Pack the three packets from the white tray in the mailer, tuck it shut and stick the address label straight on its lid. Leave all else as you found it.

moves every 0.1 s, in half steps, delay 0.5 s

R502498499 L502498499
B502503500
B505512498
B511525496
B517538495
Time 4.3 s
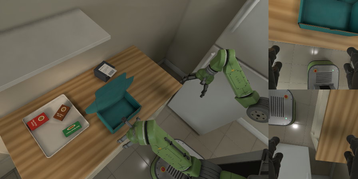C558 R613666364483599496417488554126t518426647i518574647m482574647r482426647e674633316 L521677294487596524562489578126t518574647i518426647m482426647r482574647e592647247

B522548494
R490500493 B525555493
B526559492
B527561492
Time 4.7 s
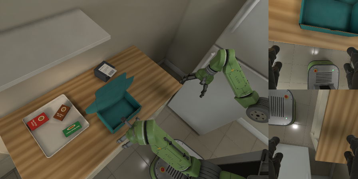C558 R611666363483598496417488554126t518426647i518574647m482574647r482426647e670633314 L518676294486596524563489577126t518574647i518426647m482426647r482574647e588647245

B526558492
B524554492
B520546494
B516537495
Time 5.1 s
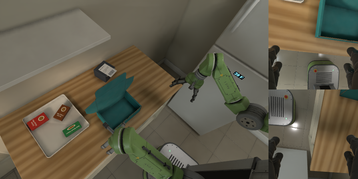C558 R590666353484599496418488556126t518426647i518574647m482574647r482426647e650633303 L496677285488596525564489576126t518574647i518426647m482426647r482574647e566647236

B511524497
B506512498
hold
hold
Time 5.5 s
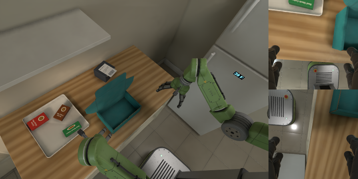C558 R572666344484599497419488558126t518426647i518574647m482574647r482426647e633633295 L477677278488596525565488575126t518574647i518426647m482426647r482574647e549647229

hold
hold
hold
hold
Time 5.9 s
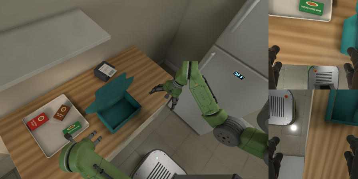C558 R564666340484599497420488558126t518426647i518574647m482574647r482426647e623633289 L468677275489596525566488574126t518574647i518426647m482426647r482574647e538647225

hold
hold
hold
hold
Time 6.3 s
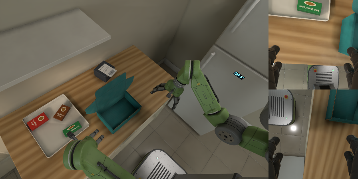C558 R565666341483599497420488558126t518426647i518574647m482574647r482426647e623633289 L469676276488596525566489574126t518574647i518426647m482426647r482574647e538647225

hold
R502502503502500499500
R508506511506498495500
R516510521511496492500
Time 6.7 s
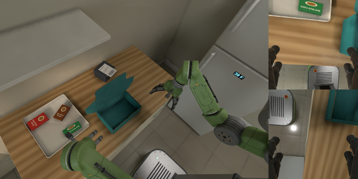C558 R565666341483599497420488558126t518426647i518574647m482574647r482426647e623633289 L468676275488596525566489574126t518574647i518426647m482426647r482574647e538647225

R524512532516494488500
R533516543521492482500
R543518553525490476500
R548516564531486472500
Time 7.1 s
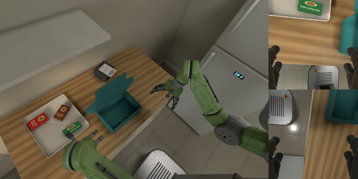C558 R565667342485599498419488558126t518426647i518574647m482574647r482426647e623634289 L469676275488596525566489574126t518574647i518426647m482426647r482574647e538647225

R555510573535482466500
R563502580537478459500e498502501
R567492585538476451500e498500501
R569478591541472444500e498502501
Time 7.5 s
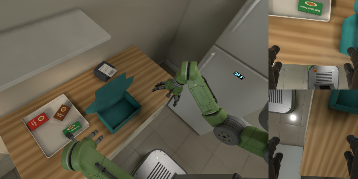C558 R572670351496599511415491552126t518426647i518574647m482574647r482426647e622634290 L469676275488596525566489574126t518574647i518426647m482426647r482574647e538647225

R567466592543468437500e498506501
R560448593543464430500e500508500
R547432589541460421500e498508501
R532416586539456413500e498508501
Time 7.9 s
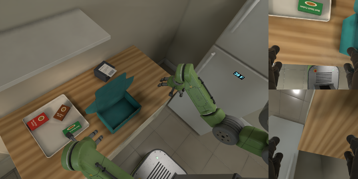C558 R584671368519591536407504538126t518426647i518574647m482574647r482426647e622635290 L469676275488596525566489574126t518574647i518426647m482426647r482574647e538646225

R511404577538454404500e498508501
R483398568536454398500e497508502
R459398559534456399500e497508502
R446404551530458407500e500508503
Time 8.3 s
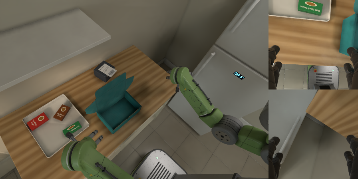C558 R597661388543562566411540520126t518426647i518574647m482574647r482426647e621636291 L469676275488596525566489574126t518574647i518426647m482426647r482574647e538647225

R446412548527460422500e501508502
R458418547524462442500e504504502
R472422546521464459500e507502502
R484424542518466471500e507500502
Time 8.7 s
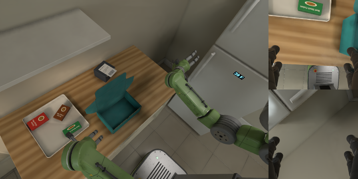C558 R596642402545517587444582513126t518426647i518574647m482574647r482426647e621637291 L469676275488596525566489574126t518574647i518426647m482426647r482574647e538647225

R492424536518466477500e507500502
R496424528518464477500e508502501
R496430518518464474500e508504501
R496436508517466470500e507504502 Le498500501
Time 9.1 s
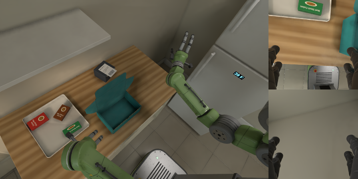C558 R585622414518482597488597521126t518426647i518574647m482574647r482426647e621638292 L469676275488596525566489574126t518574647i518426647m482426647r482574647e538647225

R493446500515468464500
R488460494513470455500
R480480490515472441500e506498508
R470504487519474426500e502494513
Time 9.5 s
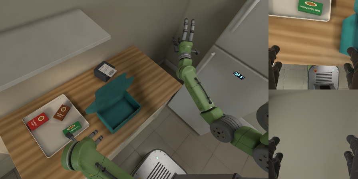C558 R582608420490470595499595530126t518426647i518574647m482574647r482426647e622638292 L469676275488596525566489574126t518574647i518426647m482426647r482574647e537647225

R466528488522478413500
R469548488525478406500
R476564485525476404500e503490520
R488572481525474406500e503480518 Le502498499
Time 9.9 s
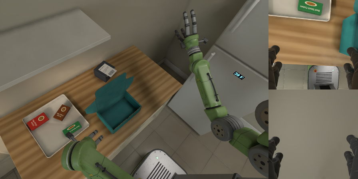C558 R578600420461469587521588542126t518426647i518574647m482574647r482426647e624638293 L469676275488596525566489574126t518574647i518426647m482426647r482574647e537647225

R503572478522472413500e503478518 Le500502500
R516566478518470424500e505486524
R524544482511470439500e505482534 Le498502501
R529518488503470455500e507476545 Le498502501
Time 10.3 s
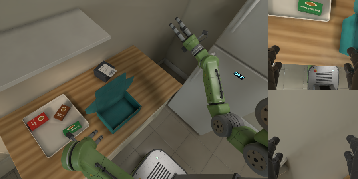C558 R572607417437485576556559558126t518426647i518574647m482574647r482426647e624637296 L469676275488596525566489574126t518574647i518426647m482426647r482574647e537647225

R532486493496472471500e509472556
R536460495491476482500e511468562 Le498502501
R540448497488480487500e515464559 Le498504501
R544444495487484490500e516462558
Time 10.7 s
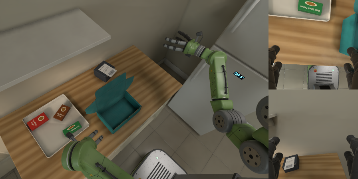C558 R573623413423519561563509577126t518426647i518574647m482574647r482426647e625633301 L469676275488596525566489574126t518574647i518426647m482426647r482574647e538647225

R545444493489488488500e519460551 Le498502501
R547448492492490486500e518460544 Le498504501
R548452491495490486500
R547458492496492485500e518464534
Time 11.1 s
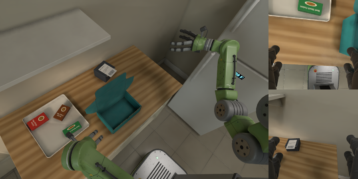C558 R580618412418534546549503587126t518426647i518574647m482574647r482426647e628627312 L469676276488596525566489574126t518574647i518426647m482426647r482574647e537647225

R544464492496496485500
R541466491498498487500
R538470491499498488500e513474520
R532474493499498488500e513480520
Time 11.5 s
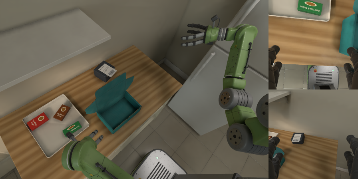C558 R590608411418543537543505590126t518426647i518574647m482574647r482426647e631619321 L469676276488596525566489574126t518574647i518426647m482426647r482574647e537648225

R528478494500500490500
R522482496501500492500
R516488495
R509492496500500497500
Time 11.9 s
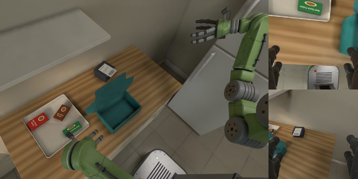C558 R598601409421551534541503591126t518426647i518574647m482574647r482426647e635612326 L469676276488596525566489574126t518574647i518426647m482426647r482574647e537648225

hold
hold
hold
hold
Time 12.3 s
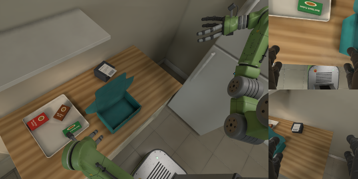C558 R603598409424555534541500591126t518426647i518574647m482574647r482426647e636609328 L469676276488596525566489574126t518574647i518426647m482426647r482574647e537648225

hold
R501496494
hold
R501496494
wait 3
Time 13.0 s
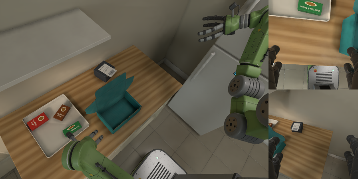C558 R603598409424556534541500591126t518426647i518574647m482574647r482426647e636609328 L469676276488596525566489574126t518574647i518426647m482426647r482574647e537648225

L501490504504502502500
L502462523509510506500
L510420550520520513500
L521376572532532519500
L538340587541542524500
L555314589544548529500
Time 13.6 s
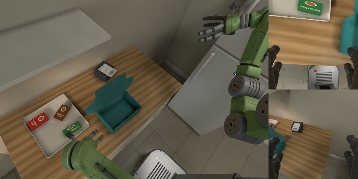C558 R603598409424556534541500591126t518426647i518574647m482574647r482426647e636609328 L469676276488596525566489574126t518574647i518426647m482426647r482574647e537648225

L574298582544550532500
L587300565544550532500
L589322545540546530500
L578360527531536524500
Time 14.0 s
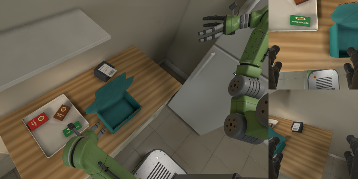C558 R603598409424556534541500591126t518426647i518574647m482574647r482426647e636609327 L471658288484589542579485560126t518574647i518426647m482426647r482574647e535643228

L556404515522526516500
L528452504
hold
L500498497
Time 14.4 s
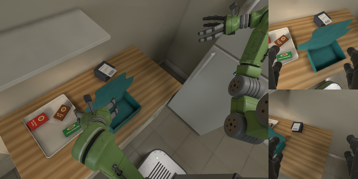C558 R604598409424556534541500591126t518426647i518574647m482574647r482426647e636609327 L486618304486569571596492526126t518574647i518426647m482426647r482574647e533634232

hold
hold
hold
hold
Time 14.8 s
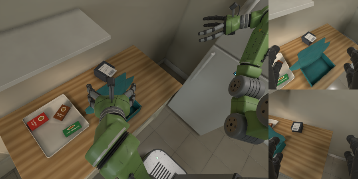C558 R604598409424556534541500591126t518426647i518574647m482574647r482426647e636609328 L496601308491558581599500511126t518574647i518426647m482426647r482574647e533630233

L500498493
hold
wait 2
B500501500
B502505499
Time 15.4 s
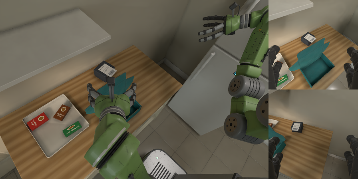C558 R604598409424556534541500591126t518426647i518574647m482574647r482426647e636609328 L496601308491558581599500511126t518574647i518426647m482426647r482574647e533630233

B506514498
B510525497
B514536496
L487502490 B517545494
B520554493
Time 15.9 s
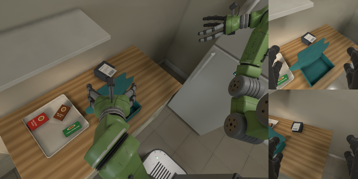C558 R603598409424556534541500591126t518426647i518574647m482574647r482426647e636609327 L496601308491558581599500511126t518574647i518426647m482426647r482574647e532630232

B522559492
L502498496501502502500 B524563492
L504498499 B526565492
B526566492
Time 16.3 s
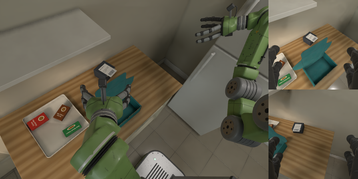C558 R598598405424556534542500591126t518426647i518574647m482574647r482426647e628609323 L489600305492558581599500510126t518574647i518426647m482426647r482574647e524630229

B525565492
B524562492
B522557492
B520551493
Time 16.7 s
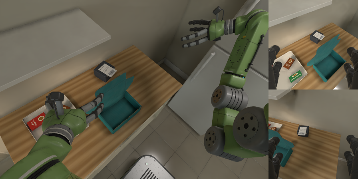C558 R575597391426556536544500590126t518426647i518574647m482574647r482426647e602609308 L464600293494557582600500507126t518574647i518426647m482426647r482574647e495631216

B516542494
B513533496
B508522497
B504512499
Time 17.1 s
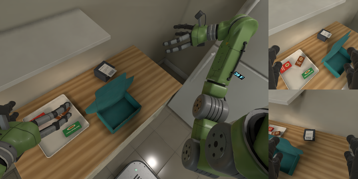C558 R553597380426556538546500589126t518426647i518574647m482574647r482426647e579609296 L440601285496557582600500505126t518574647i518426647m482426647r482574647e470631207

hold
hold
hold
hold
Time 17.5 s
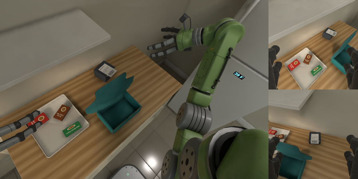C558 R539597372427556539547499588126t518426647i518574647m482574647r482426647e566609289 L425601279497557582600500503126t518574647i518426647m482426647r482574647e456631202

hold
hold
hold
hold
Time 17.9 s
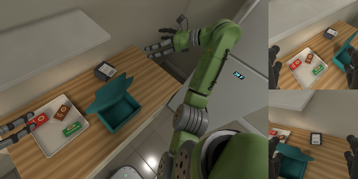C558 R539597372427556539547500588126t518426647i518574647m482574647r482426647e566609288 L425600278497557582600500503126t518574647i518426647m482426647r482574647e456631201

hold
hold
R500504497 L500504497
R498512497e498514501 L498514497e498514501
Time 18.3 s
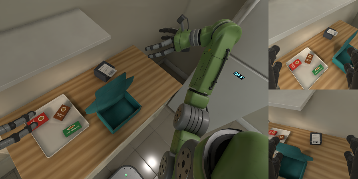C558 R538597372427556539547500588126t518426647i518574647m482574647r482426647e565609289 L424601279497557582600500503126t518574647i518426647m482426647r482574647e455631201

R496520495e498524501 L498524497e498524501
R499530496e500534503 L499532496e498532501
R500536497e500538500 L500538497e500538500
R502546496e499544498 L500546497e502546499
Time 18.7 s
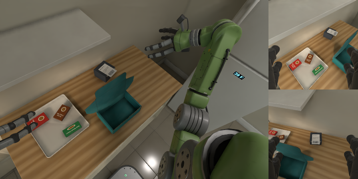C558 R539598372427556539547500588126t518426647i518574647m482574647r482426647e565609288 L424601279497557582600500503126t518574647i518426647m482426647r482574647e455631201

R500550497e499548498 L500550497e503550498
R500548497e500550500 L501550494e502550499
R499546496e498548501 L499548496e500548500
R499546496e500548500 L500548497e500548500
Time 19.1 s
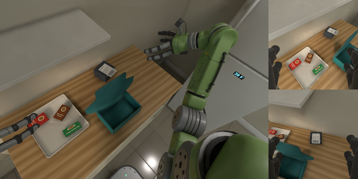C558 R538603372427556539547500588126t518426647i518574647m482574647r482426647e565615288 L424606279497557582600500503126t518574647i518426647m482426647r482574647e456637201

R499546496e500548500 L500546497e498546501
R500544497e500546503 L500544497e498546501
R500542497e501546502 L500544497e498546501
R500544497e500546500 L500546497e500546500
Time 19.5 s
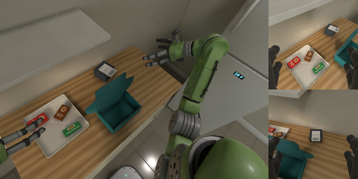C558 R538612372427556539547500588126t518426647i518574647m482574647r482426647e565623288 L424615279497557582600500503126t518574647i518426647m482426647r482574647e456645201

R500542497e500544500 L499544496e498544501
R499542496e500544500 L499544496e498544501
R499540496e501544502 L499542496e498544501
R499544496e500546500 L500544497e500544500
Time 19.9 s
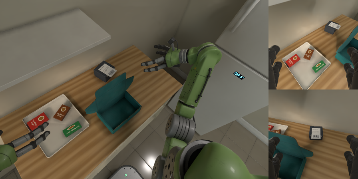C558 R538622372427556539547500588126t518426647i518574647m482574647r482426647e565633288 L424625279497557582600500503126t518574647i518426647m482426647r482574647e456655201

R500542497e501544502 L500542497e498542501
R500542497e500544500 L500542497e498544501
R500542497e500544500 L500544497e498546501
R500542497e500544500 L500544497e500546500
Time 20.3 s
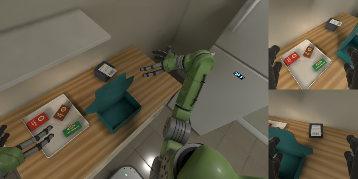C558 R538633372427556539547500588126t518426647i518574647m482574647r482426647e565644288 L424636278497557582600500503126t518574647i518426647m482426647r482574647e456666201

R500542497e500546500 L500544497e500544500
R500542497e501544502 L500542497e500542500
R500540497e500542500 L500540497e498542501
R500540497e500542500 L500540497e498542501
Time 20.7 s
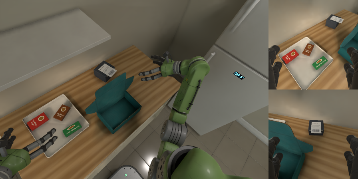C558 R538642372427556539547500588126t518426647i518574647m482574647r482426647e565653288 L424645279497557582600500503126t518574647i518426647m482426647r482574647e456675201

R499538496e500542500 L499540496e500542500
R499540496e500542500 L499542496e500542500
R500540497e500542500 L500542497e500542500
R500540497e501542502 L500540497e498540501
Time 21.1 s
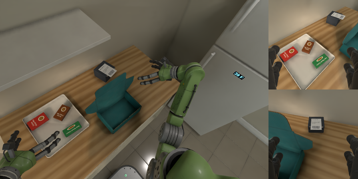C558 R538650372427556539547500588126t518426647i518574647m482574647r482426647e565660288 L424653279497557582600500503126t518574647i518426647m482426647r482574647e456682201

R500532497e500538503 L500534497e497536502
R500526497e501532504 L500526497e495532506
R500514497e501522504 L500516497e495520504
R500506497e500510503 Le498510504
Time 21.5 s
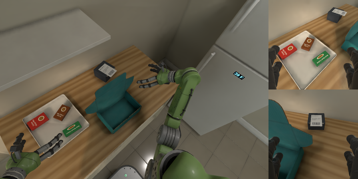C558 R538659372427556539547500588126t518426647i518574647m482574647r482426647e565671288 L424662278497557582600500503126t518574647i518426647m482426647r482574647e456693201

hold
hold
L472514513500508500500t500498500i500502500m500502500r500498500
L446528531500518500500t500492500i500508500m500508500r500492500
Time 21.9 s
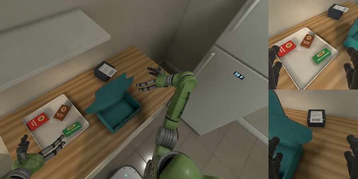C558 R538666372427556539547500588126t518426647i518574647m482574647r482426647e565677289 L424669279497557582600500503126t518574647i518426647m482426647r482574647e455699201

L424540545500524500500t500488500i500512500m500512500r500488500
L416542548500526500500t500489500i500511500m500511500r500489500
L413542551500528500500t500492500i500511500m500511500r500489500
L416542551501528502500t500494500i500511500m500511500r500489500
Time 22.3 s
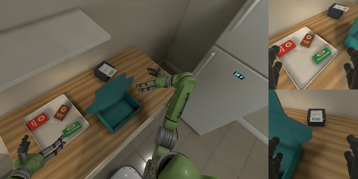C558 R539666372427556539547500588126t518426647i518574647m482574647r482426647e565678289 L424669279498557582600500503126t518574647i518426647m482426647r482574647e454700202

L416544551501528502500t500495500i500510500m500510500r500490500
L416544551501526502500t500495500i500504500m500504500r500496500
L416542551500526503500t500493500i500503500m500503500r500496500
L421540547500524503500t500500501i500507500m500507500r500493500
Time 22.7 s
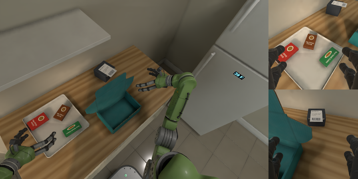C558 R538666372427556539547500588126t518426647i518574647m482574647r482426647e565678289 L411677287510558581599500488109t518563647i518437647m482437647r482563647e445698206

L435530539501520502500t500487501i500527498m500527498r500473498
L453522528501514502500t500499500i500501500m500501500r500500499
L475510514t500498499i500494500m500494500r500506500
hold
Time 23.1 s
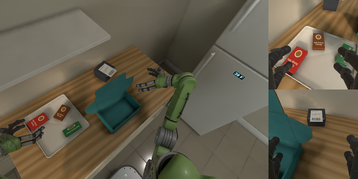C558 R538666372427556539547500588126t518426647i518574647m482574647r482426647e566678289 L394686298527558577595499468091t518555647i518448647m482448647r482552647e431690213

L500500497
L500500497500500500500
hold
R499500498
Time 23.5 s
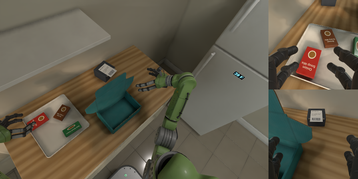C558 R538666372427556539547500588126t518426647i518574647m482574647r482426647e566678288 L380693307539558571588500452071t518547648i518461647m482461647r482539646e418675220

hold
hold
L503498498
hold
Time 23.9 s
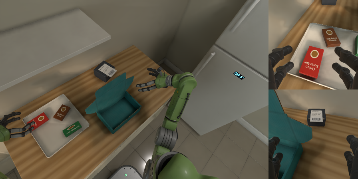C558 R539666372427556539547500588126t518426647i518574647m482574647r482426647e566678288 L380693307539559571588500453082t518549647i518451647m482451647r482549647e418675221

L502498499
hold
R500498497
hold
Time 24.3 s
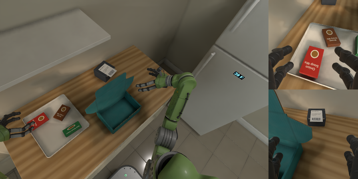C558 R538666372427556539547500588126t518426647i518574647m482574647r482426647e566678289 L380693307538559571588500453082t518549647i518451647m482451647r482549647e418675221

L504510502
L510530513
Re498498501 L515548524e510528513
L516554528
L516552525t500495500i500504500m500504500r500496500
L513540520
L511534514i500504500m500504500r500496500
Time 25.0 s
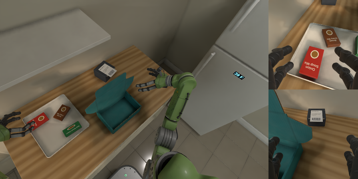C558 R538666372427556539547500588126t518426647i518574647m482574647r482426647e565678288 L380695308538559571588500453082t518549647i518451647m482451647r482549647e419676221

L510528513i500503500m500503500r500497500
L509524508t500494499i500510499m500510499r500490499
Lt500499500i500501500m500501500r500499500
L502502499t500501500
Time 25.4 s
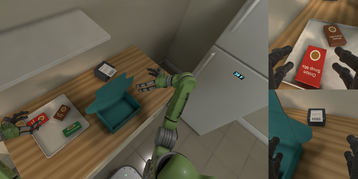C558 R538667372427556539547500588126t518426647i518574647m482574647r482426647e565677288 L383705313539559571588500452079t518547647i518452647m482452647r482548647e421681223

hold
Lt500495500i500505500m500505500r500495500
Lt500489500i500508500m500508500
Lt500498500i500501500m500501500r500499500
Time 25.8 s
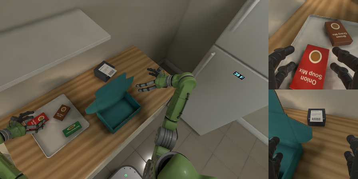C558 R538667372427556539547500588126t518426647i518574647m482574647r482426647e565677288 L385711316539559571588500452067t518542646i518459646m482459646r482541646e422683224

Lt500495499i500508499m500508499r500492499
Lt500498500i500502500m500502500r500498500
L500498497t500495500i500505500m500505500r500495500
Lt500497500i500504500m500506500r500494500
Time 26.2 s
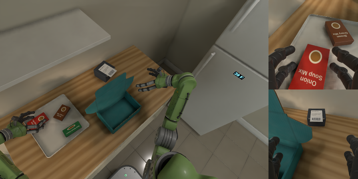C558 R538666372427556539547500588126t518426647i518574647m482574647r482426647e565677288 L385711316538559571588500453066t518541647i518459647m482459647r482541647e422683224

Lt500493499i500512498m500514498r500486498
Lt500488497i500519495m500521495r500479495
Lt500501501i500498501m500503500r500497500
Lt500505501i500492502r500497500
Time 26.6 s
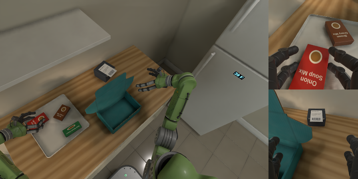C558 R538667372427556539547500588126t518426647i518574647m482574647r482426647e565678288 L385711316538559571588500453054t518535646i518465646m482463647r482537647e422683224

Lm500503500r500496500
Lt500503500
Lm500505499r500494499
Lr500493499
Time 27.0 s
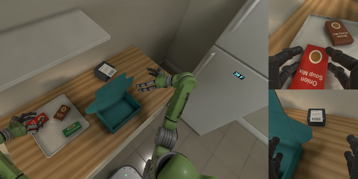C558 R538667372427556539547500588126t518426647i518574647m482574647r482426647e565678288 L385711316538559571588500453037t518528646i518475645m482465647r482536647e422683224

L500486497m500506499
L502464496r500492499
L507442492m500507499
L514430485m500508499r500491499
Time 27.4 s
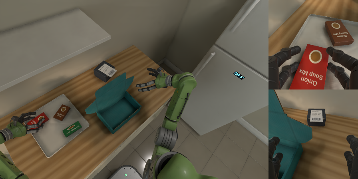C558 R538667372427556539547500588126t518426647i518574647m482574647r482426647e565678288 L385711316538559571588500453049t518533647i518467647m482464647r482537647e422683224

L528424474498500501500
L545420466498502501500m500509499r500490499
L569432465
L590456470498502501500m500510499
L605480476497502500500r500490498
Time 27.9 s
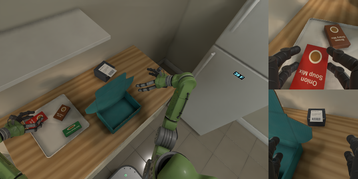C558 R538667372427556539547500588126t518426647i518574647m482574647r482426647e565678288 L386703316538559571588500453050t518533647i518467647m482464647r482536647e422681224

L611490481m500511499r500489498
L614496482499504498500
L614498482m500512498r500488498
L613498480
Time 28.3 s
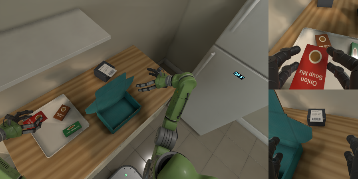C558 R538666372427556539547500588126t518426647i518574647m482574647r482426647e565677288 L396689309537560571588501453050t518533647i518467647m482464647r482535647e429685221

L611498481497504500500m500513498
L612498483r500487498
L612498483m500513498r500487497
L614498484m500514498
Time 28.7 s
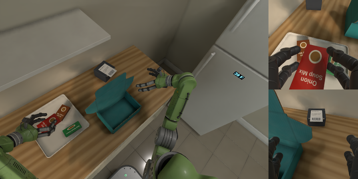C558 R538667372427556539547500588126t518426647i518574647m482574647r482426647e565677288 L418687306537561570588501452050t518533647i518467647m482464647r482535647e442694217

L613496487r500486497
L612496498497504500500m500515497
L608498514
L601498534r500485497
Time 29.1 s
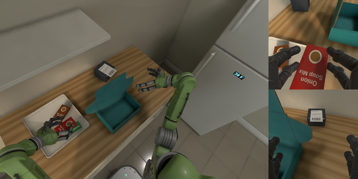C558 R538667372427556539547500588126t518426647i518574647m482574647r482426647e565677288 L441687303538562569588501452050t518533647i518467647m482465647r482535647e455699213

L594498552m500515497
L588498567500502500500m500516497
L583498573r500484497
L578498577
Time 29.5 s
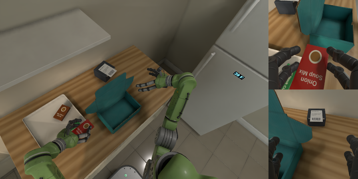C558 R538666372427556539547500588126t518426647i518574647m482574647r482426647e565678288 L464686302538563568587500451050t518533647i518467647m482465647r482535647e466702211

L576498578500500500500m500517497
L575496579r500483497
L573496577500502500500
L563496567
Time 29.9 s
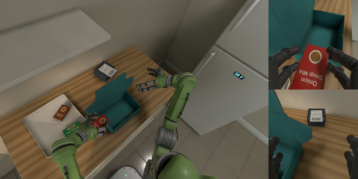C558 R538667372427556539547500588126t518426647i518574647m482574647r482426647e565678288 L483687313539563567586500450050t518533647i518467647m482465647r482535647e472700219

L549496551501500502500m500518496r500482496
L531498532
Lr500481496e506512528
Lm500518496e501518522
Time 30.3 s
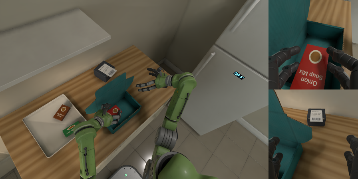C558 R538667372427556539547500588126t518426647i518574647m482574647r482426647e565678288 L499687330539564566586500449050t518533647i518467647m482465647r482535647e479695231

L498498497
L499498498m500519496r500480496
L500504500
L501528502
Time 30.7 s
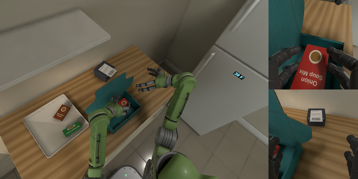C558 R538667372427556539547500588126t518426647i518574647m482574647r482426647e565678288 L508687340539565565586500449050t518533647i518467647m482465647r482535647e482692236

L502556503r500479495
L504574505m500520496
L505572504
L505568504
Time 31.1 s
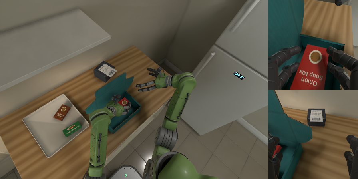C558 R538667372427556539547500588126t518426647i518574647m482574647r482426647e565678288 L508686340539564566586500449050t518533647i518467647m482465647r482535647e482692236

L504558502r500478495
L501546502
L500532497t500504500i500496500m500517497r500481496
L500516497t500509500i500490500m500511498r500488497
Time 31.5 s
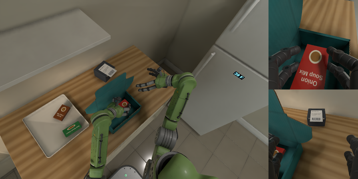C558 R538667372427556539547500588126t518426647i518574647m482574647r482426647e565678288 L509698341539564566586500449050t518533647i518467647m482465647r482535647e482698233

L500504497t500512500i500488500m500506499r500493498
Lm500504499r500495498
Lm500502499r500496499
Lm500500499r500498499
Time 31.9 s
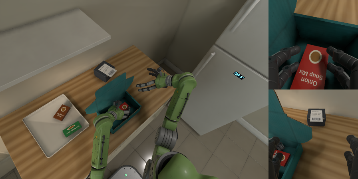C558 R538667372427556539547500588126t518426647i518574647m482574647r482426647e565678288 L509710342539564566586500449050t518533647i518467647m482465647r482535647e483703231

Lm500499500r500499500
Lm500498500r500502500
Lm500497500r500504501
Lm500496500r500505501
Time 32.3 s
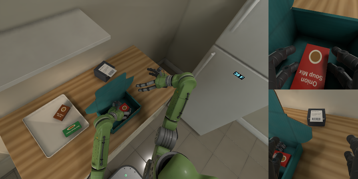C558 R538667372427556539547500588126t518426647i518574647m482574647r482426647e565678288 L509711342539564566586500449073t518545647i518456647m482464647r482536646e483703230

Lm500494500r500507500
Lr500506500
Lm500496500r500505500
hold
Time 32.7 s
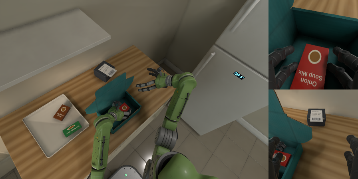C558 R538667372427556539547500588126t518426647i518574647m482574647r482426647e565678288 L509711342539564566586500449074t518545646i518455647m482461646r482537646e483703230

hold
hold
R500496497 L499496498
R500488497e501490502 L499488498e500492503
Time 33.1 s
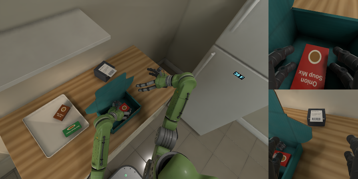C558 R538667372427556539547500588126t518426647i518574647m482574647r482426647e565678288 L509711342539564566586500449074t518545646i518455647m482455646r482545647e483703230

R500474497e501476502 L499474498e500476503
R499456496e500460503 L500456497e500462503
R499446496e501452504 L500446497e501454504
R499448496e501454504 L499448496e501454504
R500454497e500456503 L500454497e500456503
R500460497e501460502 L500460497e500458503
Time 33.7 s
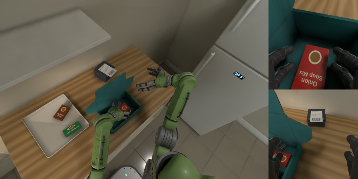C558 R538664372427556539547500588126t518426647i518574647m482574647r482426647e565675288 L509709342539564566586500449074t518545647i518455647m482455646r482545647e483701231

R500458497e501460502 L500458497e500458503
R500456497e501460502 L500458497e500458503
R500456497e501458502 L500458497e500458503
R499460496e500462500 L500462497e498460501
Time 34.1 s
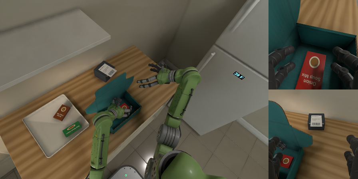C558 R538654372427556539547500588126t518426647i518574647m482574647r482426647e565666289 L509699342539564566586500449074t518545647i518455647m482455646r482545647e483692231

R499470496e499468498 L499468496e499464498
R500484497e499482498 Le499476498
hold
hold
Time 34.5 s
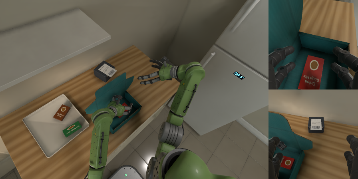C558 R538646372427556539547500588126t518426647i518574647m482574647r482426647e565657289 L509690342539564566586500449074t518545647i518455647m482455646r482545647e483684231

hold
hold
R499496496 L491496474
L477498450
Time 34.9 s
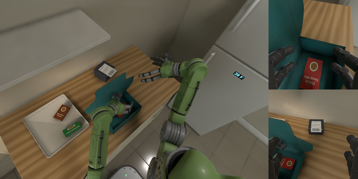C558 R538642372427556539547500588126t518426647i518574647m482574647r482426647e565653288 L509687342539564566586500449074t518545647i518455647m482455646r482545647e483679231

L453500431502500499500
L435498424
L426498418502498499500
L423498418
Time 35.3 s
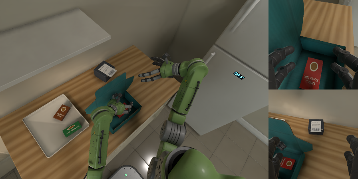C558 R539642372427556539547500588126t518426647i518574647m482574647r482426647e565653288 L509687341539564566586500449074t518546647i518455647m482455646r482545647e482679229

L423500418
L424500419502500499500
L424500419e483518445
L421500422e487514450
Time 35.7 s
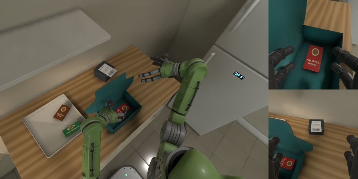C558 R538642372427556539547500588126t518426647i518574647m482574647r482426647e565653288 L497687326539563567586500449074t518546646i518455647m482455646r482545647e478685217

L414502429500498500500e487508460
L407502443502496499500t500502500i500497500m500498500r500502500e483502470
L400506468502494499500e477498492
L395506494502494499500i500498500e468494514
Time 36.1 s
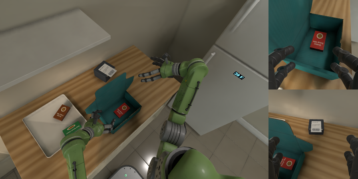C558 R538642372427556539547500588126t518426647i518574647m482574647r482426647e565653288 L482687310539562568587500450074t518546646i518455647m482455646r482545647e474689204

L396508521500492500500e458488531
L401510538500490500500e454488542
L404510545500488500500
L403508548502488499500
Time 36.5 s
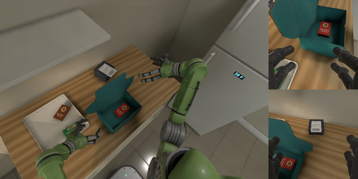C558 R538642372427556539547500588126t518426647i518574647m482574647r482426647e565653288 L463687299538561570588500452078t518547647i518453647m482454646r482547647e471690198

L403508548503488500500
L405510549503488500500
L406510548503488500500
L412508546503490500500
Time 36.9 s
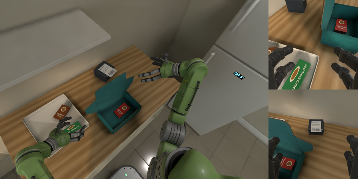C558 R538642372427556539547500588126t518426647i518574647m482574647r482426647e565653289 L445689304535560572590500457079t518547647i518453647m482453646r482547647e464688203

L428506537501492502500
L446504525501492502500
L471500512
L490498503
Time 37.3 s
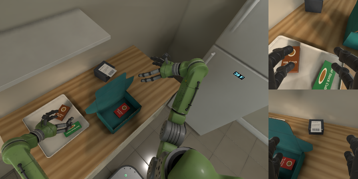C558 R538642372427556539547500588126t518426647i518574647m482574647r482426647e565653289 L425691315530559575593499463079t518547647i518453647m482453646r482547647e454684212

hold
hold
L506520511
L510542523
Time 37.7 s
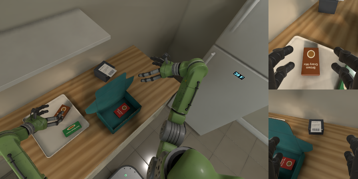C558 R538642372427556539547500588126t518426647i518574647m482574647r482426647e565653288 L411693322526559576595499468079t518547647i518453647m482453646r482547647e445678219

L512556529
L510554527t500497500i500502500m500503500r500497500
L511548524t500495500i500505500m500505500r500495500
L509538518
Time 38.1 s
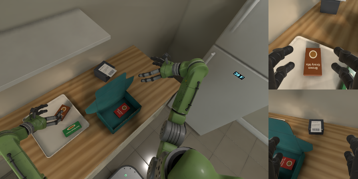C558 R538642372427556539547500588126t518426647i518574647m482574647r482426647e565653288 L411693322526559577595500468079t518547647i518453647m482453646r482547647e445678219

L508532514t500498500m500504500
L507526512t500493499i500510499m500511499r500490499
L503514508t500499500i500501500m500501500r500499500
Lm500498500r500501500
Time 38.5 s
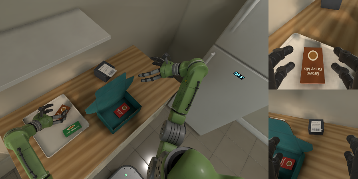C558 R538642372427556539547500588126t518426647i518574647m482574647r482426647e565653288 L414705329526559576595500468075t518545647i518454647m482455646r482545647e446680222

hold
Lt500497500i500504500m500504500r500496500
Lt500491500i500506500m500505500
Lt500494500i500505500
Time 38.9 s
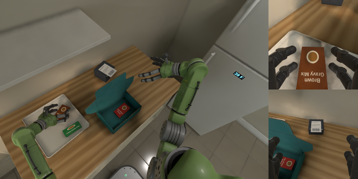C558 R538642372427556539547500588126t518426647i518574647m482574647r482426647e565653288 L415711332526559577595500468061t518539646i518462646m482463646r482538646e446680223

Lt500495500i500505500m500505500r500495500
Lt500496500i500505500m500505500r500495500
Li500505500r500495500
Lt500498500
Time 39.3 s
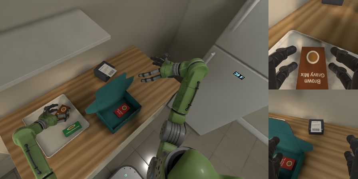C558 R538642372427556539547500588126t518426647i518574647m482574647r482426647e565653288 L415711332526559577595500468063t518540646i518461647m482461646r482539647e446680223

Lt500495499i500508498m500510499r500490498
Lt500490497i500515496m500517496r500483496
Lt500489497i500516495m500520495r500480495
Lt500504501i500495501m500503500r500497500
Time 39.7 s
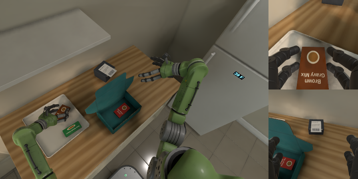C558 R538642372427556539547500588126t518426647i518574647m482574647r482426647e565653288 L415711332526559577595500468048t518532647i518467647m482465646r482535647e446680223

Li500489503
Lm500504500
Lm500505500r500495500
L500480497m500506500
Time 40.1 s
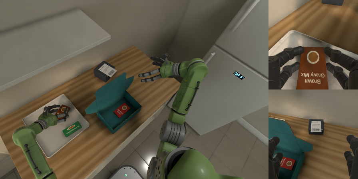C558 R538642372427556539547500588126t518426647i518574647m482574647r482426647e565653288 L415711332526559577595500468027t518523644i518480644m482467646r482533646e446680223

L502456496m500506500r500494500
L507436490500502500500m500507499r500493499
L516430481500506500500m500507499
L530422467500510500500m500508499r500492499
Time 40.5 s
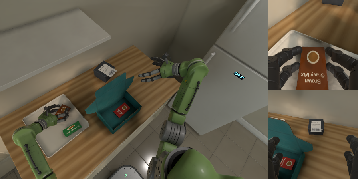C558 R538642372427556539547500588126t518426647i518574647m482574647r482426647e565653288 L415711332526559577595500468045t518531646i518470646m482466647r482534647e446680223

L545420456500514500500
L563438445500516500500m500509498r500491498
L577462437500518500500
L588484431500518497500m500510498r500490498
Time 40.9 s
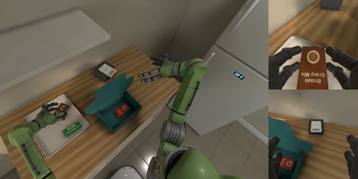C558 R538642372427556539547500588126t518426647i518574647m482574647r482426647e565653288 L416700330527559576594500467045t518531646i518470647m482466647r482534647e446678223

L591492431500518497500
L592498433499518498500m500511498r500489498
L592498433500518500500
L595498441500518500500
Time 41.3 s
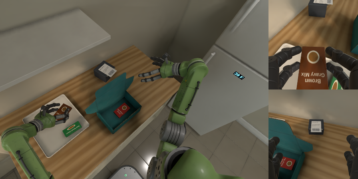C558 R538642372427556539547500588126t518426647i518574647m482574647r482426647e565653288 L428688320533559573591501458045t518531646i518469647m482466647r482534647e451680217

L600496450499518498500m500512498r500488497
L606496478499516498500
L606498508499516498500m500513498r500487497
L600498540500514497500
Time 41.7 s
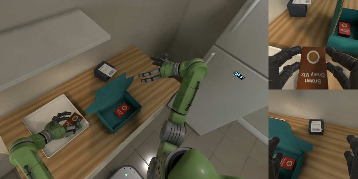C558 R538642372427556539547500588126t518426647i518574647m482574647r482426647e565653289 L447687307541559569586500448045t518531646i518469647m482466647r482534647e461685207

L589498561502510499500m500514497r500487497
L581498574500508500500r500486497
L579498578500506500500m500515497
L579496578502506499500
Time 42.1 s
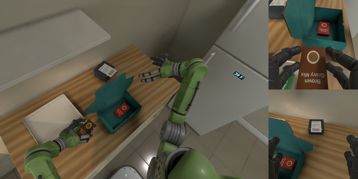C558 R538642372427556539547500588126t518426647i518574647m482574647r482426647e565653289 L468686302549559564580500440045t518531646i518469647m482466647r482533647e469687202

L579498578502506499500m500516497r500485497
L576498578
L572498576502504499500
L563498563503504500500m500517496r500484497
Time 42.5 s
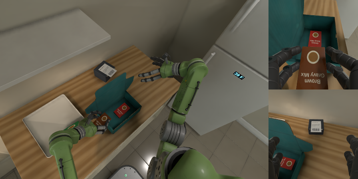C558 R538642372427556539547500588126t518426647i518574647m482574647r482426647e565653289 L485686316553559561576500435045t518531646i518469647m482467647r482533646e471684212

L546498548
L526498525501502502500r500483497
L510498507m500518496
hold
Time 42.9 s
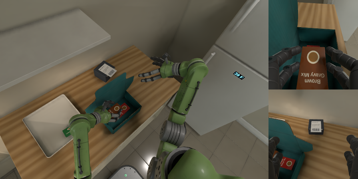C558 R538642372427556539547500588126t518426647i518574647m482574647r482426647e565653288 L501686333556559559573499432045t518531646i518469647m482467647r482533646e475679225

Lr500482497
L499498498r500482496
Lm500519495r500481496
L500506500
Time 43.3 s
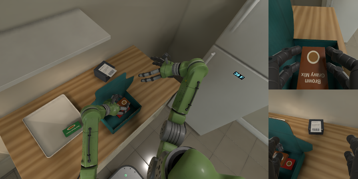C558 R538642372427556539547500588126t518426647i518574647m482574647r482426647e565653288 L508686340556559558572500430045t518531646i518469647m482467647r482533647e477676231

L503528500
L504550502m500520495r500480495
L507564502
L508562504
L507552502r500479495
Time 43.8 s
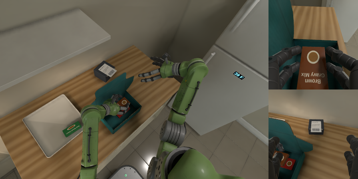C558 R538642372427556539547500588126t518426647i518574647m482574647r482426647e565653288 L508686340556559558572500430045t518531646i518469647m482467647r482533647e477676231

L503540500m500521495
L502532499
L500524497t500505500i500495500m500516496r500483496
L500510497t500511500i500489500m500510497r500490497
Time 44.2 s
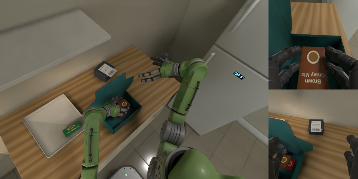C558 R538642372427556539547500588126t518426647i518574647m482574647r482426647e565653288 L509695341556559558572500430045t518531646i518469647m482467647r482533647e478679230

Lt500512500i500488500m500506498r500494497
Li500491500m500504498r500496498
Lm500502499r500497499
Lm500501499r500499499
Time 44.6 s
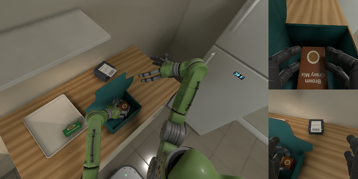C558 R538642372427556539547500588126t518426647i518574647m482574647r482426647e565653288 L509705342556559558572500430045t518531646i518469647m482467647r482533647e478682229

Lm500499500r500501500
Lm500498500r500502500
Lm500496501r500503501
Lm500495501r500505501
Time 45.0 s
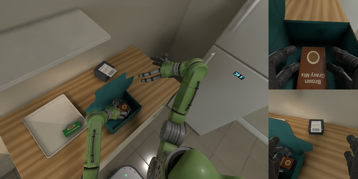C558 R538642372427556539547500588126t518426647i518574647m482574647r482426647e565653288 L510707342556559558572500430068t518543646i518459647m482466646r482534646e478682229

Lm500494501r500507501
Lm500495500
Lm500496500r500504500
hold
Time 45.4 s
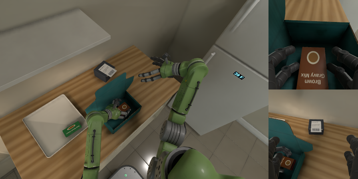C558 R538642372427556539547500588126t518426647i518574647m482574647r482426647e565653288 L510706342556559558572500430070t518543646i518457647m482464646r482536646e478682229

hold
hold
L495470494
L493440490
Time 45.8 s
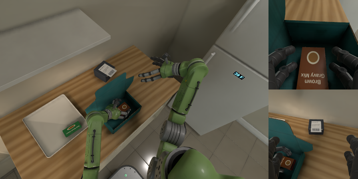C558 R538642372427556539547500588126t518426647i518574647m482574647r482426647e565653288 L510706342556559558572500430071t518544646i518457647m482457647r482543647e478682229

L488420484
L480420477t500499500i500501500m500501500r500499500
L460438457
L440466437499502498500
L429488423499504498500
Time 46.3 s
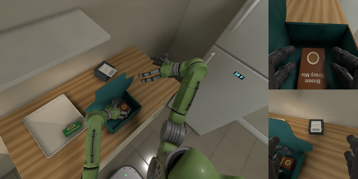C558 R538642372427556539547500588126t518426647i518574647m482574647r482426647e565653288 L509701341556559558572500430071t518544646i518457647m482457647r482543647e478681229

L424494419
L424500419500504500500
L424502419500506500500
L424502419
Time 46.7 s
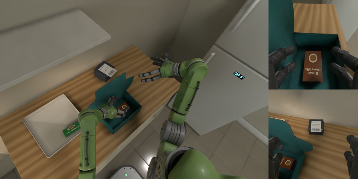C558 R539642372427556539547500588126t518426647i518574647m482574647r482426647e565653288 L501689333556559558572500430069t518543646i518457647m482457647r482543647e475680225

L422502423500504500500e480508460
L415502431500506500500e475504474
L408504441e469500486
L399506456498504501500
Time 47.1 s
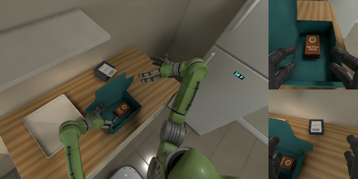C558 R538642372427556539547500588126t518426647i518574647m482574647r482426647e565653289 L486688317558558557570500429069t518543646i518458647m482457647r482543647e470683214

L394510470497504500500
L391510485500504500500
L391510495500504500500
L394510500500504500500
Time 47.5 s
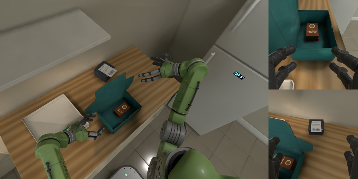C558 R538642372427556539547500588126t518426647i518574647m482574647r482426647e565653289 L472688304559558556568501427069t518543646i518458647m482457647r482543647e467684207

L401510502
L418510501500502503500
L440506500
L469502498
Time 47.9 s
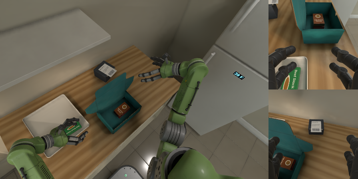C558 R538642372427556539547500588126t518426647i518574647m482574647r482426647e565653289 L447691299561558554566500425069t518543646i518458647m482457647r482543647e455680210

hold
L500498497500500500500
hold
hold
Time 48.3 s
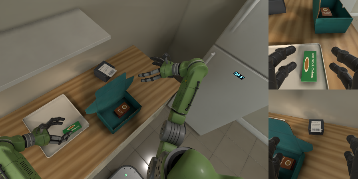C558 R538642372427556539547500588126t518426647i518574647m482574647r482426647e565653289 L430693300562558552564500423069t518543646i518458647m482457647r482543647e445674215

hold
hold
L510520503
L518542511
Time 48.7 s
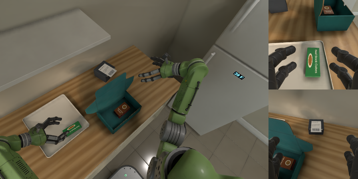C558 R538642372427556539547500588126t518426647i518574647m482574647r482426647e565653289 L429693300562559552564500423069t518543646i518458647m482457647r482543647e444674215

L525556516
L524554519t500497500i500503500m500503500r500497500
L522548516t500495500i500505500m500505500r500495500
L516538511t500495500i500505500m500505500r500495500
L514532509i500505500m500505500r500495500
L513526508t500492499i500511498m500511498r500489498
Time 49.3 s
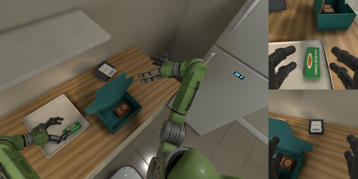C558 R538642372427556539547500588126t518426647i518574647m482574647r482426647e565653289 L431698302562559552564500423069t518543646i518458647m482457647r482543647e446677215

L508516504t500497500i500504500m500504500r500496500
Lt500501500i500498500m500498500r500502500
L500500497m500495501r500505501
Lt500497500i500503500m500503500r500497500
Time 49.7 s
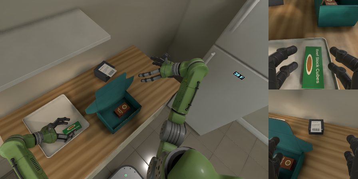C558 R538642372427556539547500588126t518426647i518574647m482574647r482426647e565653289 L435708305562559552564500423060t518538647i518462647m482462647r482538647e448680216

Lt500493500i500505500m500505500r500495500
Lt500490500
Lt500495500i500505500m500505500r500495500
Lt500496500i500505500m500505500r500495500
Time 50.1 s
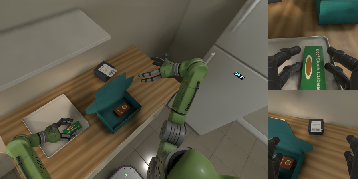C558 R538642372427556539547500588126t518426647i518574647m482574647r482426647e565653289 L437711307562559552564500423051t518535646i518467646m482467646r482533646e448681216

hold
Lt500497499i500504499m500505499r500495499
Lt500492498i500510497m500512497r500488497
Lt500488496i500516495m500519494r500481494
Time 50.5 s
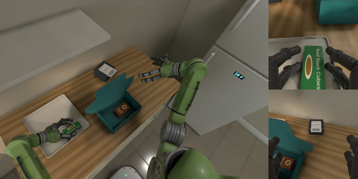C558 R538642372427556539547500588126t518426647i518574647m482574647r482426647e565653289 L437711307562559552564500423045t518530646i518469646m482468646r482531646e449681216

Lt500489497i500515495m500519494r500481494
Lt500507502i500493502m500502500r500498500
Li500488505m500502501r500498501
hold
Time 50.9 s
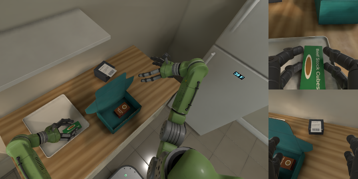C558 R538642372427556539547500588126t518426647i518574647m482574647r482426647e565653289 L437711307562559552564500423035t518525646i518474646m482471647r482529647e449681216

Lm500504500r500496500
Rt500505500i500495500m500495500r500505500 L500484497i500498500m500505500r500495500
L502460496
L507436490m500506499r500494499
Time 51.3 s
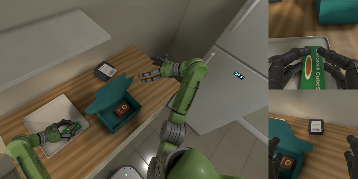C558 R538642372427556539547500588126t518426647i518574647m482574647r482426647e565653289 L437711307562559552564500423013t518516644i518487642m482472646r482528646e449681216

Rt500503500i500496500m500496500r500504500 L516424481
Rt500503500i500496500m500496500r500504500 L532420473m500507498r500493498e518494484
Rt500503500i500496500m500496500r500504500 L553418467500498500500e529502478
Rt500503500i500496500m500496500r500504500 L579434468500496500500m500507498r500493498
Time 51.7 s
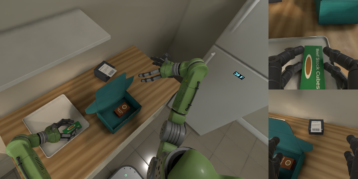C558 R538642372427556539547500588126t518427647i518573647m482573647r482427647e565653289 L437710307562559552564500423035t518526646i518475647m482471647r482529647e449681216

Rt500503500i500496500m500496500r500504500 L600458477m500508498r500492498
Rt500503500i500496500m500496500r500504500 L614480494500498497500
Rt500503500i500496500m500496500r500504500 L614490512500498497500m500509498
Rt500503500i500496500m500496500r500504500 L610496532500496497500r500491497
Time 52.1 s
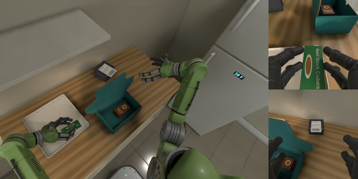C558 R538642372427556539547500588116t518433647i518565647m482565647r482435647e565653289 L441694303561559553565500424036t518526646i518474647m482472647r482528647e452679213

Rt500503500i500496500m500496500r500504500 L600496552
Rt500503500i500496500m500496500r500504500 L589496568500496500500m500510497r500490497
Rt500503500i500496500m500496500r500504500 L583498577
Rt500503500i500496500m500496500r500504500 L581498581502496499500
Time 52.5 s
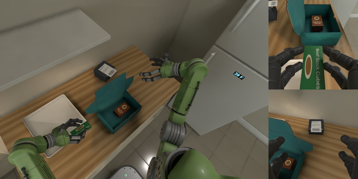C558 R539642372427556539547500588108t518437647i518561647m482561647r482439647e565653289 L462687300560559554567500426036t518526646i518474647m482472647r482528647e464682207

Rt500504500i500496500m500496500r500504500 L580498583502496499500m500511497r500490498
Rt500504500i500496500m500496500r500504500 L579496581502496499500
Rt500504500i500496500m500496500r500504500 L577496579503496500500r500489497
Rt500503500i500496500m500496500r500504500 L567498569503496500500m500512497
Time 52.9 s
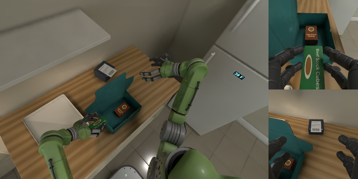C558 R538642372427556539547500588099t518441647i518556647m482556647r482444647e565653289 L482686312558559555569500428036t518526646i518474647m482472647r482528647e469682213

Rt500503500i500496500m500496500r500504500 L554498555501496502500r500488497
Rt500504500i500496500m500496500r500504500 L533498533500496500500
Rt500504500i500496500m500496500r500504500 L512496513m500513497r500487497
Rt500504500i500496500m500496500r500504500
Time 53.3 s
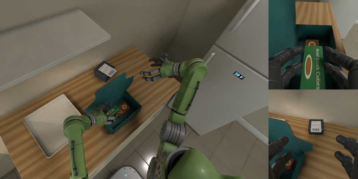C558 R538642372427556539547500588090t518446647i518552647m482552647r482448647e565653288 L498686329558559556570499429036t518526646i518474647m482472647r482528647e474678225

Rt500504500i500495500m500495500r500505500
Ri500495500m500495500r500505500
Rt500503500i500495500m500495500r500505500 Lm500514497r500486497
Rt500503500i500495500m500495500r500505500
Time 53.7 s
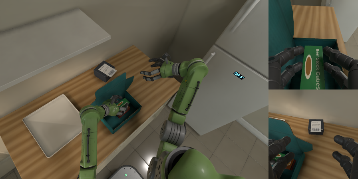C558 R539642372427556539547500588082t518450647i518547647m482547647r482453647e565653288 L508686339556559558572499430036t518526646i518474647m482472647r482528647e477676231

Rt500504500i500495500m500495500r500505500 L499498498
Rt500504500i500495500m500495500r500505500 L498498497m500515497r500485497
Rt500505500i500495500m500495500r500505500
Rt500505500i500495500m500495500r500505500
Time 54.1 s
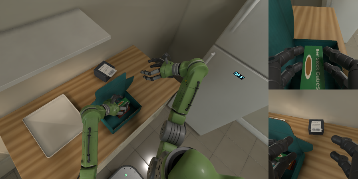C558 R538642372427556539547500588072t518454647i518542647m482542647r482458647e565653288 L508686340556559558572500431036t518526646i518474647m482472647r482528647e477676231

Rt500505500i500495500m500495500r500505500 Lm500515496
Rt500505500i500495500m500495500r500505500 Lm500516496r500484496
Rt500505500i500495500m500495500r500505500
Rt500505500i500494500m500494500r500506500 L503512500m500516495
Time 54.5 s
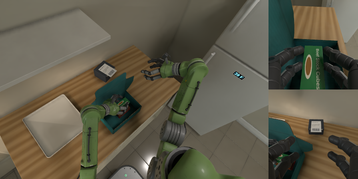C558 R538642372427556539547500588062t518459647i518537647m482537647r482463647e565653288 L507686340556559558572500431036t518526646i518474647m482472647r482528647e477676231

Rt500506500i500494500m500494500r500506500 L505538504
Rt500506500i500494500m500494500r500506500 L508558504m500517495r500483495
Rt500506500i500494500m500494500r500506500 L508560504
Rt500506500i500494500m500494500r500506500 L507550502
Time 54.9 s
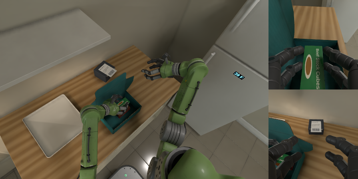C558 R538642372427556539547500588052t518464647i518532647m482532647r482468647e565653288 L507686340556559558572500431036t518526646i518474647m482472647r482528647e477676231

Rt500506500i500494500m500494500r500506500 L503540500m500517495
Rt500506500i500494500m500494500r500506500 L500526497t500506500i500494500m500511496r500489496
Rt500506500i500494500m500494500r500506500 Lt500511500i500488500m500504497r500495497
Rt500506500i500494500m500494500r500506500 L500500497t500511500i500488500m500501497r500498497
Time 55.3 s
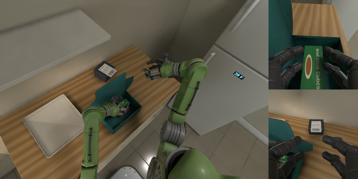C558 R538642372427556539547500588037t518472647i518524647m482524647r482476647e565653288 L508695341556559558572499431036t518526646i518474647m482473647r482528647e478679230

Rt500506500i500494500m500494500r500506500 Lm500499498r500500498
Rt500506500i500494500m500494500r500506500 Lm500498499r500502499
Rt500506500i500494500m500494500r500506500 Lm500497500r500503500
Rt500506500i500494500m500494500r500506500 Lm500496500r500505500
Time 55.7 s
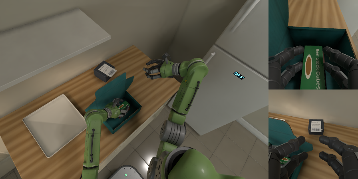C558 R538642372427556539547500588023t518479647i518518647m482518647r482482647e565653288 L509702341556559558572500431041t518529646i518472647m482472647r482528647e478680229

Rt500506500i500494500m500494500r500506500 Lm500494501r500507501
Rt500506499 Lm500494501r500507501
Rt500504498i500493497m500493497r500507497 Lm500495501r500505501
Rt500515492i500477487m500476487r500524487 Lm500497501r500503501
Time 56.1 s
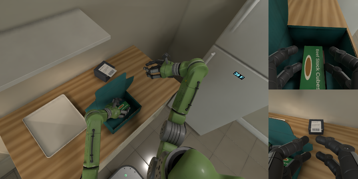C558 R538642372427556539547500588008t518487647i518511647m482511647r482489647e565653288 L509702341556559558572500431060t518538646i518462647m482470645r482530645e478680229

Rt500510495i500484492m500484492r500516492
Rt500504499i500494498m500493497r500507497
Rt500503499i500495498m500494497r500506497
Rt500503499i500495498m500494497r500506497
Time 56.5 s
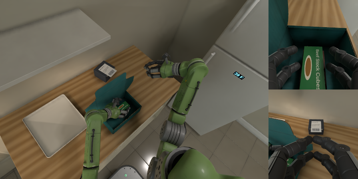C558 R538642372427556539547500588000t518493647i518506648m482507648r482493648e565653288 L509702341556559558572500431060t518538646i518462647m482464646r482537646e478680229

Rt500503498m500494497r500506497 L496482495
L493452490e497494502
Ri500495497 L480432477504502502500t500495500i500505500m500505500r500495500e492494499
Rm500495497r500505497 L464428462508506507500
L443440445512510513500t500495500i500505500m500505500r500495500
Rt500503499 L428460431517514520500t500495500i500505500m500505500r500495500
Ri500496498m500495498r500505498 L418476421520516523500t500495500i500505500m500505500r500495500
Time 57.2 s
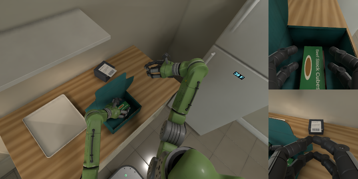C558 R538642372427556539547500588000t518493647i518505647m482506647r482494647e565653288 L509700341556559558572500431060t518538646i518462647m482461646r482539647e478680229

L416482418521518524500t500495500i500505500m500505500r500495500
L417484420521518524500t500495500i500505500m500505500r500495500
Rt500502499 L417484420521518524500t500495500i500505500m500505500r500495500
L417484420521518524500t500495500i500505500m500505500r500495500
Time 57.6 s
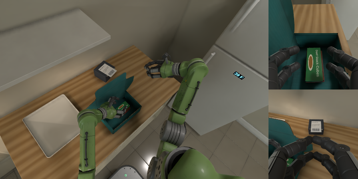C558 R538642372427556539547500588000t518493646i518505646m482506646r482494646e565653289 L502688335556558559570506428052t518534646i518466647m482466646r482535647e475680226

L415484421521518524500t500495500i500505500m500505500r500495500
L426486428518518521500t500495500i500505500m500505500r500495500
Rm500496498r500504498e500498500 L442488443515514516500t500495500i500505500m500505500r500495500e484508479
L462492463510508510500t500495500i500505500m500505500r500495500
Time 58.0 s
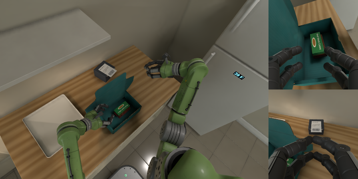C558 R538642372427556539547500588000t518493646i518505646m482506646r482494646e565653289 L483683317552558562557531424039t518527646i518472647m482472647r482529647e470684212

L482496483504504505500t500495500i500505500m500505500r500495500
L495498494t500495500i500505500m500505500r500495500
Lt500496500i500505500m500505500r500495500
Lt500496500i500505500m500505500r500495500
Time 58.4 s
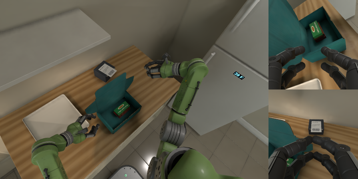C558 R538642372427556539547500588000t518492646i518505646m482506646r482494646e565653289 L468680302551557564542549423027t518521646i518477647m482477646r482523647e467686204

Lt500496500i500505500m500505500r500495500
Lt500496500i500505500m500505500r500495500
Lt500496500i500505500m500505500r500495500 B498496500
Lt500496500i500505500m500505500r500495500 B494487500
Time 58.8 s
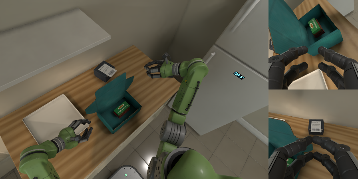C558 R538642372427556539547500588000t518492646i518505646m482506646r482494646e565653288 L464679299550557565538553424017t518515646i518482647m482482647r482518647e466686204

Lt500496500i500505500m500505500r500495500 B489476500
Lt500496500i500505500m500505500r500495500 B485465500
Lt500497499i500505498m500505498r500495498 B481456500
Lt500492496i500513494m500512494r500488494 B477448500
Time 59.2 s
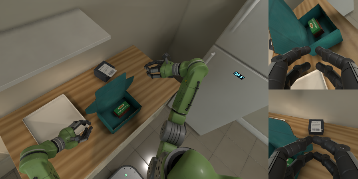C558 R538642372427556539547500588000t518492646i518505646m482506646r482494646e566653289 L464680299551557565538552424005t518510646i518489647m482489647r482512647e466686204

Lt500495498i500508497m500507497r500493497 B474443500
Ri500496498 Li500506498m500505498r500494498 B473440500
Rm500497498r500503498 B472438500
Lt500496498r500495498 B473439500
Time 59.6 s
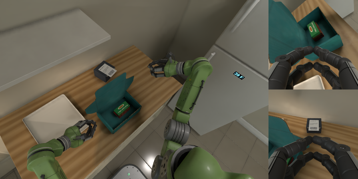C558 R546642374427556539547499588000t518492646i518505646m482506646r482494646e574653291 L472680302551557565538552424000t518506647i518492647m482493647r482507647e474686207

Lt500497498i500506497m500505498 B474443500
B477448500
B480455500
Li500505498m500504498 B484464501
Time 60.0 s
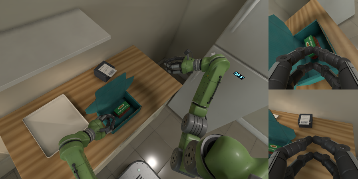C558 R574642384427556539547500588000t518492646i518505646m482506646r482494646e604653302 L499679312551557565538552424000t518505647i518493647m482494646r482506647e504686218

B488475500
Lr500496498 B493485500
hold
hold
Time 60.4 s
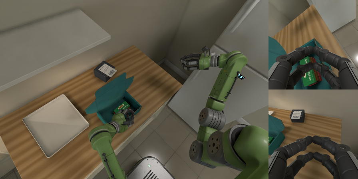C558 R595642392427556539547500588000t518492646i518505646m482507646r482493646e622653309 L521680320550558564538552424000t518506646i518494647m482494647r482506647e522686224

Lt500497499i500504498r500496498
hold
hold
Lt500497498
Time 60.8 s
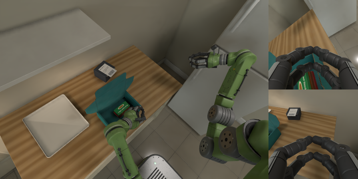C558 R607642397427556539547500588000t518492646i518505646m482507646r482493646e634653313 L533679324550557565538552424000t518506646i518494647m482494646r482506647e534686228

Lm500504498
Rt500502499 Lt500498498
hold
hold
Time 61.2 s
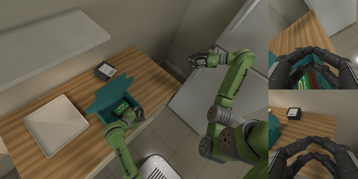C558 R606642396427556539547500588000t518492646i518505646m482507646r482493646e633653313 L532680324551557565538552424000t518506647i518493647m482494646r482506646e534686229

R477512490503490500500e494520505 L473498488499498498500e500498500
R453528481507478500500 L445498477e480494497
R428542474510470500500i500497499 L417500467498496497500
R416546471513464500500 L404500462498496497500
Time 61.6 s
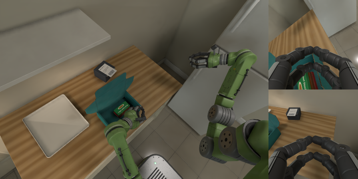C558 R607642396427556539547500588000t518492646i518505646m482507646r482493646e634653313 L533680324550557565538552424000t518506646i518494647m482494646r482506646e534686229

R410550467513462500500 L396500458498496497500m500503498
R412550466511462502500 L397500457498496497500r500497498
R413552468511462502500i500496498 L400498460496496495500
R413552471511462502500 L400498460496494495500
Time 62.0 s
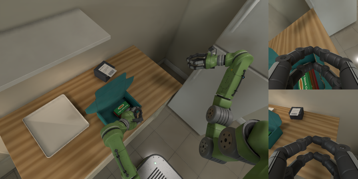C558 R602645395424555535541498591000t518492646i518505646m482507646r482493646e632657313 L527680322550557565539552424000t518507646i518494646m482494646r482506646e532686228

R413550471513462500500 L399498459498494497500
R412550469513462500500 L399500459498494497500
R413550468513462500500 L399500459498496497500
R413550471511462502500 L398500462498496497500
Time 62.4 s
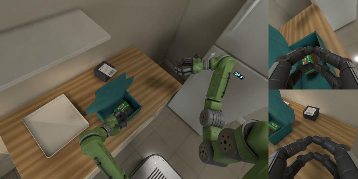C558 R582656388417552517514489598000t518492646i518506646m482507646r482493646e625665312 L504680313550557565543549424000t518507646i518494646m482493646r482506646e522681227

R415548474511462502500 L398498474496494495500
R417542480513462500500 L400496493496492495500
R428530494513464500500 L407492523496492495500i500503498
R437518510513464500500 L421488547496492495500
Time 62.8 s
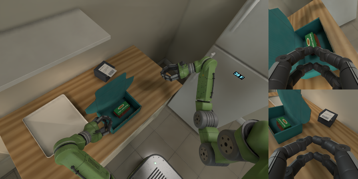C558 R564667381414551499487480597000t518492646i518505646m482507646r482493646e619669313 L484680305550556566547546425000t518507646i518494646m482494646r482507646e511674227

R446508525511462502500 L441488552498494497500
R452500536511464502500 L463492543497494500500
R459494541513464500500 L481494524
R462490539513468500500
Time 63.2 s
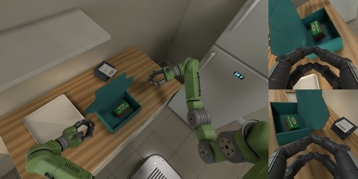C558 R548676377416552482465473590000t518492646i518505646m482507646r482493646e613670316 L465680301550556566551543425000t518507646i518494646m482494646r482507646e500668227

R471490532510474500500 L502498499500498500500
R480492520508482501500
R492494509t500501499
hold
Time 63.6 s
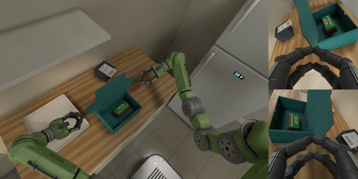C558 R535679382424553463440466572000t518492646i518505646m482507646r482493646e602659334 L451678311549556567555539426000t518506646i518493646m482494646r482507646e488658235

R502498499502502499500
Rt500502499
hold
hold
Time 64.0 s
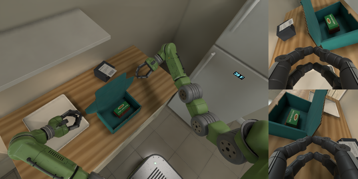C558 R529678387431555453429461558000t518492646i518505646m482507646r482493646e597648344 L450678311549556567556539427000t518506646i518493646m482494646r482507646e488658235

hold
R505498496 L503498498
hold
L504498499
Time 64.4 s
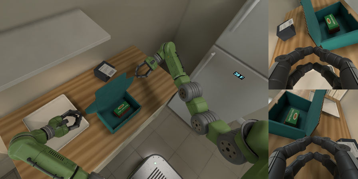C558 R529678388431556454429461558000t518492646i518505646m482507646r482493646e597648343 L451678311549556567556539427000t518506646i518493646m482494646r482507646e488658235

hold
R502498499 L503500498
hold
R498498494 L504500499
R492498486500498500500 L512498503
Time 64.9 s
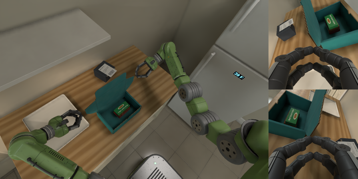C558 R529678388431556454429461559000t518492646i518505646m482507646r482493646e597649343 L451678311549556567556539427000t518506646i518493646m482494646r482507646e488658235

R488498481 L518498507
R488498481 L517498510
R490500483r500504499 L516498508
R494498485 L514498505
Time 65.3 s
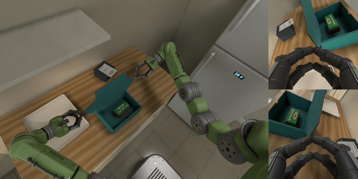C558 R529678388431556454429461559000t518492646i518505646m482507646r482493646e597648343 L451678312549556567556539427000t518506646i518493646m482494646r482507646e488658235

R499498486t500503499m500496499 L513498500r500496499
R501498484 L514498499t500498499
R501498482t500503499 L519498498
R503498478t500503499 L524498495
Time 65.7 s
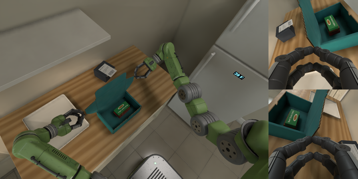C558 R527678385432556453428461558000t518492646i518505646m482507646r482493646e596650341 L454678314549556567556539427000t518506646i518493646m482494646r482507646e490660236

R507498472i500499500 L527498492t500497499m500504499
R509498468t500503498 L529500488t500497499i500500501
R509500466 L532500489
R508500464 L534502489500500500500
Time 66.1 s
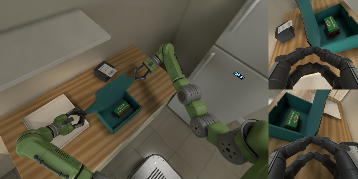C558 R527678383432556453428461558000t518491646i518503644m482507646r482494646e596651339 L456678314548556567556539427000t518507646i518495644m482493646r482506646e492661235

R505502461t500502499i500499500 L540502493t500498499
R502502456i500499500 L544500499
R494502452 L549500505
R487500450501498502500 L551500511501502502500
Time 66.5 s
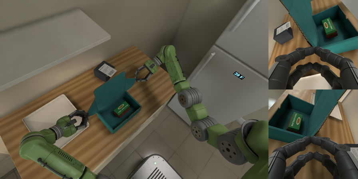C558 R529678378432556453429461558000t518491646i518503644m482506646r482494646e598654335 L460678311548556567556539427000t518508646i518495645m482493646r482506646e496664233

R479500448505496504500i500499500 L549500518504504505500
R471498452509492506500 L548500527507508510500
R466498458510490507500r500503498 L541498531508510511500
R466498468510490507500 L534498532507510510500
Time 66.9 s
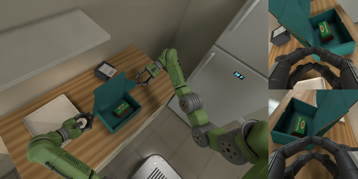C558 R530678372431556454429461558000t518491646i518504645m482506646r482494646e599657330 L466678310548556568557539427000t518508646i518495645m482493646r482506646e500667231

R470498477508492507500m500497498 L523498528506508508500
R478498484t500498501i500504502m500502501r500498501 L517498522r500497498
R494498495 L505498506
R514498505499502498500t500499501r500499501 L495498486499498498500
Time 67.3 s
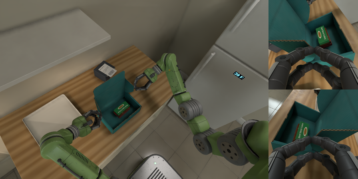C558 R525678361431556454428456554000t518491646i518504645m482506646r482494646e598663322 L477678315548556568552544427000t518508646i518494645m482493646r482506646e507671233

R530498517495504496500t500501500i500502501m500499500r500501500 L482500469496496495500
R540500527491508494500t500502500i500501501 L471500462493492490500
R541500537488510491500t500503500m500498500r500502500 L461500459492490489500i500502499
R537500542488510491500t500503500i500502500r500498500 L457500463492490489500t500497499
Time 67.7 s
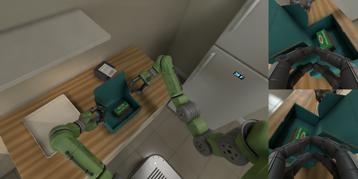C558 R519678357432556453427451548000t518490646i518505646m482507646r482492646e596664321 L481678320549556567547549426000t518508646i518494645m482493646r482506646e508672235

R534498542492506493500t500496500i500508500m500506500r500494500 L455500467494494492500t500498499i500501499m500502499r500497499
R532500539 L459500469t500502500i500497501m500498500r500501500
R531498537t500495500 L461498472t500509500i500491501m500491500r500508500
R524498535t500492500i500508500m500509500r500492500 L465498477t500516501i500484502m500485501r500515501
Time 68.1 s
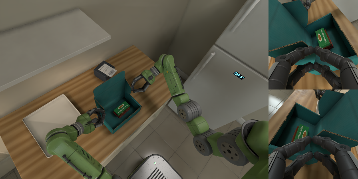C558 R525678362431556453428456553000t518490646i518506647m482507647r482492647e599661323 L477678314548556567552544427000t518508646i518494646m482494646r482507646e506670232

R508492531t500488500i500512500m500513500r500488500 L467492493500498500500t500518501i500481501m500481501r500519501
R485486526500502500500t500484500i500516500m500517500r500484500 L472486516t500518500i500480500m500480500r500520500
R468480524499502498500t500487500i500514500m500514500r500486500 L474482532499498498500r500514500
R461480525499502498500 L478480537t500506500i500493500m500492500r500508500
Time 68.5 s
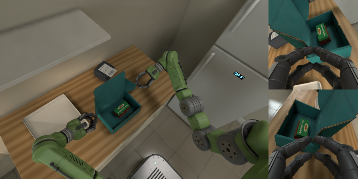C558 R531678370432556453428461558007t518489647i518511647m482510647r482488647e600657328 L469678309549556567556539427000t518507646i518493646m482493646r482507646e502668230

R462478523499502498500 L478478537499498498500m500497500r500503500
R467478523499504498500 L480478533
R476482515 L485482524t500499500
R488490504 L496490511500498500500m500501500
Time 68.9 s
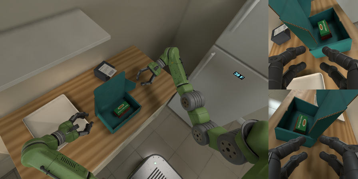C558 R532676377432556453428462558036t518474647i518525647m482525647r482475647e599652335 L461676308549556567557539427041t518529646i518472647m482472647r482527647e496662232

R499496498 Li500501499r500499500
Lt500499500
hold
hold
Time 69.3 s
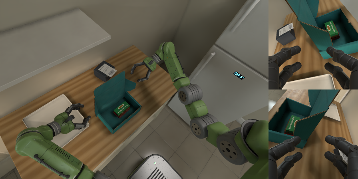C558 R524672383432556453429464560047t518469647i518532647m482531647r482468647e594646340 L456673316549556567558537427049t518533646i518468647m482468647r482532647e491656237

R490496493 L503498510
R480494487 L508494521
R473494480500502500500 L517494530
R472496476 L523494528
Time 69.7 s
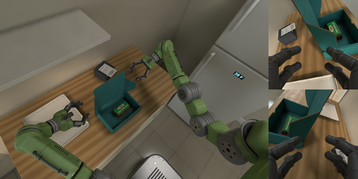C558 R523672383432556453429464560047t518468647i518532647m482532647r482468647e594646341 L456672317549556567558537428048t518532646i518468646m482468647r482532647e491656237

R474498469 L528496524500500500500
R479496468 L530496517
R483498465 L535498513
R487496462t500501500i500498500m500498500r500502500 L538498511m500501500r500499500
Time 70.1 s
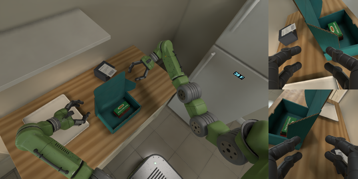C558 R521671382432556453429463560047t518468647i518532647m482532647r482468647e593646339 L457672320549556567558537428047t518532646i518469646m482468647r482532647e491656239

R487498462i500499500m500499500r500501500 L537498512t500499500
R485498466t500503500i500497500m500497500r500503500 L534498515t500498500i500502500m500503500r500497500
R486498475t500504499i500495499m500494499r500505499 L524498512t500496499i500506499m500506499r500494499
R490500483t500510497i500485496m500484496r500515496 L519500508t500488497i500518496m500518495r500482495
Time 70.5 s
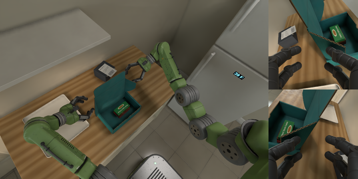C558 R515671376431556454429464561047t518469647i518532647m482532647r482468647e591649335 L462671325549556567558537427047t518531646i518469646m482468647r482532647e494657241

R492500486t500520494i500472490m500472490r500528490 L515500506t500477492i500532488m500532487r500468487
R496502485t501521493i500471489m500471488r500529489 L514500502t500475491i500534485m500534485r500466485
R509508478505496504500t501496502i500508503m500509503r500492503 L520506490504504505500t501505503i500491504m500489505r500511505
R520514470510492507500t501489504i500517506 L528516477507508512500t501513506i500482507
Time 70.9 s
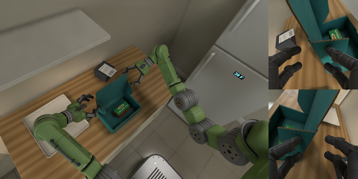C558 R513671371431556454429463561045t518470647i518530647m482530647r482469647e590652332 L468671328549556567558537427046t518531646i518469646m482469647r482531647e497659242

R528522464518486511500t500486505i500521507 L533524470512516519500t501516506i500478507m500481507r500519507
R528524461525480514500t500491503i500514503 L536524471515520524500t500511503i500485503
R527526462528476514500t500495502i500508502r500497501 L536524471516522528500i500491501
R523526465528476514500t500497501m500502501r500498501 L535526473516524528500t500504501m500498500r500502500
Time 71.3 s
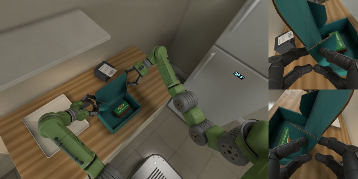C558 R511671367431556454429463560009t518485643i518510641m482506639r482494639e590654329 L472671329549556567558537427006t518513641i518491640m482494638r482506638e500661242

R522524466529476516500i500499499 L530524477516524528500t500501500i500499500
R520524470528476517500i500497499m500502500r500498500 L527524480516524528500i500503499m500498500r500502500
R518526474526476515500t499500499i500495498 L524524479516524528500t500499499i500505499m500499500r500501500
R516528478528476514500i500494499m500502500r500498500 L521526482516524525500t500498499i500505499m500499500r500501500
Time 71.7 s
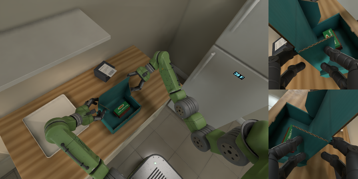C558 R516676361432557455427450546046t519471648i518533648m482524646r482476646e594662322 L478676324548557567544551426046t519530648i518468648m482475647r482525646e506669237

R513526480525478514500t500502499i500493499 L519526486515522524500t500497499i500506499m500499500r500501500
R510522483521482512500t500503499i500497499m500498500r500502500 L516524491513518520500t500494498m500505499r500495499
R504514489512488506500t500509498i500491498m500491498r500509498 L511516494507510512500t500489497i500512497m500512497r500488497
Rt500509498m500490498 Lt500485496i500518496m500518495r500482495
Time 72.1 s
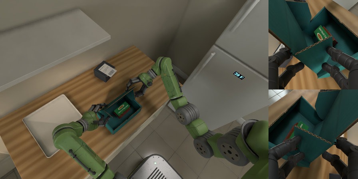C558 R521681355433559455428434522051t519469648i518536648m482526647r482474647e597669317 L484681319547559566519566427052t519532648i518465648m482473647r482527647e511675234

Rr500507498 Lt500493499i500512498m500509498r500491498
Rt500506499i500492499m500495499r500505499 Lt500495499i500510498m500504499r500496499
Rt500506499i500492499m500496499r500504499 Lt500498500m500500501r500500501
Ri500494499m500498500r500503500e494532509 Lt500499500i500505499m500498501r500502501
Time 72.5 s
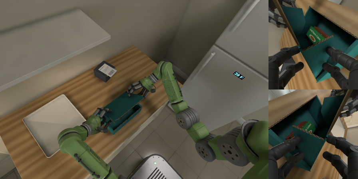C558 R523686351433560456433426501048t518469647i518532647m482526647r482474647e599673314 L487686317547560565499574433046t519529647i518468647m482475646r482525646e514679232

Lm500497502r500503502
Ri500494499m500499500 Li500504499
Ri500495499m500499500r500501500 Lm500498501r500502501
R504500499506498501500t500501500i500498500 L499498496t500500501i500503500m500498501r500502501
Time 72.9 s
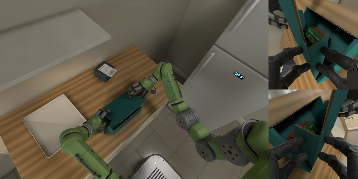C558 R523686351434560455433426500036t518476646i518528646m482517645r482482645e598673314 L487686317547560565498574433032t519521645i518473646m482487643r482514643e514679232

R507500502510496500500t500499500i500501500m500501500r500499500 L494498492500500503500t500501501i500502500m500497501r500503501
R506498505513494500500m500502500r500498500 L492498489501502504500
R508498507516492501500t500501500i500498499m500501500r500499500 L489498488500502507500i500501500m500497500r500503500
R509500508517492500500t500500499i500499500m500501500r500499500 L488498487500502507500
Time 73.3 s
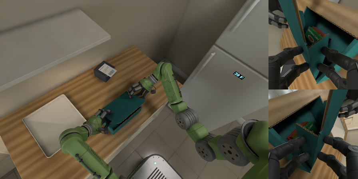C558 R523686351434560455433426500033t518477646i518527646m482516645r482484645e598674315 L487687317547560565498574433032t519522646i518473646m482484645r482516645e514679232

R512500509519492498500t500499500m500501500r500499500 L488500484499502506500
R510502507519492498500t500492500i500504500m500509501r500491501 L490500483501502504500i500501500
R512502506519492498500t500493501i500500499 L491500484501502504500i500502500
R512502506516492498500t500493500i500505499m500512501r500488501 L491502484499502506500t500504500i500501500m500493501r500507501
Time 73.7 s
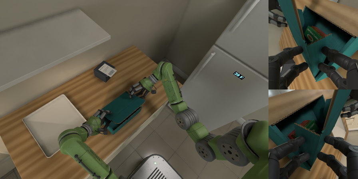C558 R524686352435563457433426493037t518476646i518529647m482516645r482484644e598674315 L486686315546561565496574433035t519523647i518472647m482482646r482518646e513679231

R511502504513494498500t500492500i500508499m500514501r500486501 L492502486499502506500t500499500i500501500m500499501r500501501
R510508500509496498500i500509499 L502498486500496500500t500495500m500503501r500497501
R511516492m500508501r500492501 L511494484500488493500t500495500i500501499m500505500r500495500
R515526484i500504500 L519488478496478485500t500495500m500505500r500495500
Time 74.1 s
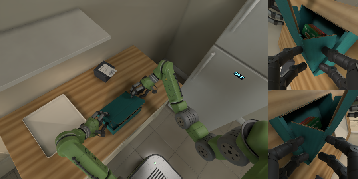C558 R525687354438569462433428480046t518472646i518534647m482520645r482480645e598674315 L483687313544562564492574433035t519523647i518472647m482480646r482520646e512679230

R517536480m500502500 L526482475494472482500t500495500m500506500r500494500
R516544481i500498501 L538484477494470479500t500495500
R514546485i500496501 L550488483494472475500t500495500m500505500r500495500
R510542490i500495501 L567494492492478473500t500495500m500506500r500494500
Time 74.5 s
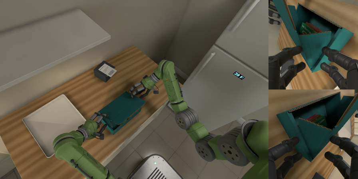C558 R528688355440572465433431471064t518464646i518544646m482534646r482466646e599674314 L482687310543563564492574433034t519521647i518471647m482479647r482521647e514680228

R507536492i500494501 L578498501492482473500t500495500m500506500r500494500
R504524495i500495501 L588502507494486472500t500495500m500506500r500494500
Ri500495501 L588502507494488472500t500495500m500506500r500494500
Ri500499500 L588504507494488472500t500495500m500505500r500495500
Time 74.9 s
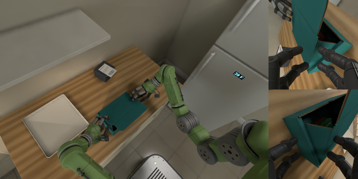C558 R530695352440572465433431472068t518463646i518547646m482537647r482464647e601679311 L487684306538561569512571431028t519516647i518472646m482484647r482516647e520682224

Rm500497501 L586504505494488472500t500499499i500502500m500503499r500497499
L570516503495490476500t500489495i500518496m500518491r500482491
Rm500496501 L547528502496494485500t500498500i500502500m500503499r500497499
Ri500499500m500496500 L523538500500496493500i500503501
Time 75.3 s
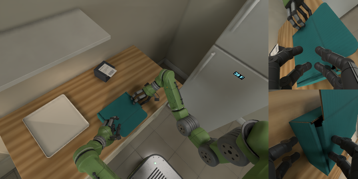C558 R532702351440572465434431472063t518463646i518542647m482539646r482464647e602683308 L504684306540557572537562431021t519509647i518472646m482491647r482509647e533686218

R499500498500498500500i500498500 L507544500i500501502
Ri500496500m500496500 L502546499i500503501
L499548498i500504500
L500548497i500505500
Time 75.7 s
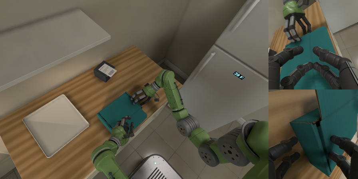C558 R532702351440572465434431472062t518463646i518541647m482539647r482464647e602683308 L520686308543553573553551432006t519502644i518480645m482494647r482506647e541689212

L499552498i500505500
R500496500498504497500 L500526500i500505500
R500490500494510495500 L500486503i500505500
R500480500488514494500m500498499 L502446506i500505500
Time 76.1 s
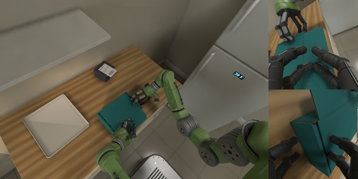C558 R532702351440572465434431471060t518463646i518539647m482537647r482464647e602683308 L522694308543552574554550433007t519504646i518481647m482493648r482506647e544691209

R502470499483520490500m500500499 L505418506i500505500e476482528
R503464498482522489500m500502500e500486503 L508404504i500505500e474476529
R502462496482524489500 L510402503i500505500
R500464500480524490500 L518408501i500506500
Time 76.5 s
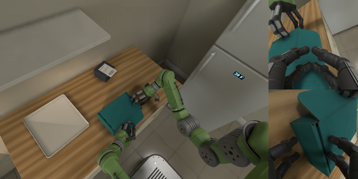C558 R532702351440572465433431473059t518463646i518537647m482536647r482464647e602682308 L522699308543551574554551433001t519504646i518486647m482492647r482505647e545692209

R498468501479524488500 L530418497t500486493i500520490m500522489r500479489
R497474502483520490500 L537436492
R496478501487514492500 L540456490t500494497i500507495m500511495r500490495
R495480506488512491500 L528478491t500498499i500502498m500505498r500496498
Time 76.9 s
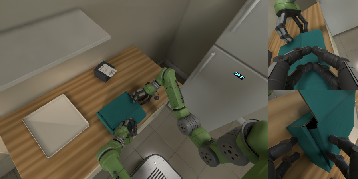C558 R532696351440572465425434491059t518463646i518538647m482536646r482464647e602679309 L523683309543552574554550433000t519505647i518490647m482493648r482506647e540688214

R492482513486514491500
R490480523482518489500 Li500504498m500506497r500494497
R489478528478522484500 Lt500498498m500506497r500494497
R488474531476524481500 L502498499
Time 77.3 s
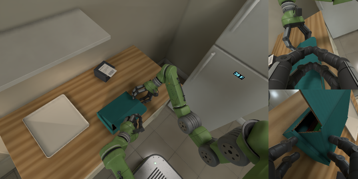C558 R532691351440572465421439510059t518463646i518538647m482536647r482464647e601675310 L528669309543552574554550433000t519504646i518493647m482494647r482505647e540683216

R488474531474524482500
R487472532474524482500 Lm500505497
R487472532476524481500 L500500497r500495497
R486474531477524482500
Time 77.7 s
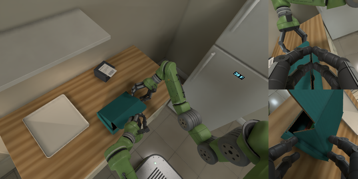C558 R530687355442572463419448527059t518463646i518537647m482536647r482464647e599667315 L531666308543552574554550433000t519504646i518491647m482494647r482506647e541683215

R485476526475524484500t500499501i500501500m500502500r500498500
R481482522474524482500t500493501i500506500m500507500r500493500
R475486514476524481500t500488501i500512500m500513500r500487500
R466492505476524481500t500489500e477482522 Lm500505498r500496498
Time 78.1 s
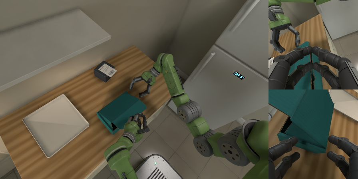C558 R527681362445573458419467549059t518463646i518537647m482536647r482464647e595656323 L532666308543552574554550433000t519504646i518492646m482494647r482506647e541683215

R462498496475524484500e475492516
R458504491474524482500e472502513 Le497500502
R457504490476524481500e471502512 Lm500504498e498496501
R455506487476524481500r500499500e472498509
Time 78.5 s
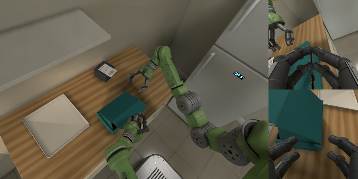C558 R523678367448572454426488566065t518459647i518540647m482540647r482460647e591647330 L532666308543552574554550433000t519504646i518492646m482494646r482506646e541683215

R455504487475524484500
R455504487475524484500
R458506487474524482500i500501500
R457508483474524482500 Lt500498499
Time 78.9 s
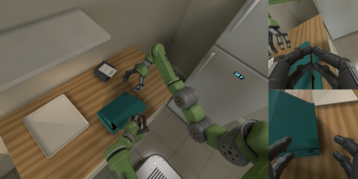C558 R515678367449570449438511577083t518450647i518549647m482549647r482451647e585646333 L532666308543552574554550433000t519504646i518492646m482494646r482506646e541683215

R455512477474524482500
R452516466477524482500
R448522454477524482500
R448528444475524484500
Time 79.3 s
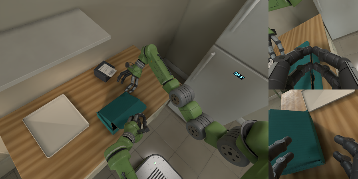C558 R506679365449567445454532583083t518450647i518549647m482549647r482450647e579643335 L532666308543552574554550433000t519504646i518492646m482494646r482506646e541683215

R449530439475524484500 Lm500504498r500496498
R457528443479520486500
R466520455483516488500
R481510474491510494500
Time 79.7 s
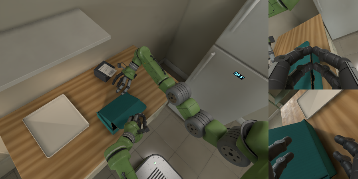C558 R497681361449564442471550581084t518450647i518550647m482549647r482450647e575641334 L532666308543552574554550433000t519505646i518492646m482494646r482506646e541683215

R494504489496504498500
hold
Lr500497498
Lm500503498
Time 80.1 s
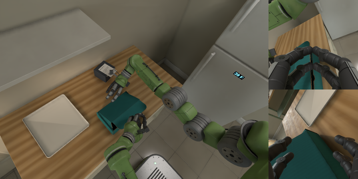C558 R486688348447560440492567574084t518450647i518550647m482549647r482450647e571645328 L531666308543552574554550433000t519505646i518492646m482494646r482506646e541683215

hold
R504500495 L502502499r500497499
R509504488501500502500 L498510501504502505500
R512508483502500503500e512532483 L497516502507504510500e500504500
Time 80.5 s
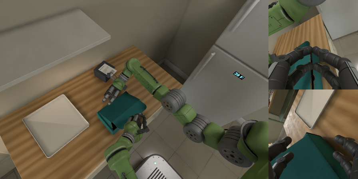C558 R484689346446559440496570572084t518450647i518550647m482549647r482450647e570646327 L531666308543552574554550433000t519505646i518492646m482494646r482506646e541683215

R514510482504500502500e510524490 L497518502507504510500e502514499
R514506485504500502500 L497516502506502508500
R508502491 L492510506
L492510509
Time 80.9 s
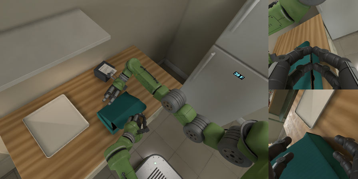C558 R485689345446559440496569572084t518450647i518550647m482549647r482450647e571647326 L531667308543552574553551433000t519505646i518492646m482493646r482507645e541683215

L492514509501502502500
L492518506504502505500
L494518505507502510500r500496499
L495520504510502513500i500503498
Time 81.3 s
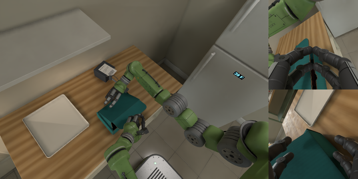C558 R487691343445559441495568574084t518450647i518550647m482549647r482450647e573651323 L530670309542551575549557434000t519505646i518492646m482493646r482507645e541686214

L497524502515502516500r500495498
Rm500497500 L497526502518500521500
L495528504522500523500m500499501
Rm500496500 L492532506524500525500m500498501
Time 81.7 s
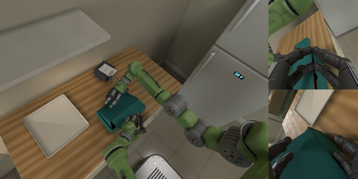C558 R487691343445559441494567574084t518450647i518550647m482552647r482450647e574651323 L528673311541551576546560435000t519505646i518492646m482496644r482508646e541687215

Rm500495500 L487534512521500522500r500495497
Rm500494500 L482534519518500517500i500504499
Rm500494500e500518500 L476530525r500495498e502510499
Rm500493500 L475526526
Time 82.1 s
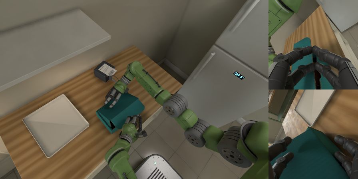C558 R487691343445559441494567574084t518450647i518550647m482553647r482450647e574651323 L528678312536546581537573442000t519505646i518491646m482498643r482509647e544692210

L475520526
L478516521499500498500
L488508511
Rm500494501 L497502502m500498501
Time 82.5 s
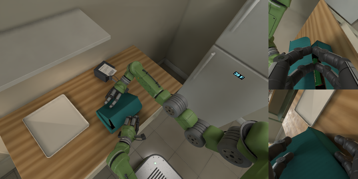C558 R487691343445559441494567574084t518450647i518550647m482552646r482450647e574652323 L524685315531540586528583451000t519505646i518491646m482497643r482509646e546697208

Rm500494501 Lr500496498
Rm500493501
hold
R504500495502500503500m500494500 L500502500497500500500
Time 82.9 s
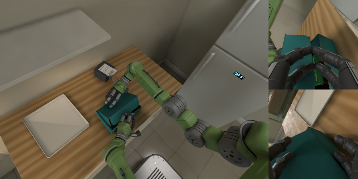C558 R487691343445559441494567574084t518450647i518550647m482551646r482450647e574653323 L520688320532540586529582451000t519505646i518492646m482496643r482509646e543696211

R507500492509500508500m500494500e514532485 L500508500494500495500e496496505
R509502488516500515500e524546475 L500510500490500490500
R510504487519500518500m500495500e516528481 L502510499484498485500e484498519
R509506488520500520500 L502506499480498480500
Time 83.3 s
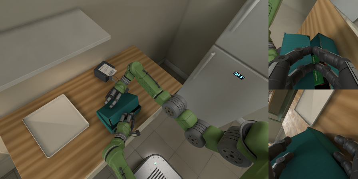C558 R487691343445559441494567574084t518450647i518550647m482550647r482450647e574653323 L520688320531540586529582451000t519505646i518492646m482496643r482509646e543696211

R510510490520500520500 L500508500479500478500
R510510490522500519500m500498500 L498504501478498477500
R507512490519498516500 L497502500478496477500
R509518488517498512500 L497500500478494474500
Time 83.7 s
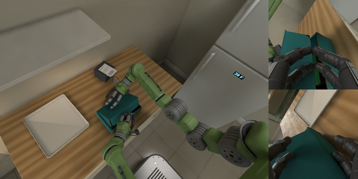C558 R487691342440559446489561579084t518450647i518550647m482549647r482450647e576658320 L520690320533543584533578447000t519505646i518492646m482497643r482509646e543695212

R508522491516496511500m500498500r500497500 L496498501478494471500r500495498
R508522491516496511500m500498500r500496500 L498494497480492473500m500495501
R508524491516496508500r500495500 L503488490481490474500
R510524490516496508500m500498500r500494500 L506478488482492476500r500494498
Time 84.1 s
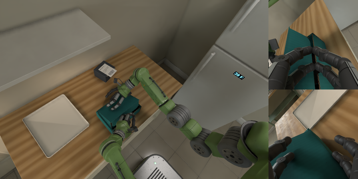C558 R488690341431556455482547586084t518450647i518550647m482548647r482453647e583666313 L521692319539550577546562436000t519505646i518492646m482498644r482510646e539693216

R508518491516496511500 L502460496484494479500
R505506494514498512500m500499500 L492458509487494482500
R505504494513500510500m500502500 L476472525489492486500
R503494498515498506500 L467494535489492488500
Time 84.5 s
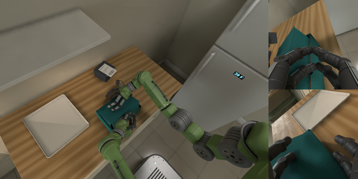C558 R489692341426554460479538590084t518450647i518550647m482549647r482452647e586670310 L522691318543553573560544433000t519505646i518492646m482498644r482511647e538691217

R502474506520496503500r500501500 L465510537491494492500m500501499
R504454515526496501500t500505500i500496500m500494500r500505500 L472520529494494492500m500502499
R513450520532496499500t500511500i500490500m500488500r500511500 L485530516495494494500r500497499
R524456522536494498500t500511500i500489500m500488500r500512500 L495534504496496495500
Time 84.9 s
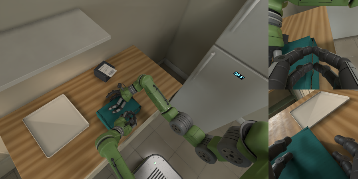C558 R490694340423552464476529593084t518450647i518550647m482548647r482448646e589675307 L520685320546554570568529433000t519505646i518492646m482493645r482508646e534686222

R531464524539492495500i500489500m500488500r500512500 L502536499496496495500
R535472526539492495500t500505500i500488500m500488500r500512500 L502530499
R532476529539494495500t500509500i500488500m500488500r500512500 L500518500
R527478532539494495500t500512500i500488500m500495500r500512500 L500494500498500501500
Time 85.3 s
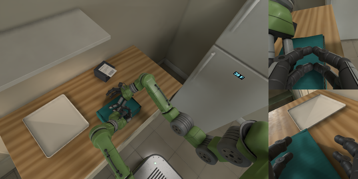C558 R491687343423557471473513595076t518455647i518546647m482544647r482452647e589673306 L514689326547555569573521434000t519505646i518492646m482493645r482507645e530684228

R520480540539494495500t500511500i500494500m500495500r500505500 L499472498
R512486546539494495500t500506500i500495500m500496500r500505500 L492450496499498498500t500499500i500502499m500501500r500499500
R504490555539494495500t500503499i500494499m500494499r500505499 L474444489498496497500t500505500i500497500m500495501r500505500
R497492560540494497500t500510497i500484495m500484495r500516496 L451452485494492495500t500511500i500491500m500488501r500512501
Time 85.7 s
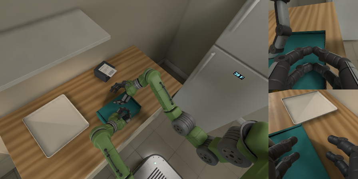C558 R497681349426565484468487594052t518465647i518533647m482530647r482467647e591671306 L514694326547555569574518435000t519505646i518492646m482493645r482506645e530686227

R489494566540494497500t500501500i500498500m500499500r500501500 L425462477490488493500t500513500i500490500m500487501r500513501
R486498568540494497500i500503501m500503501r500498501 L410474473486484491500i500492501
R486500571539494495500i500508502e490498513 L407478473486484491500t500504501m500496501r500504501e448468514
R486500571540494497500 L418480474487486492500
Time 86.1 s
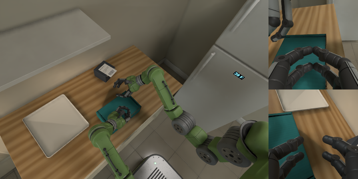C558 R500679359428570499463463585034t518475647i518525647m482525647r482474646e590670308 L512686326546556569575516436000t519506646i518491646m482492645r482508646e528682228

R486498571540494497500 L434484479490488493500i500501500m500501500r500499500
R486498571540494497500 L459488486492492496500t500499500i500501500
R487498572542494496500 L482494493m500502500r500498500
R486500571540496497500
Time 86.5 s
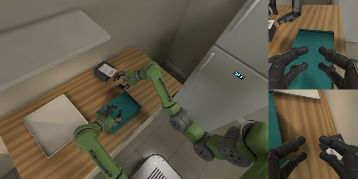C558 R498678372429569513459445572028t518477646i518521646m482522646r482478646e587670311 L497681321544559568581507442020t519518646i518482646m482481646r482519647e522677230

R487504570539496498500 Lr500499500
R489516556532496499500
R495534534522498499500 Lm500501500r500499500
R500538513510500500500
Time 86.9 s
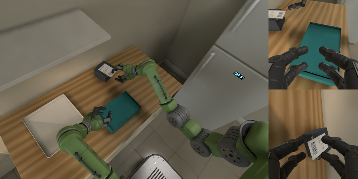C558 R494678389430565530453427549032t518476647i518524647m482524647r482476646e583669316 L485678318542561567585500447019t519518647i518483647m482481646r482519647e514671232

R501524502
hold
hold
R499520498
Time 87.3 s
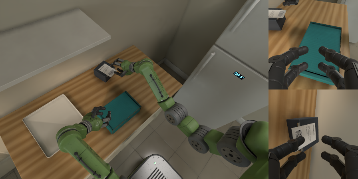C558 R492681401430558542451419531032t518476647i518524647m482524647r482476646e582671319 L485678318542562567585500447019t519518647i518483647m482482647r482518647e514671232

R496540501
R496552501
R495548504
R492540506500498500500
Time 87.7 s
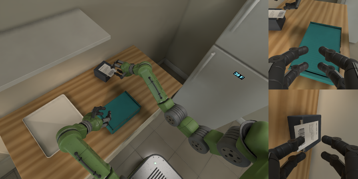C558 R492684402430558543451418530032t518476647i518524647m482524647r482476646e582673318 L485678318542562567585500447019t519518647i518483647m482483646r482517647e514671232

R484528509
R478512511
R477506512t500503500i500497500m500497500r500503500
Rt500503499i500496499m500496499r500504499
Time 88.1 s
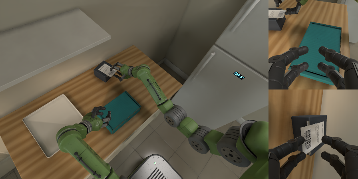C558 R490694403430558543451418530032t518476647i518524647m482524647r482476646e583675318 L485678318542562567585500447019t519518647i518483647m482483646r482517647e514671232

R497502500t500507498i500491497m500491497r500509497
R505502496t500504500i500496500m500496500r500504500
R505500496t500501500i500499500m500499500r500501500
R505500496t500503499i500495499m500495499r500505499
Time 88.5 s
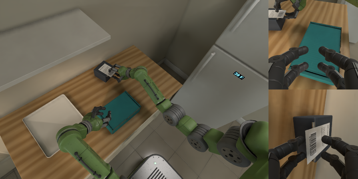C558 R487698405430558542451418530032t518476647i518524647m482524647r482476646e581674320 L485678318541562567585500447019t519518647i518483647m482483646r482517647e514671232

R505500496t500503501i500498501m500498501r500502501
R505500496i500498501m500498501r500502501
R505498496t500502502i500499502m500499502r500501502
R505500496t500505500i500496501m500496501r500504501
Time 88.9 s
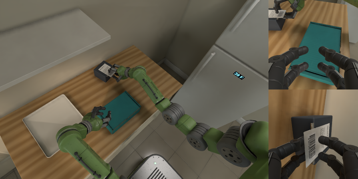C558 R486699405430558542450418530020t518482646i518518645m482517645r482483645e580673321 L485678318542562567585500447019t519518647i518483647m482483646r482517647e514671232

R505498496t500506499i500495500m500495500r500505500
Rt500506500i500494500m500494500r500506500
Rt500505500i500494500m500494500r500506500
Rt500505500i500495500m500495500r500505500
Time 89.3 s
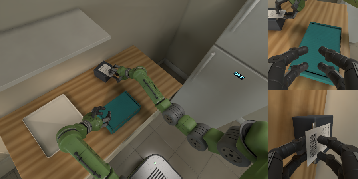C558 R487699405430558542450418530015t518485647i518516646m482515646r482484646e580674320 L485678318542562567585500447019t519518647i518483647m482483646r482517647e514671232

Rt500504500i500494500m500494500r500506500
Rt501503499i500496498m500495498r500504498
Rt501506497i500491495m500490495r500508496
Rt500509495i500486493m500486492r500513493
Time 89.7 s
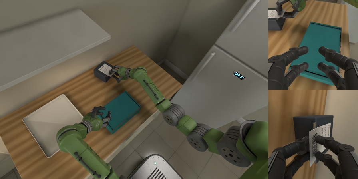C558 R487699405430558542451418530004t518491647i518511647m482510647r482490647e580674320 L485678318542562567585500447019t519518647i518483647m482483646r482517647e514671232

Ri500487493r500512494
Ri500488494
hold
hold
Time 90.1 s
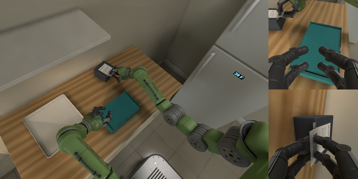C558 R487699405430557542451418529000t518494647i518508647m482508647r482493647e580674320 L485678318542562567585500447019t519518647i518483647m482483646r482517647e514671232

R497484500
R492466503
R488454507
R488450507501500502500
R486446508502500503500
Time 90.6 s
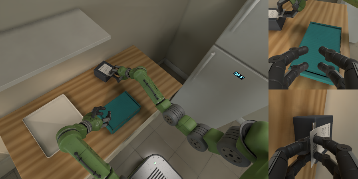C558 R487699405430557542451418529000t518495646i518507646m482507646r482494646e580674320 L485678318542562567585500447019t519518647i518483647m482483646r482517647e514671232

R485438506504500505500
R486432505504500505500r500509496
R490436497504502505500
R503446468502506503500
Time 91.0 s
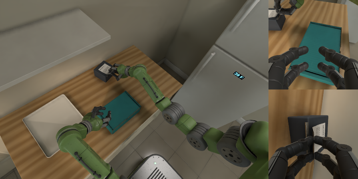C558 R485693406430558542450418529000t518495646i518507646m482507646r482495645e578670322 L485678318542562567585500447019t519518647i518483647m482483646r482517647e514671232

R518464434501510502500
R530476407501512502500
R534484396501512502500
R536494392500512500500
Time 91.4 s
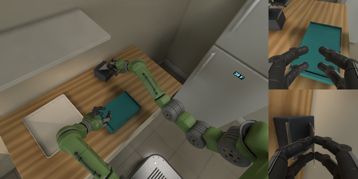C558 R482681408428555543453416528000t518495646i518507646m482507646r482495645e576665323 L485678318542562567585500447019t519518647i518483647m482483646r482517647e514671232

R536500392500512500500
R536504392500510500500
R535506393499510498500
R536508392497510500500 L502498499
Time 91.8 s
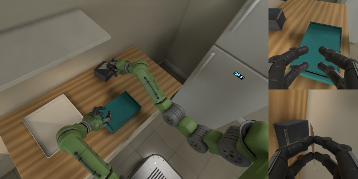C558 R486673394430553549456415530000t518495646i518507646m482507646r482495645e580673311 L485678318542562567585500447019t519518647i518483647m482483646r482517647e514671232

R536508392498508501500
R536508392500508500500
R536508392500510500500e537526447 Le498498501
R536508395499510498500
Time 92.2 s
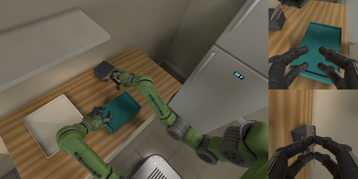C558 R493673372434552554459415533000t518495646i518507646m482507646r482495645e588681296 L485678318542562567585500447019t519518647i518483647m482483646r482517647e514671232

R535508401499508498500
R529504418500506500500
R521506439500506500500
R512502466
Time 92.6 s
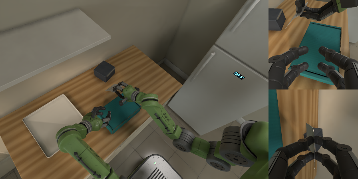C558 R500675351438552558462415536000t518495646i518507646m482507646r482495645e597687284 L485678318542562567585500447019t519518647i518483647m482483646r482517647e514671232

hold
hold
hold
hold
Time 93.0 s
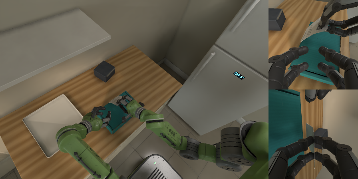C558 R507676333441552561464415538000t518495646i518507646m482507646r482495645e604689277 L485678318542562567585500447019t519518647i518483647m482483646r482517647e514671232

hold
R502520499500498500500i500487494r500508497 L510506523505504496500t500495500i500505500m500505500r500494500
R504540499 L519516548511510492500
R508550497 L524522565514512489500t500495500i500506500m500505500r500494500
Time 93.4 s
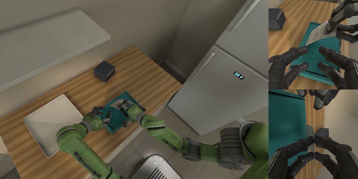C558 R508676330442553562464415538000t518495646i518507646m482507646r482495645e604689276 L485678318542562567585500447019t519518647i518483647m482483646r482517647e514671232

R510544493 L525522566517514490500t500495500i500506500m500505500r500494500
R512538489 L525522566517514490500t500495500i500506500m500505500r500494500
R512530489 L526524561519512488500t500495500i500506500m500505500r500494500
R510526490 L521530544518506487500t500495500i500506500m500505500r500495500
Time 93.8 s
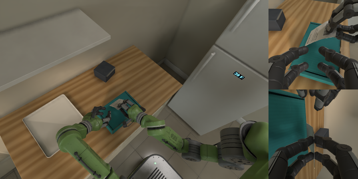C558 R507678330441553562464415538000t518495646i518507646m482507646r482495645e605690276 L485678319543561567584500446017t519517647i518483647m482484647r482516647e514671233

R508524491 L516538528516502488500t500499500i500502499m500502500r500497499
R506516495 L510536513513500490500t500490495i500515492m500515493r500484492
L506528505508500494500t500485492i500522488m500521489r500478488
L503524500t500483491i500525486m500525486r500475486
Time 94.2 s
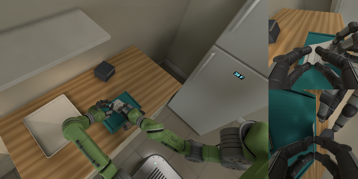C558 R509688329441553561463415538000t518495646i518507646m482507646r482495646e611694274 L491684335555548568578500437002t519509647i518491647m482491647r482508647e510672241

L502520499t500490496i500515493m500515493r500485493
L502512499t500498499i500504498m500504498r500496498
hold
L502508499i500504498m500503498
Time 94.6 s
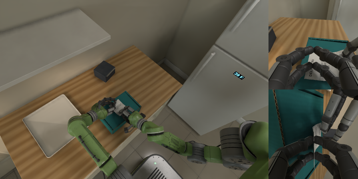C558 R510692328441553561463415538000t518495646i518507646m482507646r482495646e614695274 L494690340560537571576500435000t519506646i518495646m482493647r482505647e511676242

Li500504498r500496497
Lt500498498
Lr500496498
hold
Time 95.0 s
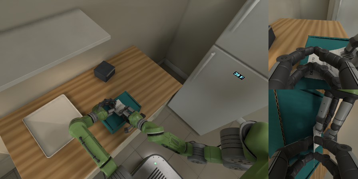C558 R510692328441553561463415538000t518495646i518507646m482507646r482495646e614695274 L494693340560535572576500435000t519506647i518495646m482493646r482505647e511677242

R501500502 Lm500503499
Lt500497499
Lm500502499
Lr500496498
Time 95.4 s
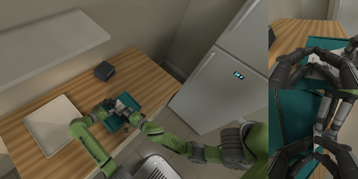C558 R510692328441553561463415538000t518495646i518507646m482507646r482495646e614695274 L494693340560535572576500435000t519507646i518494646m482493646r482506646e511677242

hold
R498494504498500497500
R493484508492500493500 Lr500497499
R488472514491500492500
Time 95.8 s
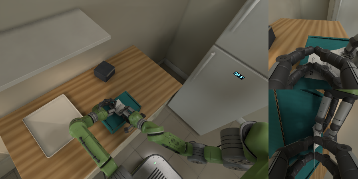C558 R510692328441553561463415538000t518495646i518507646m482507646r482495646e614695274 L494693340560535572576500436000t519507646i518495646m482493646r482506646e511677242

R480464520491500492500
R478460524491500492500
R476460525491500492500 Lm500502499
R482468519492500493500t500504498i500494497m500493497r500504498 Li500503499
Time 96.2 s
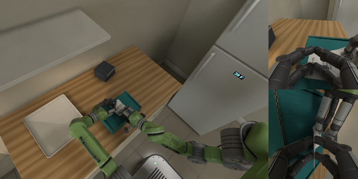C558 R510692328442554561463416538000t518495646i518507646m482507646r482495646e613694274 L494693340560535572576500435000t519507646i518495646m482493645r482505646e511677242

R492480509t500501500i500501500m500501500r500501500 Lt500492496i500512494m500512494r500489494
Rt500501499i500502500r500500499 Lt500479488i500530481m500530482r500471481
R504492499t500501499i500503500m500502500r500500499 Lt500469478i500543464m500542466r500458464
Rt501501499i500503500m500502500r500499499 Lt500468477i500543462m500543464r500457463
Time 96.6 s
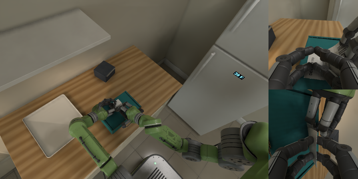C558 R506685332446562557457421544000t518495646i518507646m482507646r482494646e601688278 L493692341560535572576500435000t519507646i518495646m482492646r482505646e510677242

Rt501500499i500503500m500503500r500499499 Lt500468477i500543463m500542465
Rt501494499i500509501m500508500r500493499
Rt501486498i500513500m500514500r500486498 Lr500456464
Rt500479498i500517500m500518500r500479498
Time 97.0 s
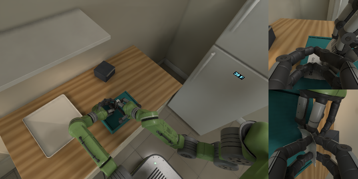C558 R504683334447565555455424546001t518491647i518508646m482508647r482492647e598686280 L494693340560535571576500435000t519506645i518495646m482494645r482505645e511677242

Rt500475497i500519500m500519500r500474497 Lm500542466
Rt500473497i500520500m500519500r500471497 Lt500468478i500544463m500543465r500456463
Rt500473496i500520500m500519500r500470496
Rt500473496i500519500m500519500r500470496
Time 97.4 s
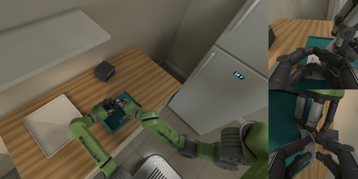C558 R505682334447564555455423546012t518486647i518514647m482513646r482486647e598686280 L494693340560535571576500435000t519505645i518496645m482495644r482504645e511677242

Rt500474496i500519500m500520500r500471495
Rt500479498i500519500m500519500r500477498 Lt500471479i500541466m500540468r500459466
Rt500487501i500519500m500519500r500486501 Lt500477485i500535475m500533477r500465475
Rt500496505i500519500m500519500r500494504 Lt500483490i500527483m500525485r500473483
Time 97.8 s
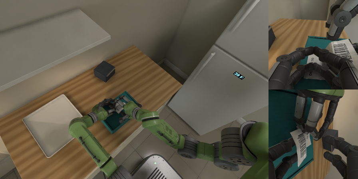C558 R505682334447564555456423546056t518460644i518532647m482532647r482461644e598686280 L494692340560535572576500435000t519505645i518496645m482495644r482504645e511677242

Rt500504506r500503505 Lt500490494i500517490m500516491r500482490
Rt500504505r500506505 Lt500497498i500507496m500506497r500492496
Rt500503502 Lt500501499i500501499m500500499r500499499
Lt500501499m500500499
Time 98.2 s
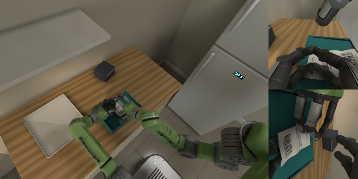C558 R504682334447564555455423546118t518425640i518558647m482558647r482424640e598686280 L494693340560535571576500435000t519504645i518495645m482495644r482504645e511677242

Li500501499r500499499
Lm500501500
Lm500501500
Lt500493497i500509496m500508496r500491496
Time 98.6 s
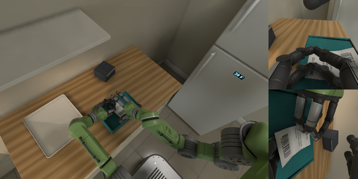C558 R505682334447564555455423546126t518425646i518575647m482574647r482424645e598686280 L494693340560535572576500436000t519506645i518495645m482494645r482505645e511677242

Lt500480488i500527482m500525483r500474482
Lt500477485i500532476m500530477r500469476
R505498496 Lt500484490i500523485m500521486r500477484
R510498490 Lt499492496i500513493m500511494r500487493
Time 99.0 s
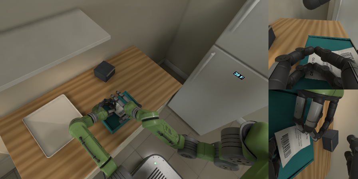C558 R505682334447564555455423546126t518426647i518575647m482574647r482426647e598686280 L494693340560535572576500436000t519508645i518494645m482493644r482506645e511677242

R514498485 Lt499508502i500494503m500489504r500509503
R517498482 Lt500509502i500493503m500489504r500510503
R517496482 Lt500508502m500490504
R518496481 Li500497502r500507503
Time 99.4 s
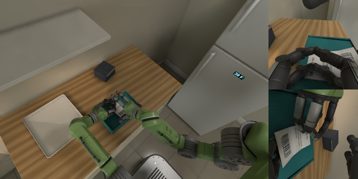C558 R505682334447564555455423546126t518426647i518574647m482574647r482426647e598686280 L494693340560535571576500435000t519506643i518496644m482495642r482505643e511677242

R515496486 Lt500502501i500500501m500494503r500504502
Li500502500m500496502
R502500499 Lt500498498i500508496m500501499r500497498
Lt500483491i500526483m500520488r500477487
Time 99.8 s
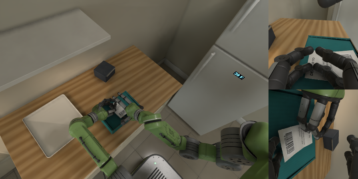C558 R508682330447564555455423546126t518426647i518574647m482574647r482426647e601687278 L494693340560535572576500435007t519514645i518491646m482491644r482510645e511677242

Lt500472483i500539469m500535475r500462473
Lt500473482i500536468m500537471r500463470
R502496499 L502502496t500475484i500533472m500533475r500467474
R505488504 L500486493498498501500t500484490i500521484m500523485r500477484
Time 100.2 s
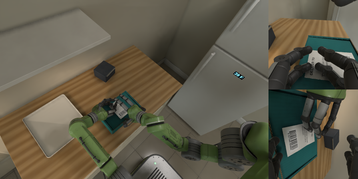C558 R510681329447564555455423546126t518426647i518574647m482574647r482426647e602687277 L494693340560535572576500436009t519516646i518491647m482490644r482512646e511677242

R506480511 L498470487497496502500t500501499i500497499m500500499r500500499
R495480524501496502500 L496470471490492507500t500513504i500478506m500483505r500518505
R480486533502492503500 L493482450484486509500t500515504i500476506m500480505r500520505
R467494540504488505500 L490492437481482512500t500512504m500484505r500517505
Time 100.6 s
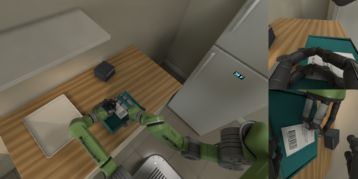C558 R510681329447564555455423546126t518426647i518574647m482574647r482426647e602687277 L494693340560536571576500435000t519509642i518500641m482495641r482504641e511677242

R463496543504486505500 L488496431480480513500t500504501i500491502m500493502r500507502
R461498545504486505500 L488496434478480514500t500499500i500498500m500499500
R461498545504488505500 L490498440480482513500i500501500m500501500r500499500
R461498545505488504500 L493504455484486509500t500498500m500502500r500498500
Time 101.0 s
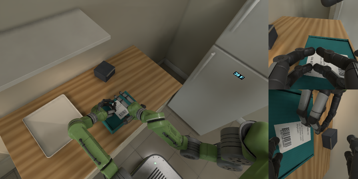C558 R508678333445564554455423545126t518426646i518574647m482574647r482426647e600685279 L492689335554542573580499440018t519519645i518485645m482484645r482516645e513677237

R463498543505486506500 L496514471489492506500i500502500
R465504539504488505500 L498522484t500499500
R470510530504490505500 L501524494t500499500m500501500r500499500
R480518513 L502518499
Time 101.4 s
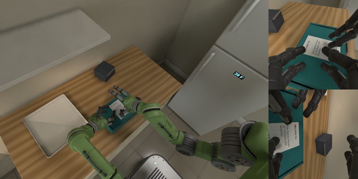C558 R500677341439561551453421539126t518426646i518574647m482574647r482426647e596685283 L490689323541555573587500451030t519523646i518477647m482477646r482523647e518679231

R493526498 Lm500501500r500499500
R513518478 L503506498498500501500t500499501i500501500m500501501r500499500
R531508464
R540506457 Lt500499500
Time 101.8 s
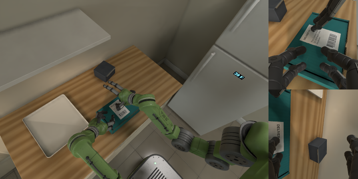C558 R491678350433558546452419533126t518426646i518574647m482574647r482426647e590683289 L488693318535561571590500456027t519521646i518479647m482479646r482521647e522680226

R543506455r500497499
R543506455t500498500 L503506500m500502500
R541504454t500497499r500496498
R528504454r500495498
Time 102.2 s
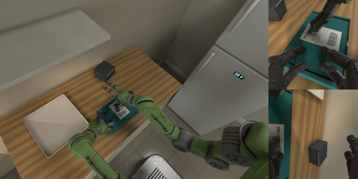C558 R492681348432557546453418532126t518427647i518574647m482574647r482428647e592685288 L488693318534561571590501456025t519521647i518479647m482479646r482521647e522681226

R511504459t500496499r500495498
R489504478t500496499r500495498
R468504501r500495498
R458504524t501497498
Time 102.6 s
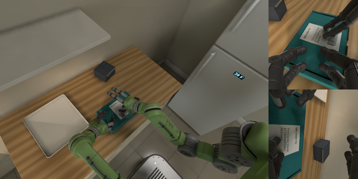C558 R501682338432557546453418532126t518428648i518574647m482574647r482428648e602689281 L488693318534561571590501456024t519520646i518480647m482479647r482520647e522681227

R455504539
R457504545 Lm500503499
R458504547
R463504543
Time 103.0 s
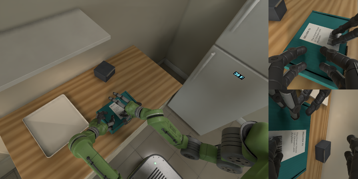C558 R500682333432557546453418532126t518426647i518574647m482574647r482425646e602688280 L488693318534562571590501456024t519520646i518480647m482479647r482520647e522681227

R466504538r500498499
R478506524t500500501r500499500 Lm500503500
Rt500501501e489506506
hold
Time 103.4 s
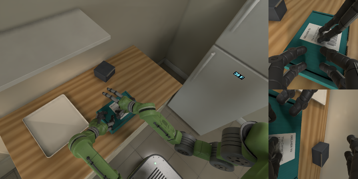C558 R492681340433558546452418532126t519424646i518574647m482574647r482425646e595686284 L488693318534561571590501456024t519520646i518480647m482480647r482520647e522681227

hold
R501482502 L502480499
R504460505t499500500r500499500 L496454498499498498500t500503500i500497500m500501500r500503500
R522448513498496504500 L478434494502490499500t500509500i500492500m500492500r500508500
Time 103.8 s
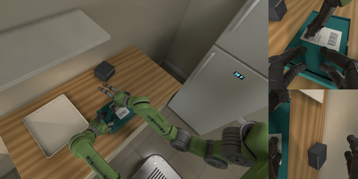C558 R486681346433558546452419532126t519425646i518574647m482574647r482425646e588684288 L488693318534561571590501456024t519520646i518480647m482480647r482520647e522681227

R546456521495492504500t500501500r500502500 L459434486502482499500t500514500i500486500m500485500r500513500e483482500
R567466529492490503500 L444436479504474499500t500517500i500483500m500481500r500517500e479486498
R575476536492490503500 L439442479504472499500t500517500i500482500m500480500r500518500
R577482539492488503500e534498522 L441454482503474500500t500518500i500481500m500480500r500519500
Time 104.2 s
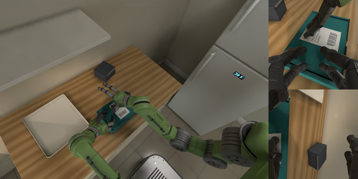C558 R486678347433558546452418532126t519425647i518574647m482574647r482424646e587682289 L488689318534562571590500456025t519520646i518479647m482481647r482521647e521679227

R577486539491488502500e531498524 L454466485502480499500t500518500i500481500m500480500r500519500
R577484539491488502500e529494528 L474480492502488499500t500518500i500481500m500481500r500519500
R577482539491488502500 L492492496t500517500i500481499m500481499r500519499
R577482539491488502500 Lt500515500i500481499m500482499r500519499
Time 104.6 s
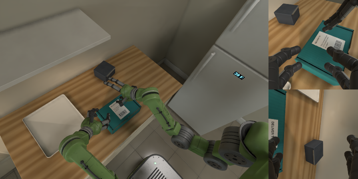C558 R498671352429558539452419533126t519426647i518574647m482574647r482426646e593681292 L477676314523560577596500471060t519539647i518463647m482463647r482537647e518675226

R576484538491488502500 Lt500512500m500487499r500514499
R564486532492490503500 Lt500508500
R548490524494494502500 Li500498500
R527494512
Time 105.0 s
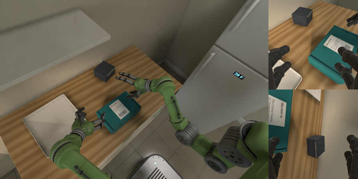C558 R513668360425559529450420534126t519426647i518574647m482574647r482426646e599680297 L470672313516559579598500480106t519561647i518440647m482439647r482560647e516673226

R510498503500498500500
hold
R499498498500500500500
hold
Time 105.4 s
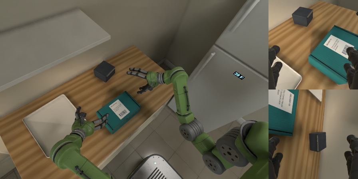C558 R526665367422559521450421534126t519426647i518574647m482574647r482426646e604677302 L470672313516559579598500480126t519574647i518426646m482426646r482574646e516673226

hold
hold
hold
hold
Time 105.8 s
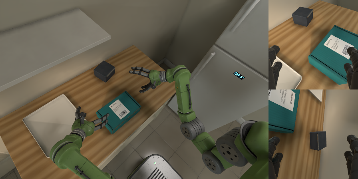C558 R527665368422559520449421534126t519426647i518574647m482574647r482426646e605676302 L470672313516559579598500480126t519574647i518426646m482426646r482574646e516673226

hold
hold
hold
hold
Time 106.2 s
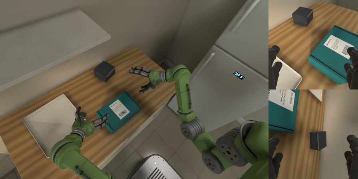C558 R527665368422559520449421534126t519426647i518574647m482574647r482426646e604676302 L470672313516559579598500480126t519574647i518426646m482426646r482574646e516673226

hold
hold
hold
hold
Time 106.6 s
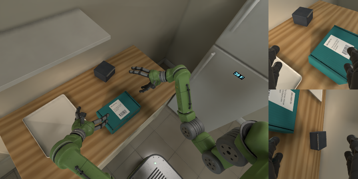C558 R527665368422559520449421534126t519426647i518574647m482574647r482426646e604676302 L470672313516559579598500480126t519574647i518426646m482426646r482574646e516673226

done
